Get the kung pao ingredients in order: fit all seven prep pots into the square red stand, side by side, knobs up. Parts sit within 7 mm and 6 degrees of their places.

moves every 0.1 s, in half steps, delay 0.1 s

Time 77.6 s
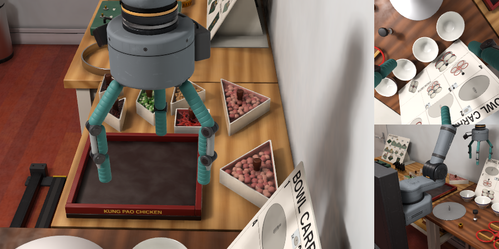C532 R489613409500600501504499600128e430539410

hold
B500503500
B500510500
B500521500
B500531500
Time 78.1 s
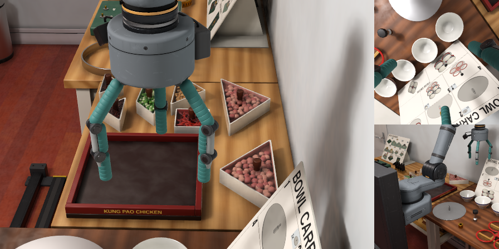C532 R489613411500600501504499600128e430539411

B500540500
B500548500
B500555500
B499560500
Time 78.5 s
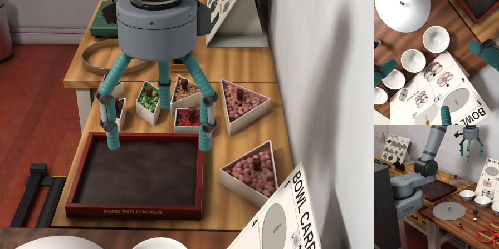C532 R490613428500600501504499600128e431539428

B499564500
B500566500
B500566500
B500565500
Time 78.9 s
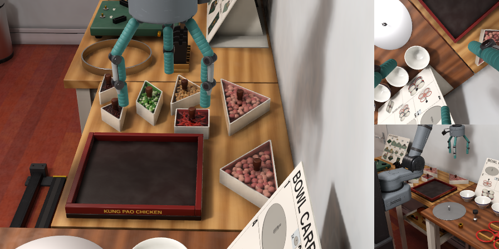C532 R491613456500600501504499600128e432539456

B500562500
B500559500
B500553500
B500546500
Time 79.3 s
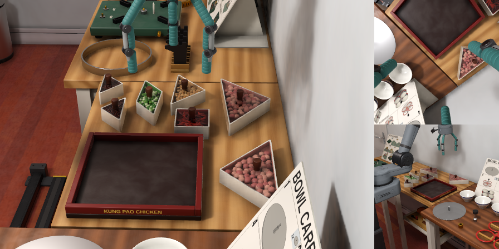C532 R492613487500600501504499600128e433539484

B500537500
B500528500
B500518500
B500508500
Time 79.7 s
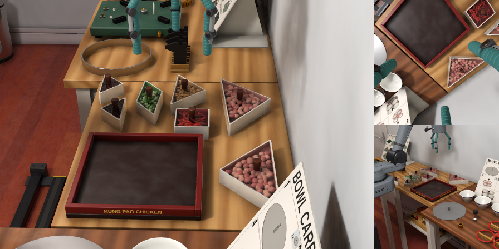C532 R493613502500600500504500600128e434539501

hold
hold
R514514497500490500460 B500500500
R534532499499476497460
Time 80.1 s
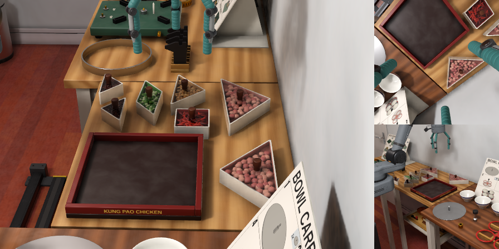C532 R493613502500600501503499600128e434539503

R564558497499456494460
R586578492497440493460
R601590488495430492460
R608594489497428491460
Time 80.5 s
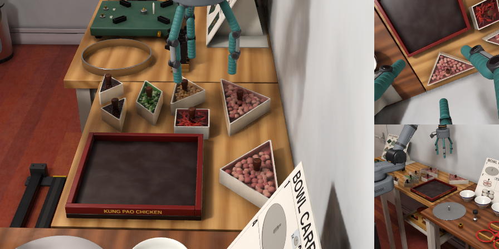C532 R508627501503600500467501594100e445547503

R604592491495430490460
R595586490494434491460
R572564492495450492460
R549540494497468493467
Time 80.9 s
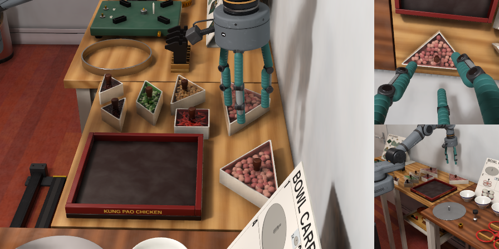C532 R529647500508600499425506566064e463568502

R525516498497484493500
R510504499
hold
R503498499500500500500
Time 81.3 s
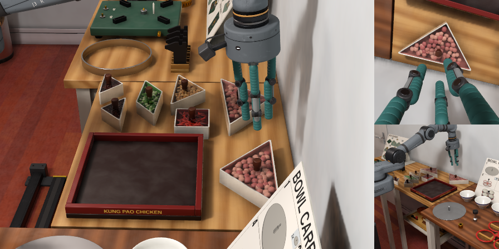C532 R533650499511599499419510558036e467577502

hold
hold
hold
R500510500e498506499
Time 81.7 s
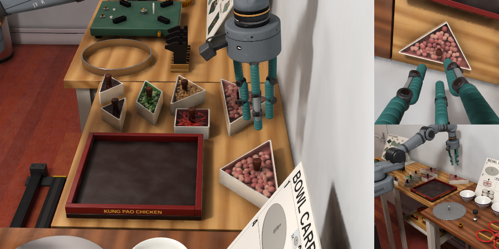C532 R534650499511599499419510558036e467577503

R500526500e498522499
R500540500e498536499
R500548500e498540499
R500546500e498538499
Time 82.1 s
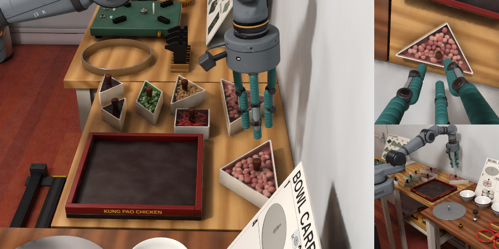C532 R534657499511599499419510558036e467582502

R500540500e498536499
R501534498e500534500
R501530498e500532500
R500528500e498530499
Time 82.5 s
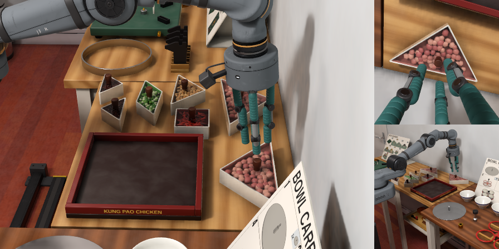C532 R534666499511599499419510558036e467590502

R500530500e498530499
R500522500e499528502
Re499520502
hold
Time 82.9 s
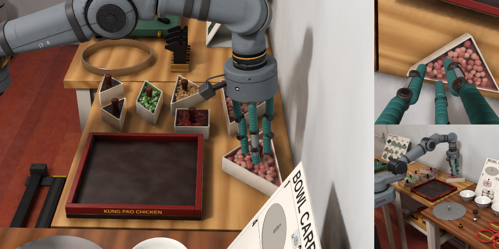C532 R534671499511599499419510558036e467597502

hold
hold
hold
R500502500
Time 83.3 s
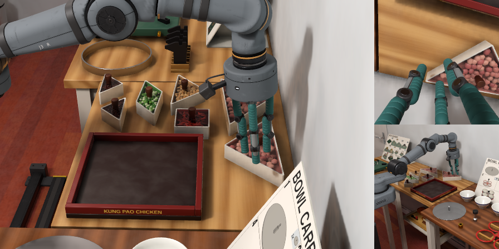C532 R534671499511599499419510558036e467597502

hold
R501500503
R502500508501498498500
R505502532499494497500
R509502556499490497500
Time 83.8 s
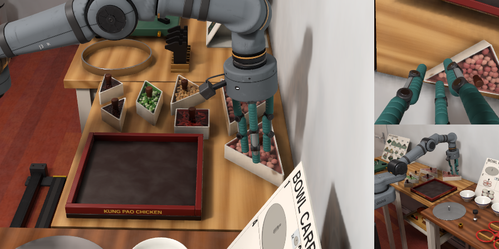C532 R534671501512599499419510557036e467597502

R515502584501486496500
R517502590500484493500
R513502578499486494500
R508500550499492497500
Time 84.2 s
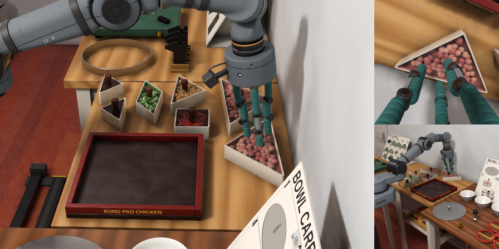C532 R537671516515599501414513549036e467596511

R505500525501496498500
hold
hold
hold
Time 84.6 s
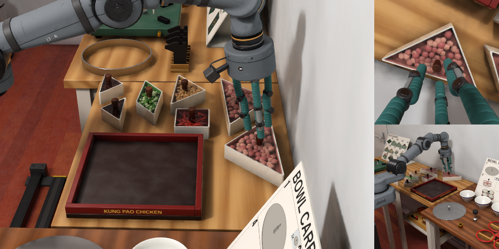C532 R538671523516599501412514546036e467597516

hold
hold
R504518501
R506536502
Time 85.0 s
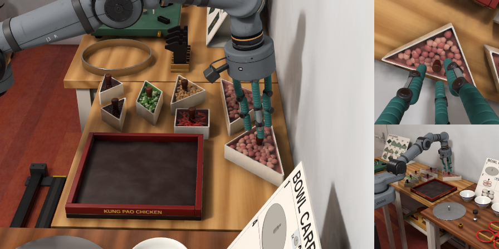C532 R538671523516599501412514546036e467597516

R506538502501500498500
R504528501
R503514499
hold
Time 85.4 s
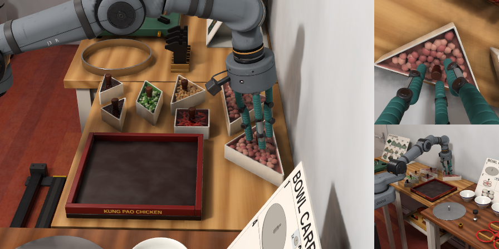C532 R539679523517599502412514546036e468600515

hold
R501502498500500500464
hold
hold
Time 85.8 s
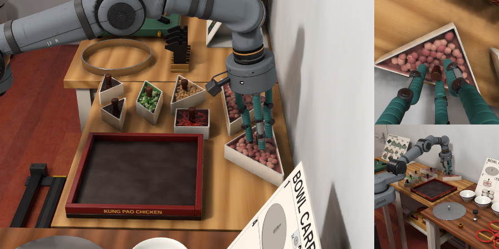C532 R539679523517599502412514546031e468601515

hold
hold
R502498501
hold
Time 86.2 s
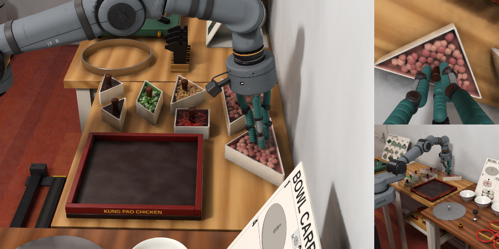C532 R539679523517599502412514546018e468601515

hold
R500496500
R500484500
R500468500
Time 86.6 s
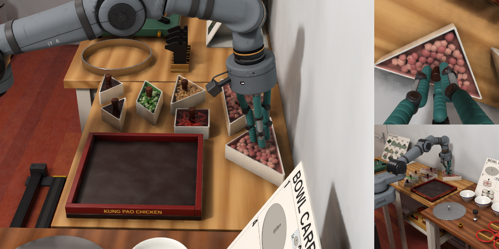C532 R539679523517599502412514546017e468601515

R497444498
R488428497
R466440487497500501500
R440464475498502503500
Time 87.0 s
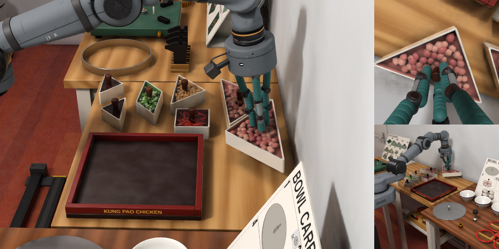C532 R537667523517599501412515546017e467596515

R416482464498502503500
R399494458497502505500
R389500458497504508500
R390504459497504508500
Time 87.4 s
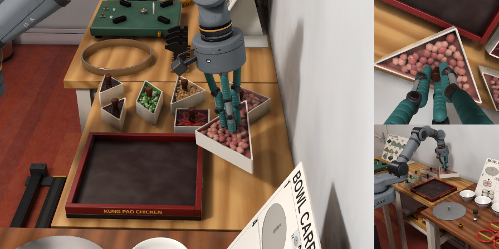C532 R522664515516599499413515547017e453576508

R398512459497502508500
R405516462497502508500
R428516472
R454512482498502506500
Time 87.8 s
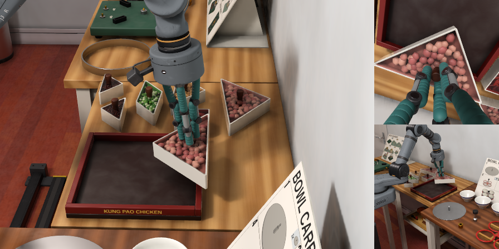C532 R497667506513599496414513549017e439565501

R478506493
hold
R498498499
hold
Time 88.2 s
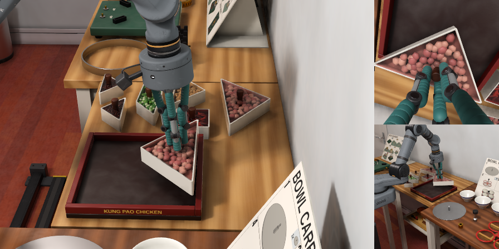C532 R493668504510599495414511549017e436564500

hold
hold
R500500500
R500504500500498500500
R498506499e501510496
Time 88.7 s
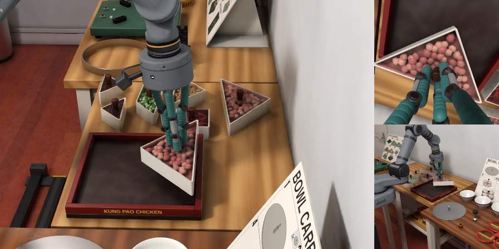C532 R493668504510599495414511549017e436564500

R498506499502498501500
R498504499502498501500
R500504500501498503500
R499506502
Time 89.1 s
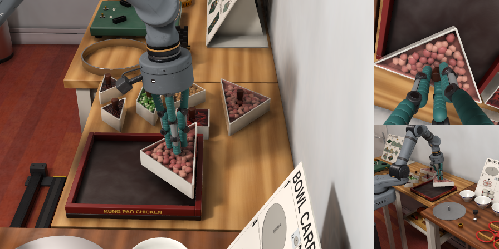C532 R493670504510599496413510548017e437565499

R499506502
R498508499
R498508499
R500506500
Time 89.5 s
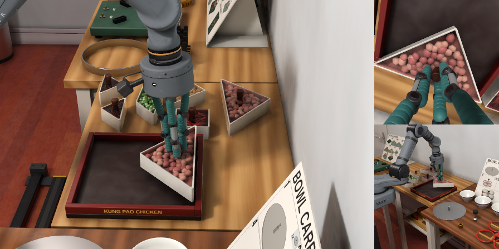C532 R493672504509600496412509547017e438566499

R500506500
R500506500
R500508500
R503508499
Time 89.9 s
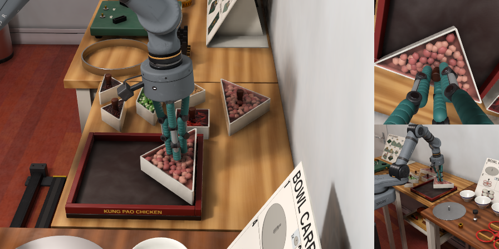C532 R493674504509600496412509547017e439567499

R503508499
R502506501
R502506501
R500504500
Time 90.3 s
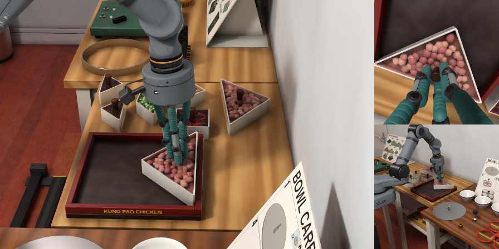C532 R494676504509600496412509547017e440568499

hold
hold
R500502500500500500519
hold
R500502500
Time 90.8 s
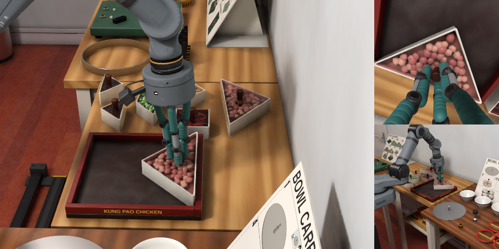C532 R494677504509600496412509547019e441568499

hold
hold
hold
R502494501
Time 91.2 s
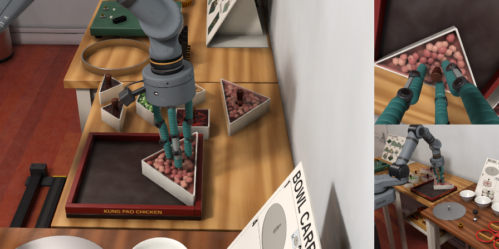C532 R494677504509600496412509547035e441568499

R505480503500498500500
R520474513500494500500
R543478528502490501500
R566488546501484503500
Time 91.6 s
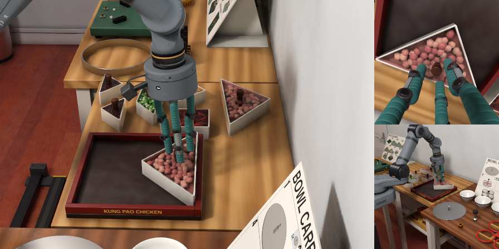C532 R495673505509600497411509546036e441568500

R584496555499480504500
R593500563501478503500
R595502562502476501500
R587500557502478501500
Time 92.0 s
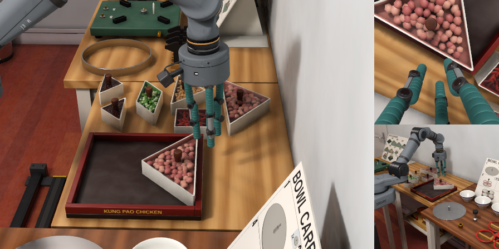C532 R512671517506600499406506532036e454578508

R576500548500482500500
R555500536501488498500
R528498519501494498500
R512496503
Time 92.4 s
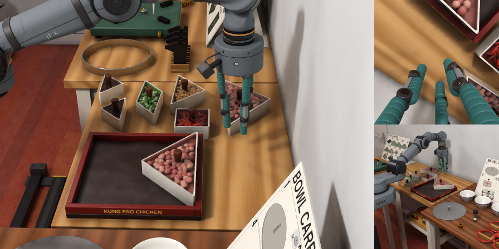C532 R527672527504600500402504520036e467597519

R506496499
hold
hold
hold
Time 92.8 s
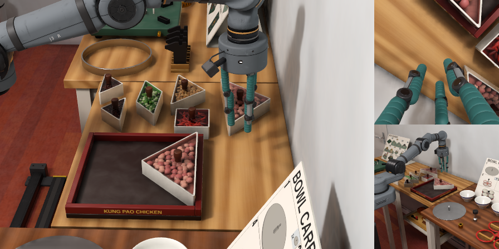C532 R529671528504600501402504518036e468599520

B500504500
B500515500
B500529500
B499542500
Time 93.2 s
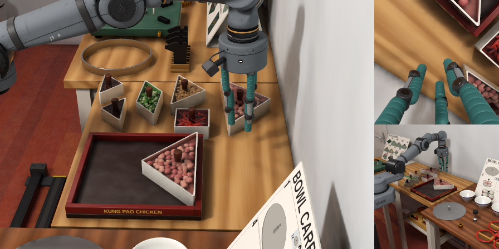C532 R530671530505600501402504518036e468599522

B499552500
B500557500
B500557500
B500552500
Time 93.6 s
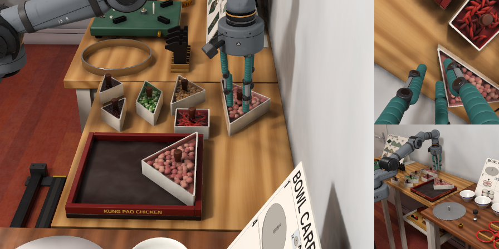C532 R530671549505600501402504518036e468599544

B500543499
B500531499
B500517500
hold
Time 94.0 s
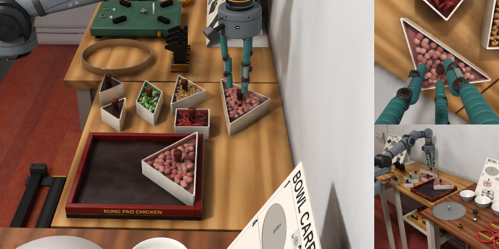C532 R531671572505600500402504518036e469599564

hold
hold
hold
hold
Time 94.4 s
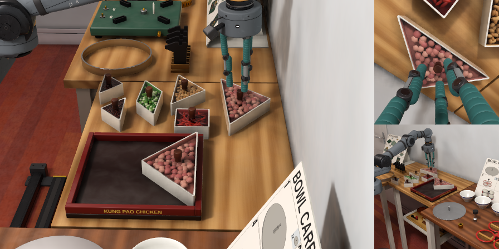C532 R531671572505600501402504518036e469599565

hold
hold
hold
R501520503
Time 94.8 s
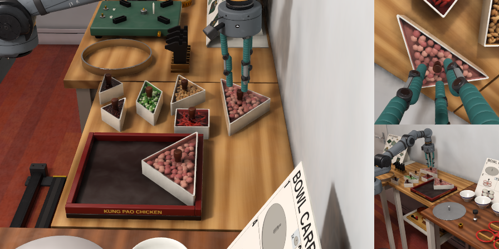C532 R531671573505600501402504518036e469599565

R502540504
R503542502
R503532502
R502516501
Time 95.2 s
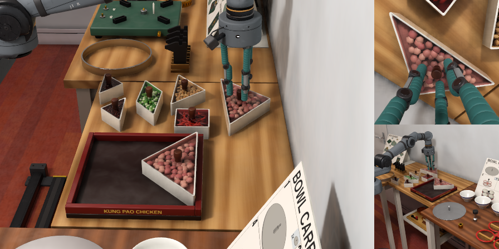C532 R531678573504600500402504518036e470602565

R502504501501498498500
R500500500
hold
hold
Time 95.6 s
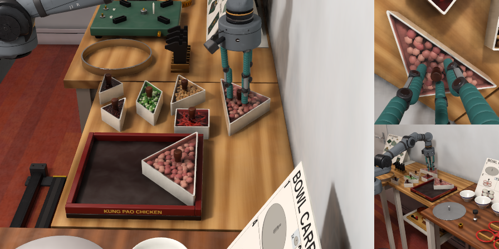C532 R532680573505600501402505518036e470602564

R500500500500500500464
hold
hold
hold
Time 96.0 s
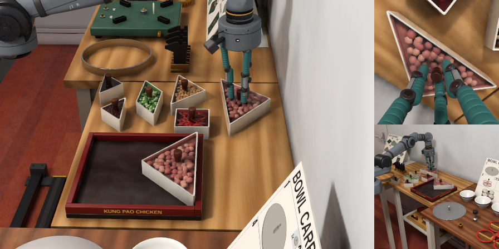C532 R532680573505600501402505518025e470602564

hold
hold
hold
hold
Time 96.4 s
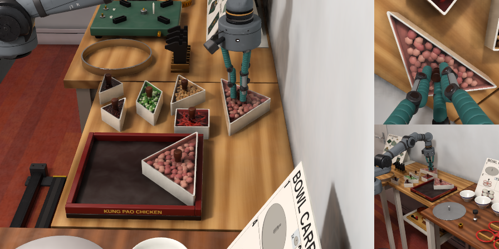C532 R531680573505600501402505518017e470602564

R500496500
R502484501
R498466499500502500500
R488440490500510500500
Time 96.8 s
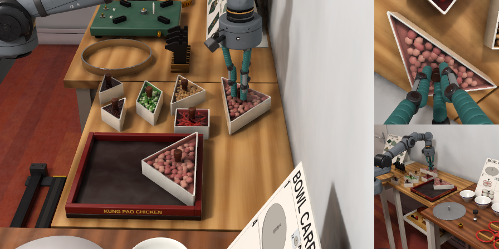C532 R532678573505600501402504518017e470602564

R472418477500522500500
R449422457500540500500
R429442441499556502500
R416466431501566503500
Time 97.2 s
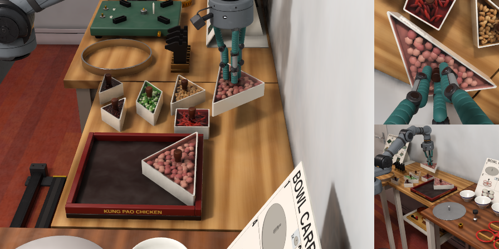C532 R526664568505600500406505535017e464587561

R411486427501570503500
R408496428501570503500
R408498428501570503500
R408498428501572503500
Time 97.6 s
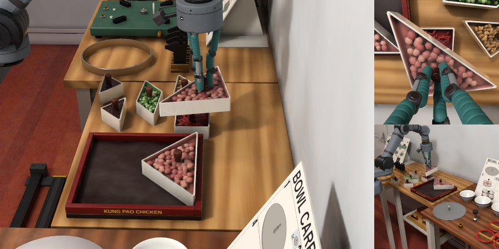C532 R505660551504600498441504581017e448569549

R410500426502572504500
R411504425499572504500
R411508427499570504500
R421516439501562503500
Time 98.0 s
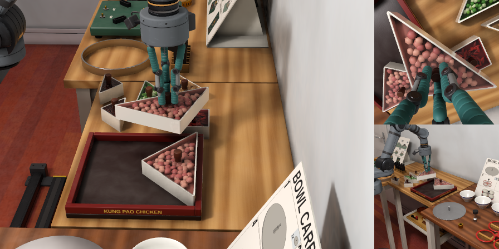C532 R486661534501600497493503600017e434560540

R436524448499552502500
R461522468499532502500
R483514486499514502500
R495506497
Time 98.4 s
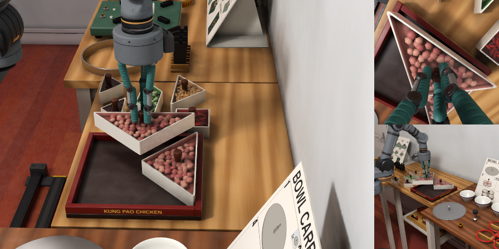C532 R474666524500600497525503597017e427557534

hold
hold
R500498500500500500500
R500502500
R500506500
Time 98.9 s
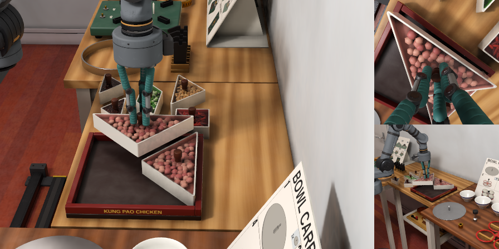C532 R474666524499600496526504597017e428558534

R500510500
R500510500501500498500
R500508500
R498508499
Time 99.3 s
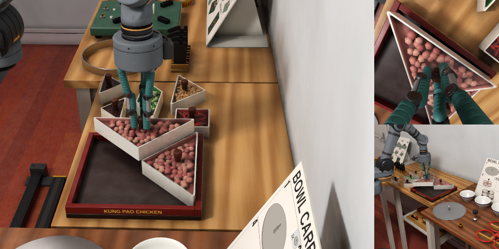C532 R474669524500600497526503597017e429558534

R500510500
R499510502
R499508502
R500508500
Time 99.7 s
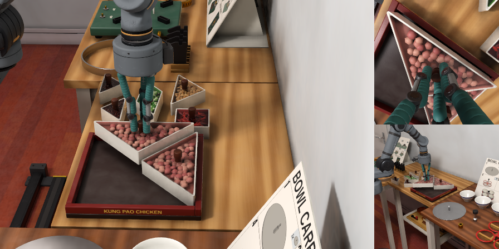C532 R474671524500600497526503597017e430559533

R500508500
R500508500
R500508500
R502508501
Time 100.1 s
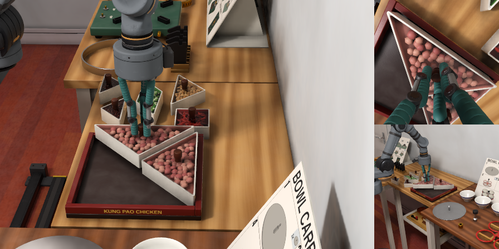C532 R474674524500600497526503597017e432560533

R503508502
R505508503
R503508502
R502508501
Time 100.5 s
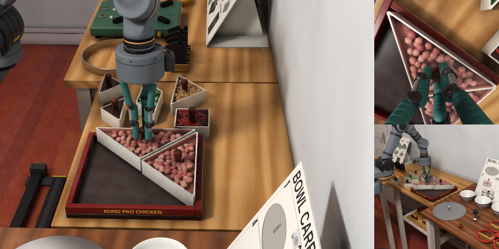C532 R475676524500600497526503597017e433561533

R500504500
hold
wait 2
R500502500500500500519
hold
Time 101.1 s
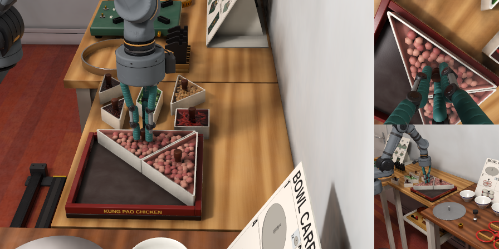C532 R475677524500600497526503597017e434561533

hold
hold
hold
hold
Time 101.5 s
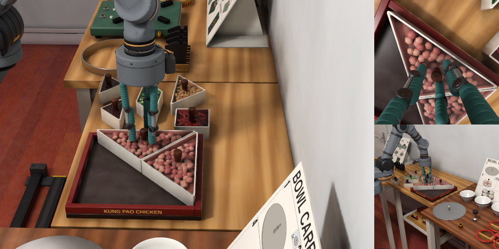C532 R475677524500600497526503597035e434561533

R500500500
R501490503
R502478511500504500500
R513476535498514499500
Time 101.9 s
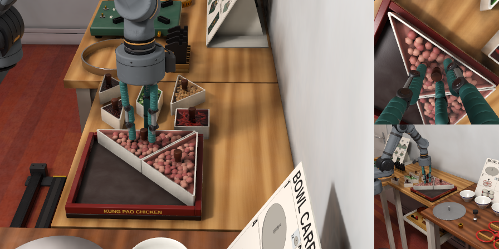C532 R475676525500600497526503596036e434561533

R523484563500522500500e507500533
R535494590501532498500
R539500605501538498500
R541502613501540498500
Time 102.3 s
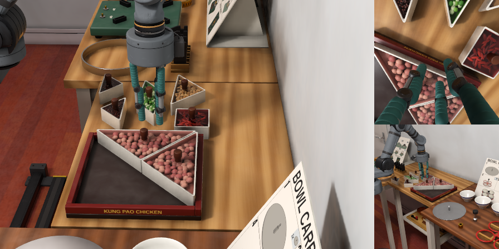C532 R480673540500600497545503589036e435561541

R541500616501540498500
R543500614503542499500
R541500613504542498500
R539502609502540497500
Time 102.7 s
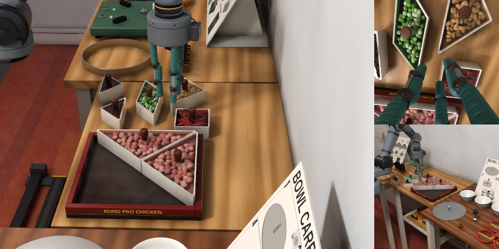C532 R489673566499600498570502571036e442564557

R537500601501536498500
R529498579503528499500
R519498548501518498500
R508498520501508498500
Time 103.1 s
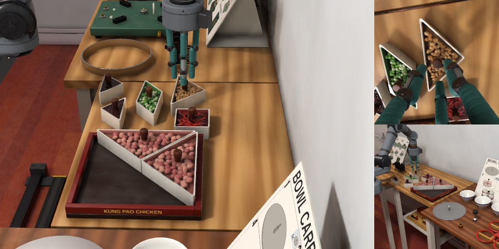C532 R496673584499600499585501553036e448569570

R503498507
hold
R500500500501500498500
hold
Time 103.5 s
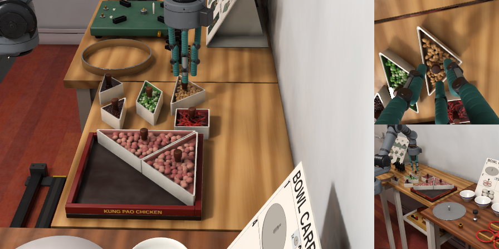C532 R497672587500600500587501550036e449570572

hold
R499518497
R498536496502500501500
R498536499
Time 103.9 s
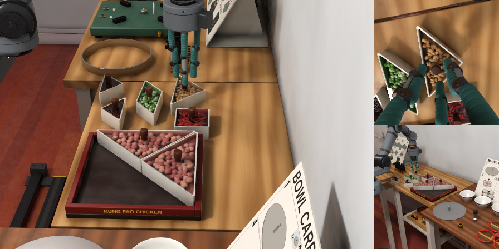C532 R497674587500600500587500550036e449570572

R498528499
R498516499
hold
hold
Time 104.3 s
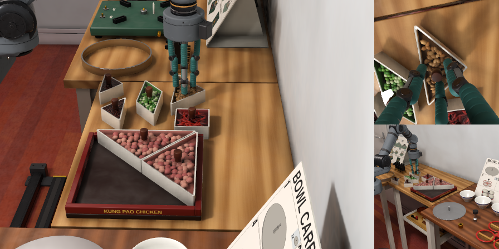C532 R496680587500600500587500550036e451572572

R500500500500500500464
hold
hold
hold
hold
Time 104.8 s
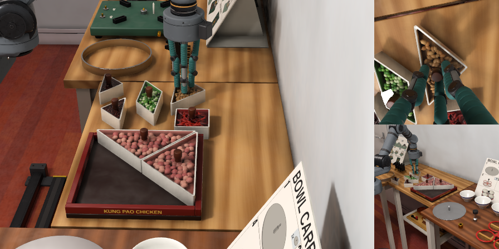C532 R496680587500600500587500550026e451572572

hold
hold
hold
R500496500
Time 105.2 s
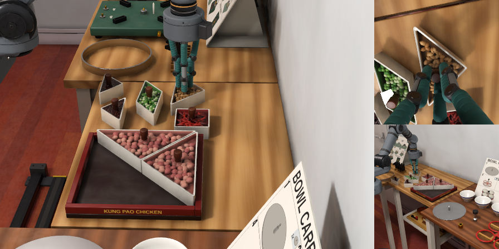C532 R496680587500600500587500550017e451572572

R500484500
R499468497
R494440484500510500500
R485418464500524500500
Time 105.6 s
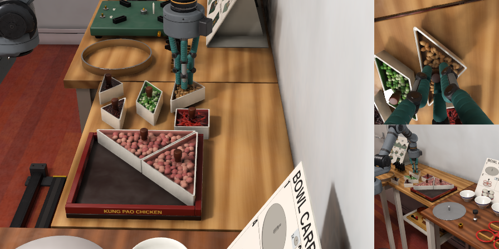C532 R496677586500600500587500550016e450571572

R470420433500544500500
R457438405500560500500
R453464390499570502500
R451486384499574502500
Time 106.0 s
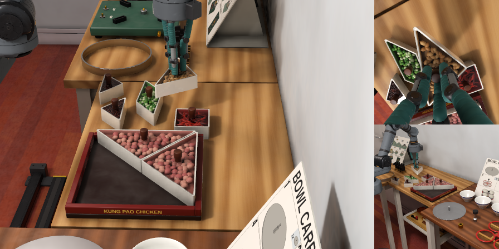C532 R491661573501600501598499521016e438561562

R450498383499576502500
R449500385499574502500
R449500385499574502500
R449500385499574502500
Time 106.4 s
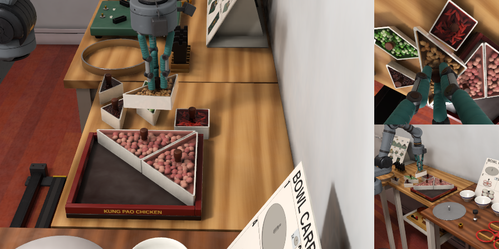C532 R480659547501600501594499465016e429556550

R450500386499574502500e470494444
R450500386499574502500
R449504385499574502500
R450510386499574502500
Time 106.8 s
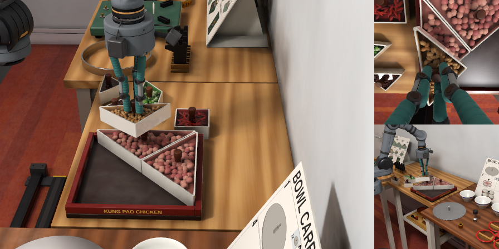C532 R469659522500600501560500420016e422554538

R451522389499572502500
R451534389497570501500
R458540400497562501500
R468540421498550499500
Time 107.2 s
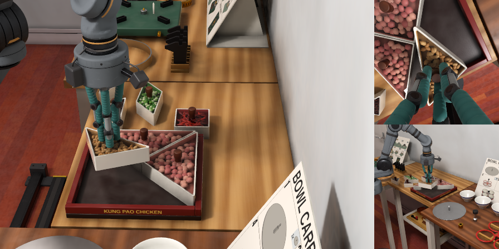C532 R458664497500600501508501400016e420556525

R480530454498532499500
R492518480497514501500
hold
hold
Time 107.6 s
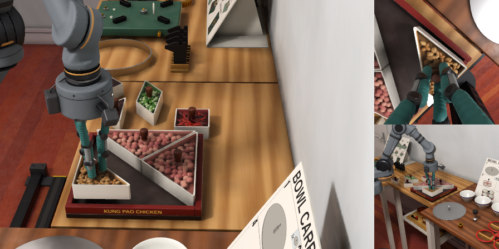C532 R453671485500600501481501402016e421559516

hold
R500500500
hold
R500502500501502498500
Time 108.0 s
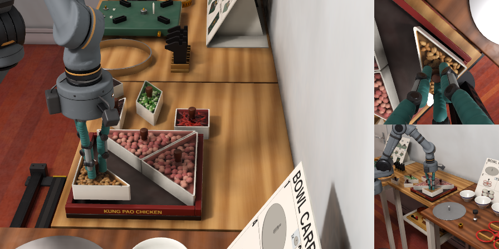C532 R454671485500600500481500402016e422559516

R500504500499502497500
R500506500
R502508501
R502510501
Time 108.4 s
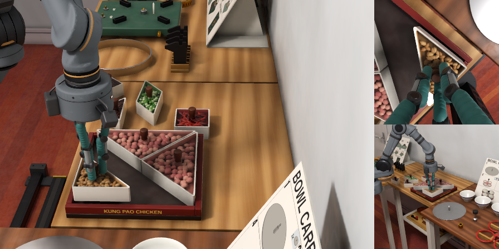C532 R454672485501600500480500402016e422559516

R500510500
R498508499
R497508498
R497508498
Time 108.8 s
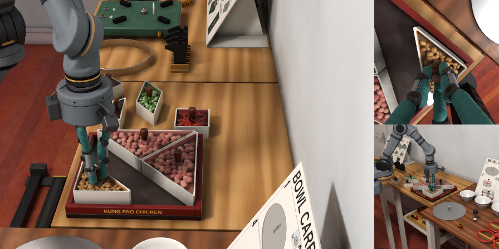C532 R454674485501600500480500402016e423560515

R497508498
R498508499
R498508499
hold
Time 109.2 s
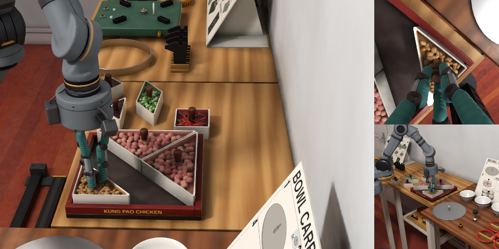C532 R453677484501600500480500402016e423561514

hold
R500502500500500500519
hold
hold
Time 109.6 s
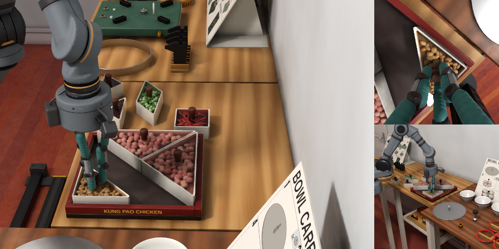C532 R453677484501600500480500402018e424561513

hold
hold
hold
R499498502
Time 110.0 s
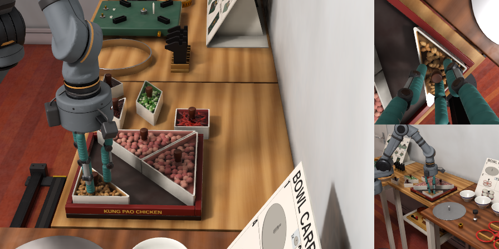C532 R453677484501600500480500402035e424561513

R500486500
R500470500
R501456503
R503450514500496500500
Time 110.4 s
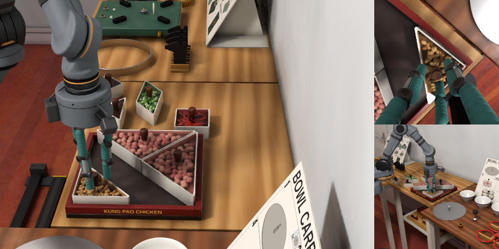C532 R453675484501600500480500402036e422560515

R510464540500486500500
R519484570502478501500
R525496597502470501500
R528500614500462500500
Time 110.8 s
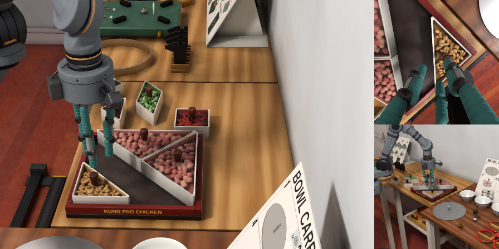C532 R455666493501600500490500401036e419556523

R529500620500460500500
R529500620499462502500
R529500620501462503500e508494558
R529500620502460501500
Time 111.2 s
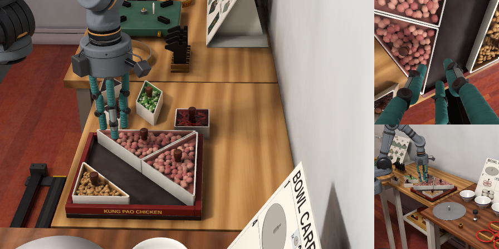C532 R461666519501600499519499402036e421554539

R528500618503460499500
R528500621503462499500
R530504622502462501500
R529510620500462500500
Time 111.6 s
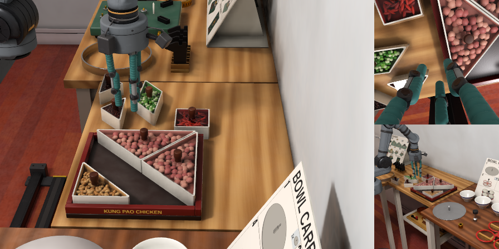C532 R466666542501600500544500410036e423554552

R528520614501462498500
R526526606503464499500
R520522580503474499500
R513514549503484499500
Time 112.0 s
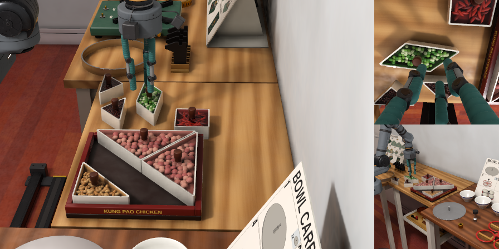C532 R472670568500600499568499427036e430556566

R507506522
R501502506501498498500
R500500500
hold
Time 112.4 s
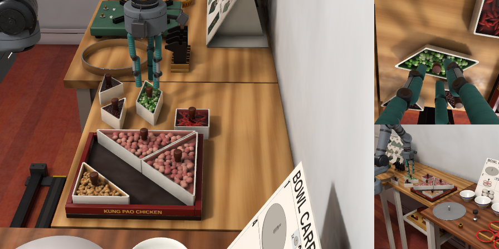C532 R474672578500600500576500434036e433558569

hold
hold
R501500498
R499500497
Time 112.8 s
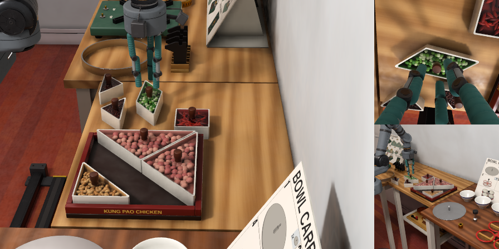C532 R474672577501600500576500434036e432558569

hold
hold
hold
R500518500
R499536502502500501500
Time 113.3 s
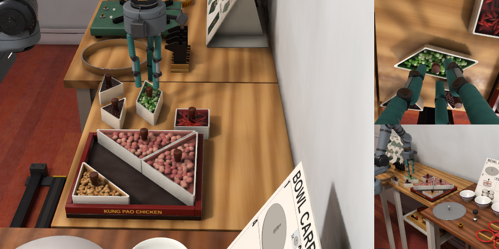C532 R474672577501600500576500434036e432558569

R501538503
R500528500
R499516502
hold
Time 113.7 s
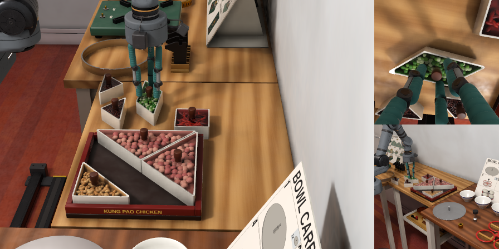C532 R474679577500600501576501434036e438560570

R500500500
hold
R501500498500500500464
hold
R500500500
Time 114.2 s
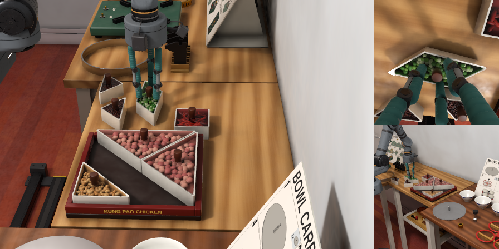C532 R474680578500600501575501434036e438561570

hold
hold
hold
hold
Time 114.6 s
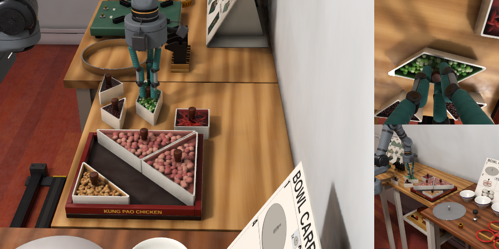C532 R474680577500600501575501434017e438561570

hold
R500498500
R500484500
R499466497
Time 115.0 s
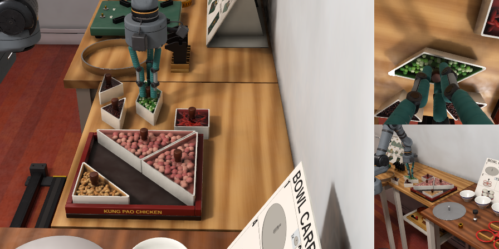C532 R474680577500600501575501434016e438561570

R495442482
R486422462
R474428430499496502500
R466446402499494502500
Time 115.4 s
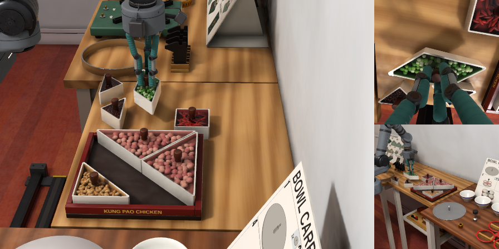C532 R473671575500600501576500435016e429556566

R460472385499496502500
R458492382499496502500
R456500381499494502500e470494433
R457500379499494502500
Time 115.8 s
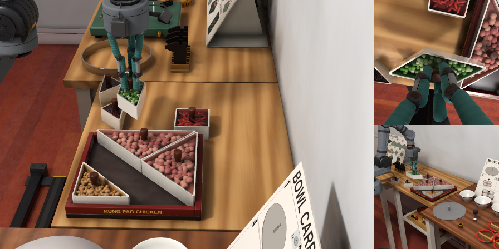C532 R466661553500600501578500437016e418552554

R457504379499494502500
R460510385499494502500
R464518402497496501500
R472524419498496499500
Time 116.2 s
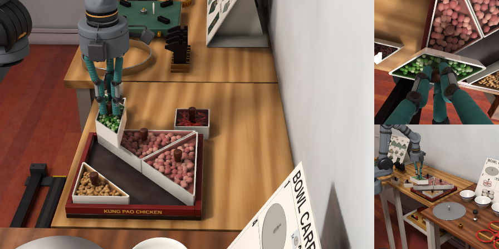C532 R456662524500600501581501441016e413552539

R482522450
R493514478
hold
hold
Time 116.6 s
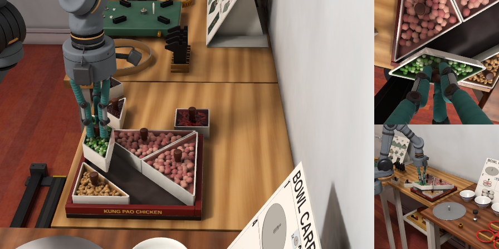C532 R452667512500600501582500443016e414553531

hold
R500500500
hold
R500502500
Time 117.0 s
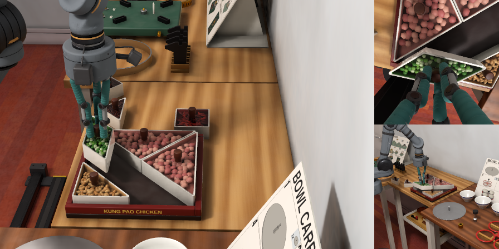C532 R452667512500600500582500443016e414553532

R500504500
R499506502
R499506502
R500508500
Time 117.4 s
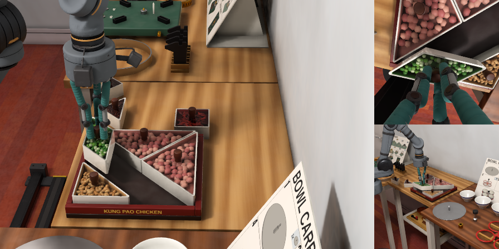C532 R452668512500600500582500443016e415553531

R500510500
R500510500
R500508500
R500508500
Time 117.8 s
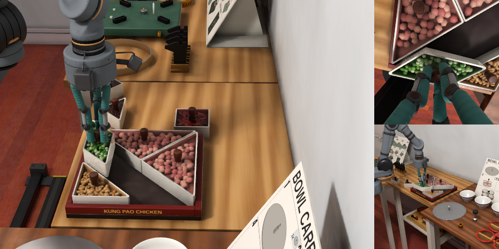C532 R452670512500600500582500443016e416553531

R500510500
R500512500
R500510500
R499508502
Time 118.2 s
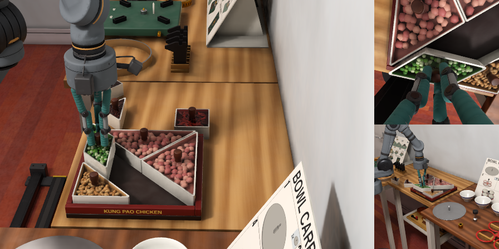C532 R452672512500600500582500443016e418554530

R499510502
R500510500
R499510502500502500500
R499508502
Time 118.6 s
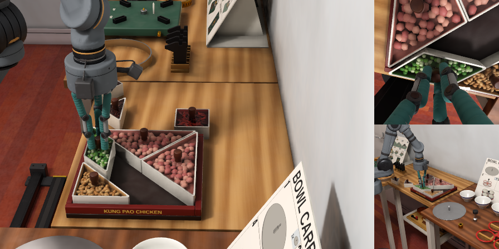C532 R452675512500600500582500443016e420555529

R496508502
R496510502
R499510502
hold
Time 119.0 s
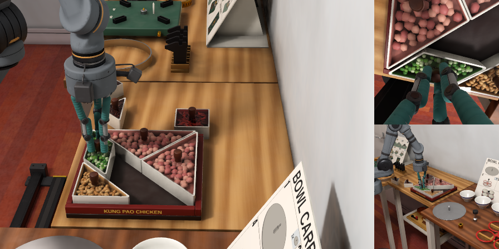C532 R451677512500600500581500442016e421555528

hold
R500502500500500500519
hold
hold
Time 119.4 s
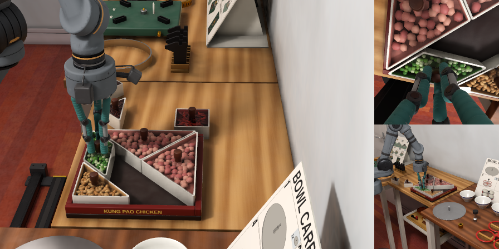C532 R451677512500600500581500442018e421555528

hold
hold
hold
R500500500
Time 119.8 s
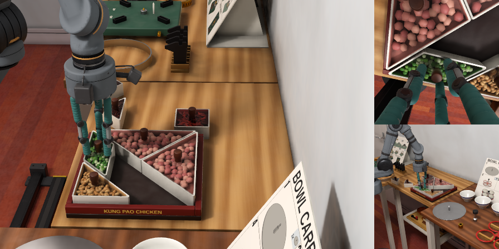C532 R451677513500600500582500442036e421556528

R501488503500498500500
R502476508500492500500
R502476523500476500500
R503484540500458500500
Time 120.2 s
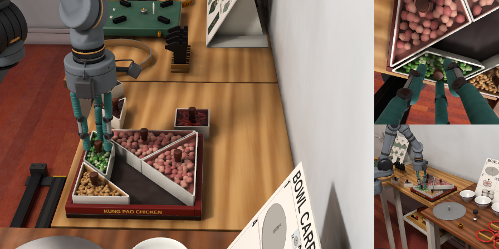C532 R451674514500600500584500446036e419555530

R506494557500442500500
R506500568502430501500
R504500570502426501500
R504500570500426500500
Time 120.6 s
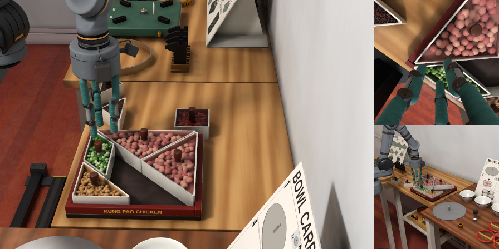C532 R452673525500600500599500483036e417553536

R504500570500428500500
R504500570502428501500
R504500570502426501500
R504500570502426501500
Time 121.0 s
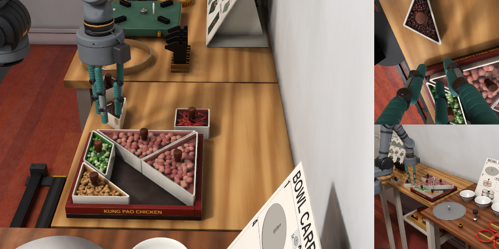C532 R453673542500600499589500545036e417552544

R506500571502428501500
R506500568502430501500
R505500558503438499500
R503500547503450499500
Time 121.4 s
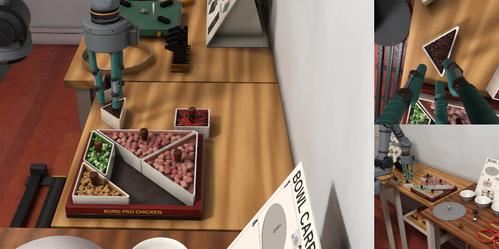C532 R454673557500600499552501585036e418553551

R502500530502470501500
R501498513502488501500
R502498504501496498500
hold
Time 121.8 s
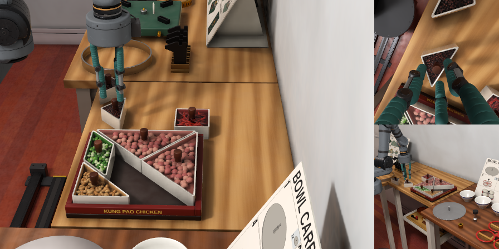C532 R454673563500600500534500594036e419553554

hold
R499518497
R499536497501500503500
R499538497e537516495
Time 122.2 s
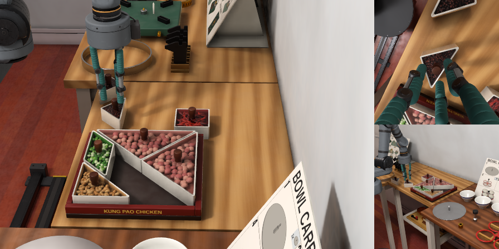C532 R454675563500600500534500594036e420553554

R501530498e524514492
R498514499501502498500e512508496
hold
hold
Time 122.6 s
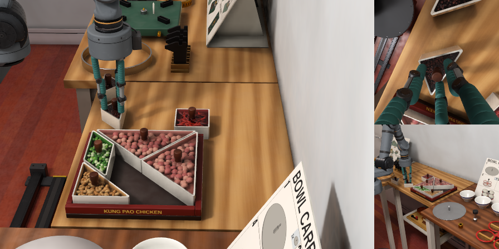C532 R454680562499600500535500594036e426556554

hold
R500500500500500500464
hold
hold
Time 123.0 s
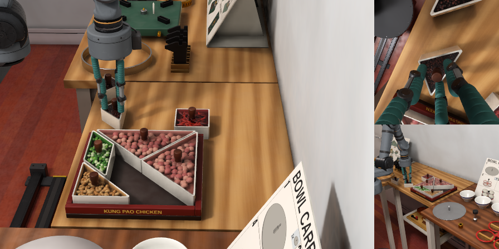C532 R454680563500600500535500594032e426556554

hold
hold
hold
hold
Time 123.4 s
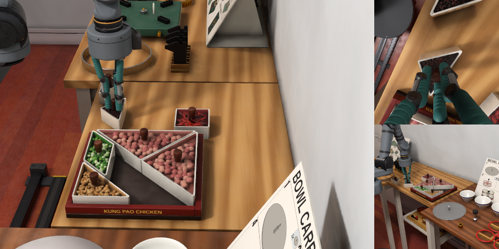C532 R454680563500600500535500594017e426556554

hold
R500498500
R501486498
R502468497e469490482
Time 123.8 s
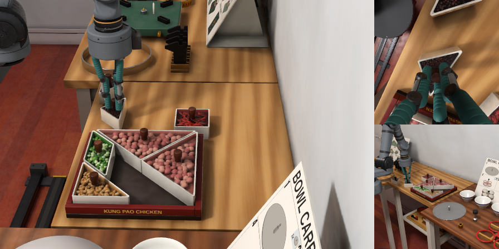C532 R454680563500600500535500594016e426556554

R507440483500508500500
R512418463500520500500
R526412431500538500500
R537420403499552502500
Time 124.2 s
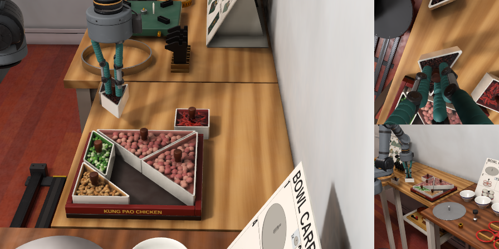C532 R456668559500600500541500591016e416552548

R543444387499558502500
R545470381497562501500
R546488379498564499500
R546500379498564499500
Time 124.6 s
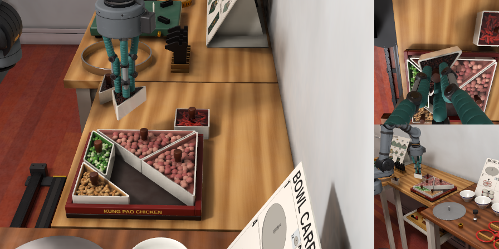C532 R466655533499600501579500561016e414552538

R546508379498564499500
R545514381497564498500
R545526381497562498500
R545536381497562498500
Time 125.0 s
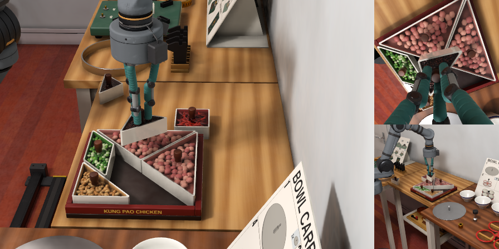C532 R476657507499600501598501518016e425558526

R543544383498562499500
R540544392497558498500
R531534420497542498500
R520520451497526498500
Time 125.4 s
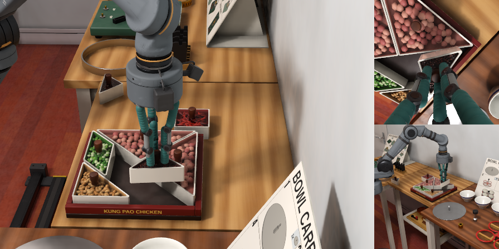C532 R484665485499600501598501478016e437570511

R509508475497514498500
hold
hold
hold
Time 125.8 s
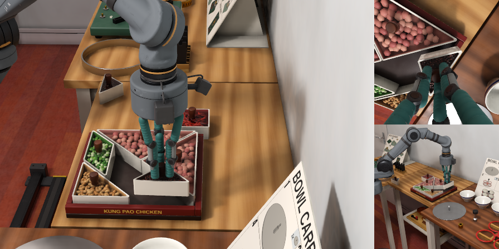C532 R487667478500600500594500466016e440574507

hold
hold
R501500503
hold
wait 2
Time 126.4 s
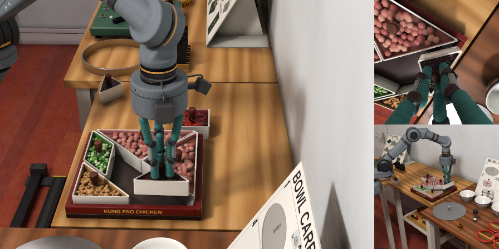C532 R487667479500600500594500466016e440574508

hold
R503502499503498499500
R503504499503496499500
R502508501
R500510500
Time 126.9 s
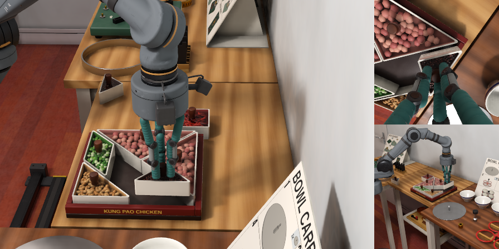C532 R488668479500600501594500467016e440575507

R500510500
R500510500
R500510500501500498500
R500510500
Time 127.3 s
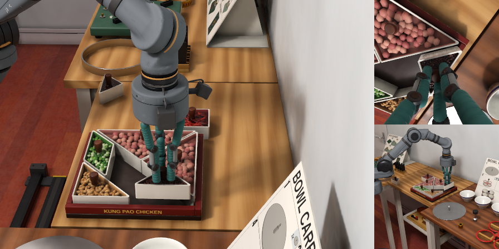C532 R488670479500600501595500468016e441576507

R500510500
R500510500
R500510500
R500510500
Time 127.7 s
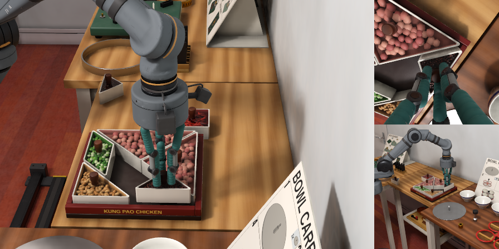C532 R488672479501600502595500468016e441576506

R500510500
R501510498
R504510498
R504510498
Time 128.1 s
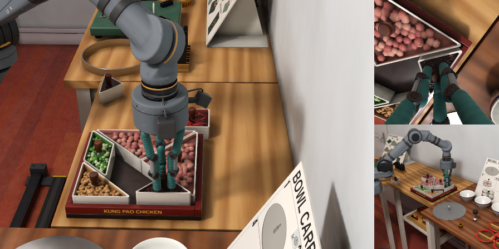C532 R488675479501600502595500468016e442577506

R501510498
R500508500
R500504500
hold
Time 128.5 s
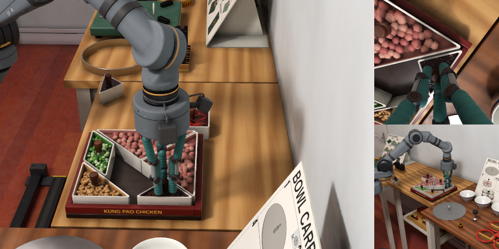C532 R488677478501600502595500467016e443579505

hold
R500502500500500500519
hold
hold
hold
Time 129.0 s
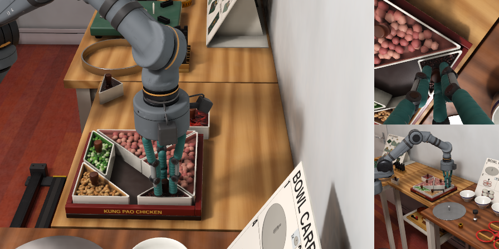C532 R488677478501600501595500467021e443579505

hold
hold
R500494500
R500480500
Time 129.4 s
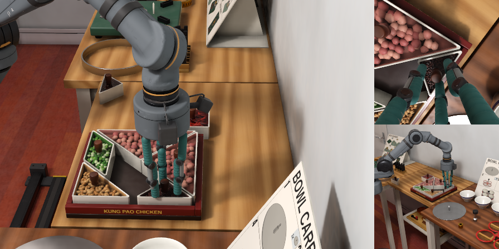C532 R488677478501600501595500468035e443579505

R502458508
R505438525500498500500
R513440554499494502500
R518462586499490502500
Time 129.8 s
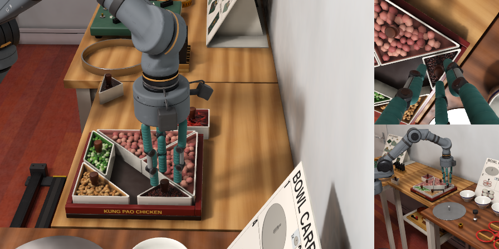C532 R489671480501600502595500468035e441575508

R521484610499490502500
R522494620500488500500e505478565
R522500620500488500500e507484562
R523502618500488500500
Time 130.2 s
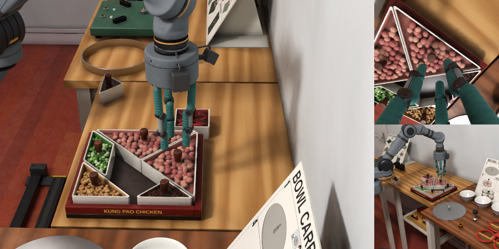C532 R492663500501600501597500474035e441569522

R524508621500488500500
R523518622499488502500
R520528619501488503500
R522536612502490501500
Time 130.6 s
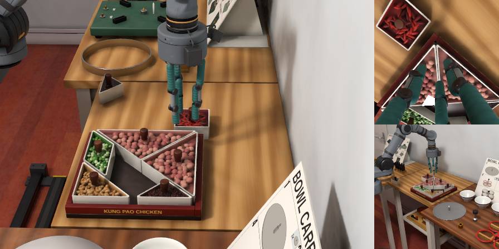C532 R497665530500600500599500485036e445567537

R518534593501492498500
R512522565501494498500
R506510535501496498500
R502504511
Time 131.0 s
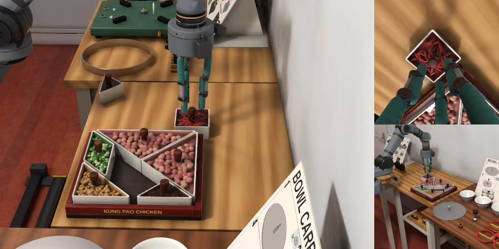C532 R501672550500600500600500491035e450570549

hold
hold
R500516500
R502534501502500501500
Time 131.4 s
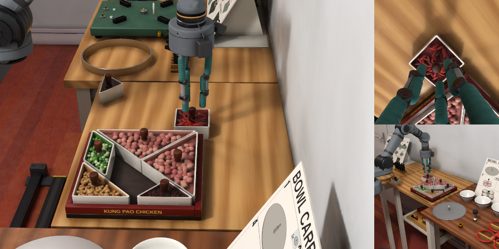C532 R501673552500600500600500492036e450570550

R502536501
R501528498
R498514499
hold
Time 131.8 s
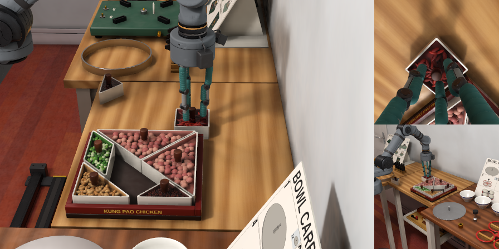C532 R502680552499600501600501492035e453573550

hold
hold
R500500500500500500464
hold
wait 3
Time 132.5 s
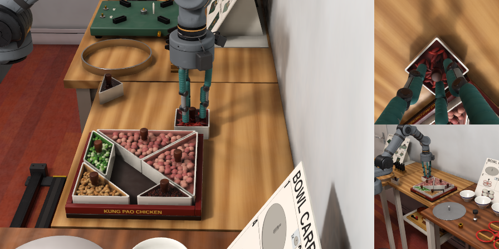C532 R501680552500600501600500492036e453573550

hold
hold
hold
hold
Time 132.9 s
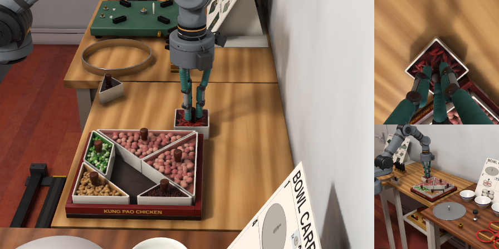C532 R501680552500600501600500492017e453573550

hold
R500492500
R500478500
R499454497500498500500
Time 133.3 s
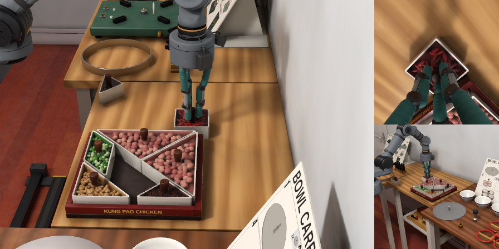C532 R501680552500600501600500492016e453573550

R499426494
R489416476500492500500
R476422449500480500500
R463446418500472500500
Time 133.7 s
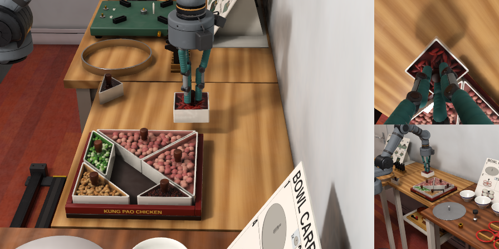C532 R501668551500600501600500493016e447567548

R453472397499466502500
R449490388501460503500
R447498387501460503500
R447502387500460500500
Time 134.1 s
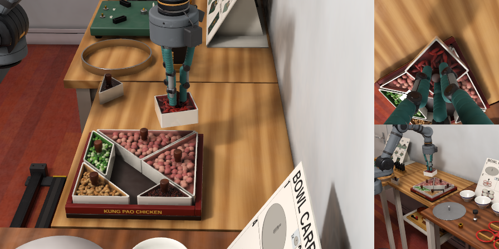C532 R491658529500600501598500521016e437562536

R447502387500458500500
R448506389499460502500e466502432
R451518396499462502500
R460528412500468500500
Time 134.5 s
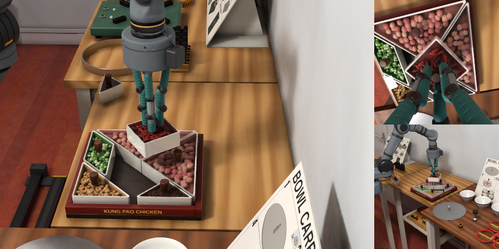C532 R480659504500600501587500549016e429561521

R473534439498478499500
R485530469497488501500
R495522490
R499512497
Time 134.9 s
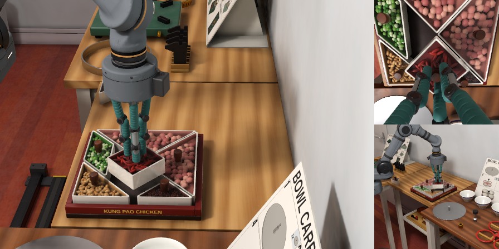C532 R473665489500600500577500564016e427564512

R500504500500500500500
hold
hold
R499500502
R499502502501502498500
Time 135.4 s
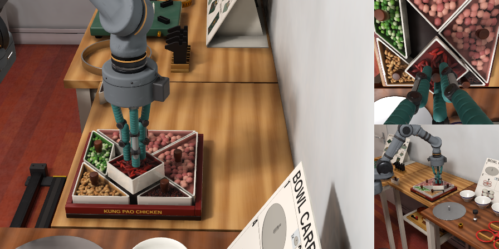C532 R473667489500600500577500564016e428564512

R499506502
R499508502
R501508503
R502510501
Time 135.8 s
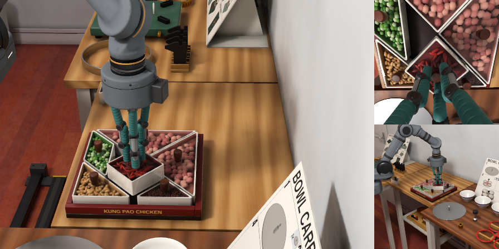C532 R473668489500600500577499564016e428564511

R500510500
R500510500
R500508500
R500510500
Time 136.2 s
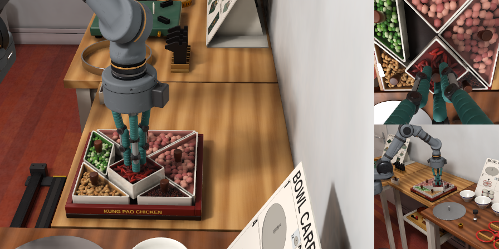C532 R473671489500600500577500564016e429565511

R500510500
R499510502
R500510500
R500510500
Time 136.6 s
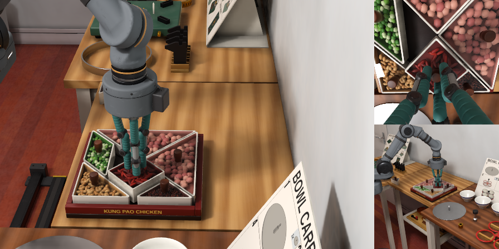C532 R473673489500600500577500564016e430566511

R500508500
R500508500
R500510500
R500510500
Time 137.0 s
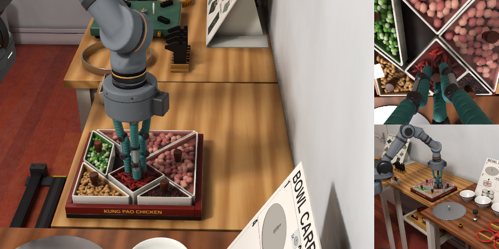C532 R473675489500600500577500564016e431567510

R500508500
hold
hold
R500500500502500501519
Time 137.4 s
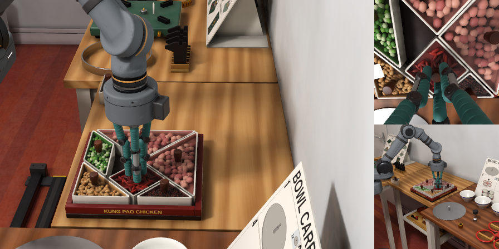C532 R473677489500600500577500564016e432567510

hold
hold
hold
hold
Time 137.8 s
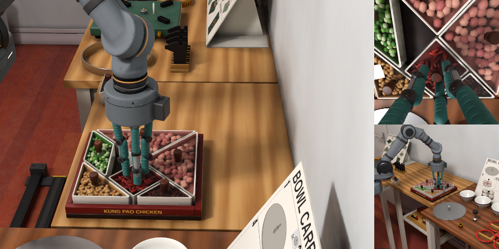C532 R473677489500600501577500564032e432568509

hold
R500498500
R500486500
R500470500
R498456503
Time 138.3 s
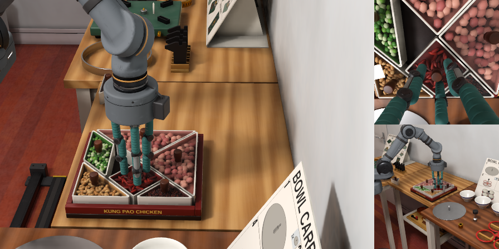C532 R473676489500600501577500564036e431567510

R497450512
R491464539500502500500
R483486570500504500500
R477496597500506500500
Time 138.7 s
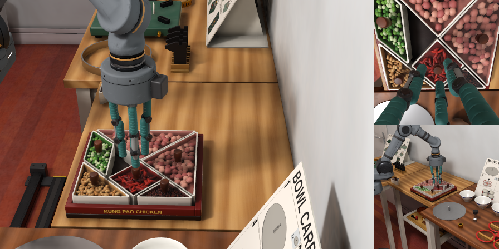C532 R472667493500600501578499563036e427562514

R473498614499508502500
R472500620499508502500
R470500622502508501500
R472500620502508501500
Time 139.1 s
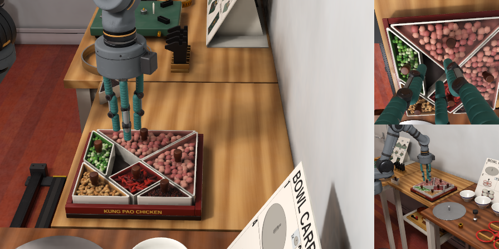C532 R467666513500600500581500559036e421556528

R470498619502508501500
R472498620502508501500
R472500620502508501500
R472500620502508501500
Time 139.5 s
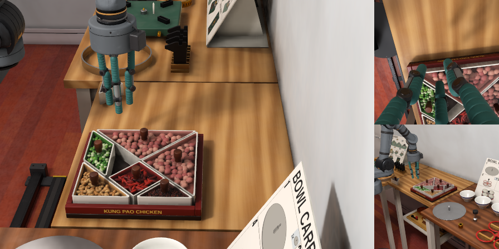C532 R459666543501600500584499554036e416552542

R470500619502508501500e488496552
R469504621502508501500e495498554
R470512619502508501500e505500561
R474520617502508501500
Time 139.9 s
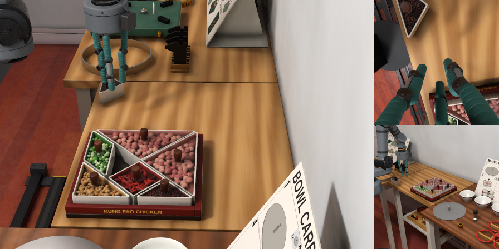C532 R452666570500600500588500548036e413551555

R475526608502508501500
R479522579
R487514549
R496506521503502499500
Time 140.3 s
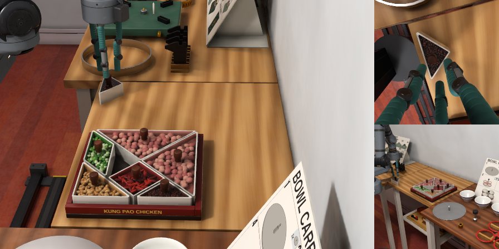C532 R447671592500600499590500544036e416552570

hold
R500500500
hold
R500504500
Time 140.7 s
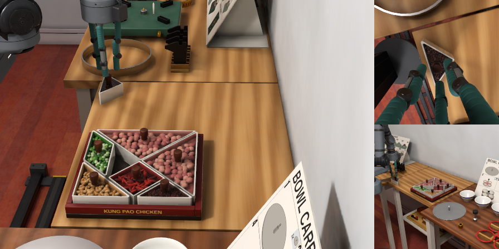C532 R446672595500600500590500543036e416552572

R501520498
R501536498
R500538500e533516512
R500530500500502500500e527516506
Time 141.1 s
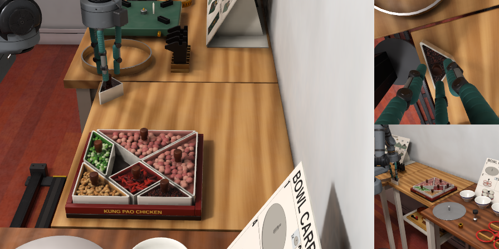C532 R446676595500600500590500543036e420554575

R501516498e513510502
R500504500e503504499
hold
hold
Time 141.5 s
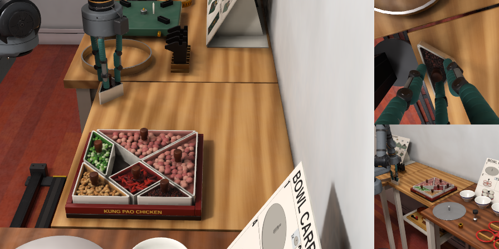C532 R446680595500600500591500542036e423556575

R500500500500500500464
hold
hold
hold
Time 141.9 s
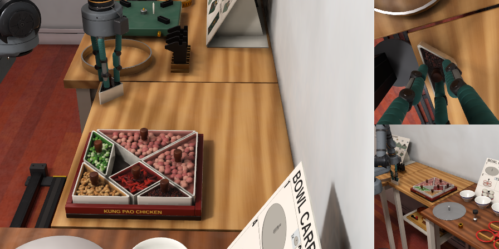C532 R446680595500600500591500542027e423556576

hold
hold
hold
hold
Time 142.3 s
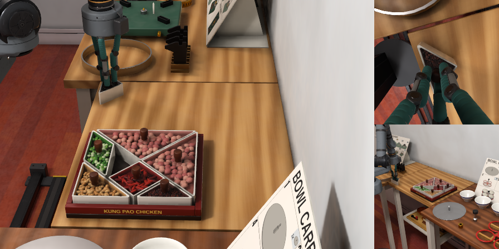C532 R446680595500600500591500542017e423556576

R500498500
R500486500
R501468498
R504440483
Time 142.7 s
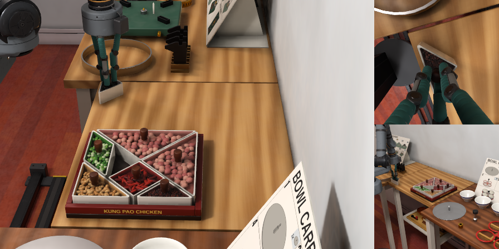C532 R446680595500600500591500542016e422555575

R508418462e447480427
R513420429
R517434401
R521460387
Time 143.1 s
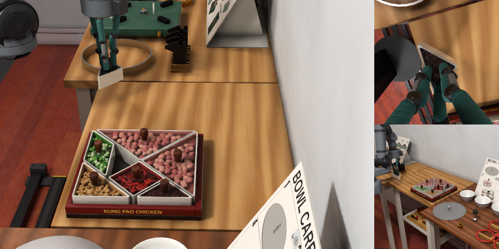C532 R447666589501600501590499543016e412551560

R522482383
R522496383
R522500383497500501500
R520502382
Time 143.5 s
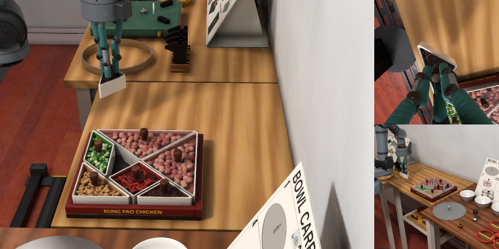C532 R453658562500600501591499542016e407551547

R523502381
R522502383
R522504383
R521512384
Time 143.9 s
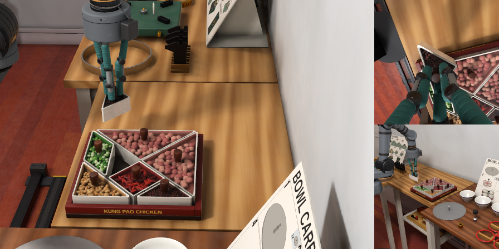C532 R458659536499600501590500543016e410552536

R520522386
R518530399
R515532419
R510526452
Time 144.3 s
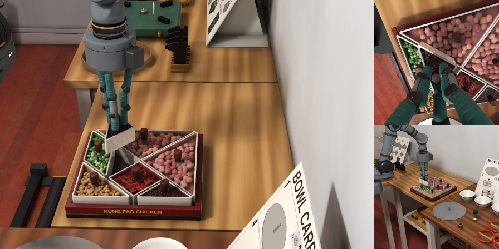C532 R462662514499600501590500543016e417555524

R506516480
R502508497
hold
hold
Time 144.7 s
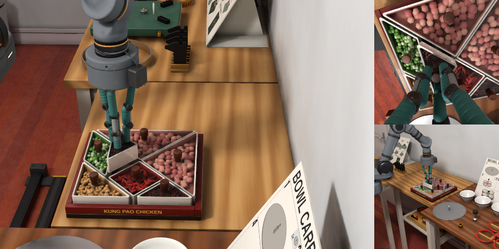C532 R464667505500600500591500542016e420558520

hold
hold
R500502500
R500506500502500501500
R500510500
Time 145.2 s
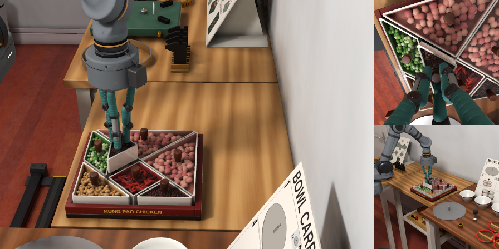C532 R464668505500600500590500543016e420558520

R500510500
R499510502
R499510502
R500510500
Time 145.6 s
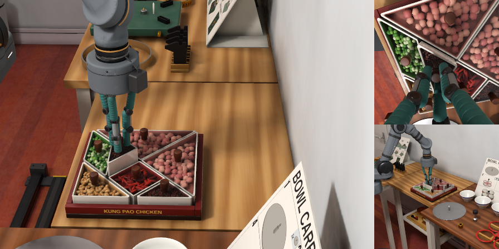C532 R464670505500600501591500543016e421558519

R500510500
R500510500
R500510500
R500510500
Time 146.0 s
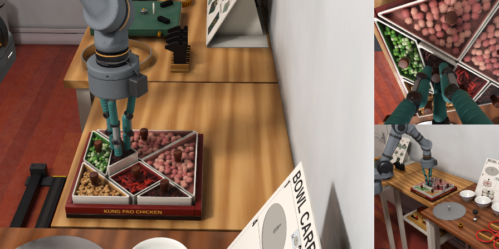C532 R464672505500600501591500543016e423559519

R500510500
R500510500
R500510500
R500510500
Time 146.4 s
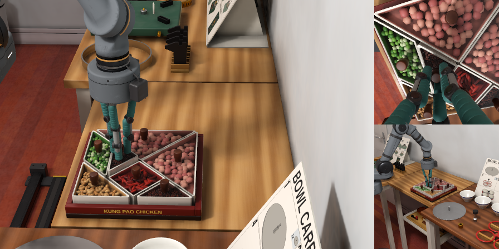C532 R464675505500600501591500542016e424560518

R500510500
R499510502
R499508502
R500504500
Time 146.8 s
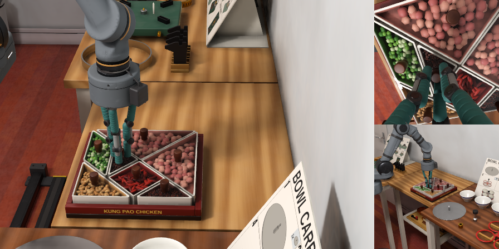C532 R464677505499600501591500542016e426561518

hold
hold
R500500500500500500540
R500502500500500500540
R500500500500500500540
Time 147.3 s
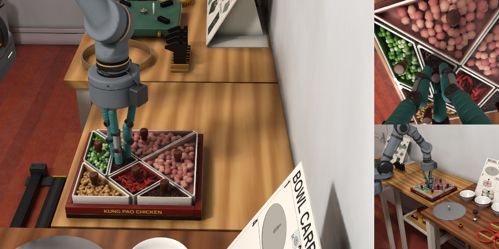C532 R464677505500600501591500543016e426561518

R500500500
hold
hold
hold
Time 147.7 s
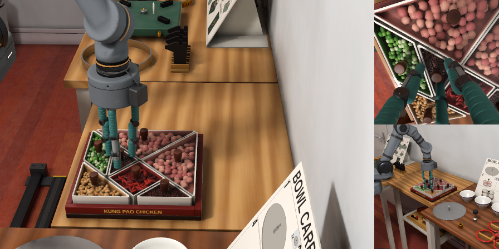C532 R463677505500600501591500543046e426561518

hold
R502494501
R502480501
R501454498
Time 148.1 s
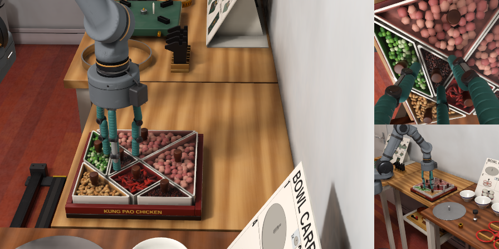C532 R463677505500600501591500542057e425561518

R498426499
R498410499
R500402500e454482513
R501408498499502502500
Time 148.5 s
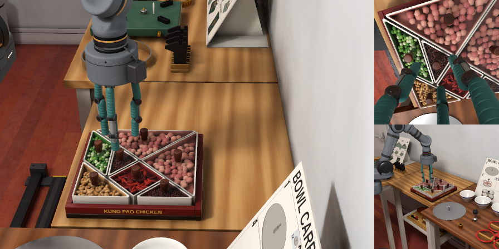C532 R464662505500600501590500543057e417556521

R499420497
R500442500
R502470501
R500490500
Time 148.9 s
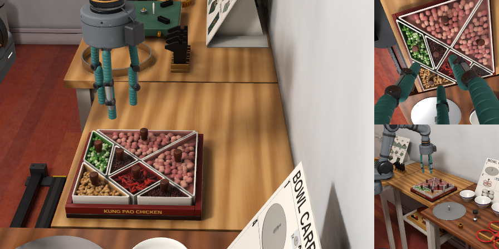C532 R464645505500600500591500542057e411554523

hold
hold
hold
hold
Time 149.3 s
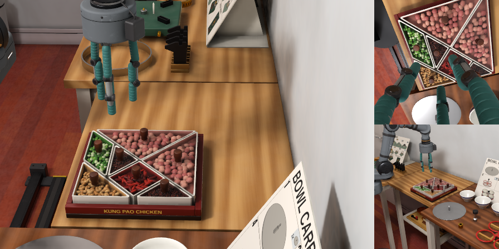C532 R464643505500600500591500542057e411554524

hold
hold
hold
hold
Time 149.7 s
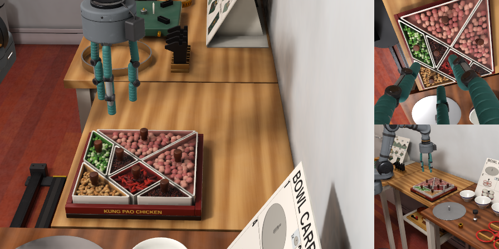C532 R464643505500600500591500542057e411554524

hold
hold
hold
hold
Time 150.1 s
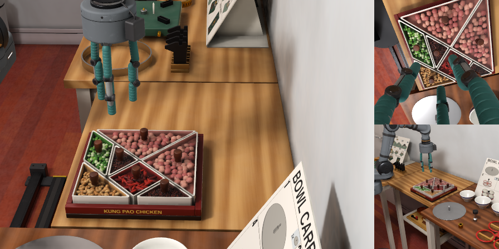C532 R464643505500600500591500542057e411554524

done
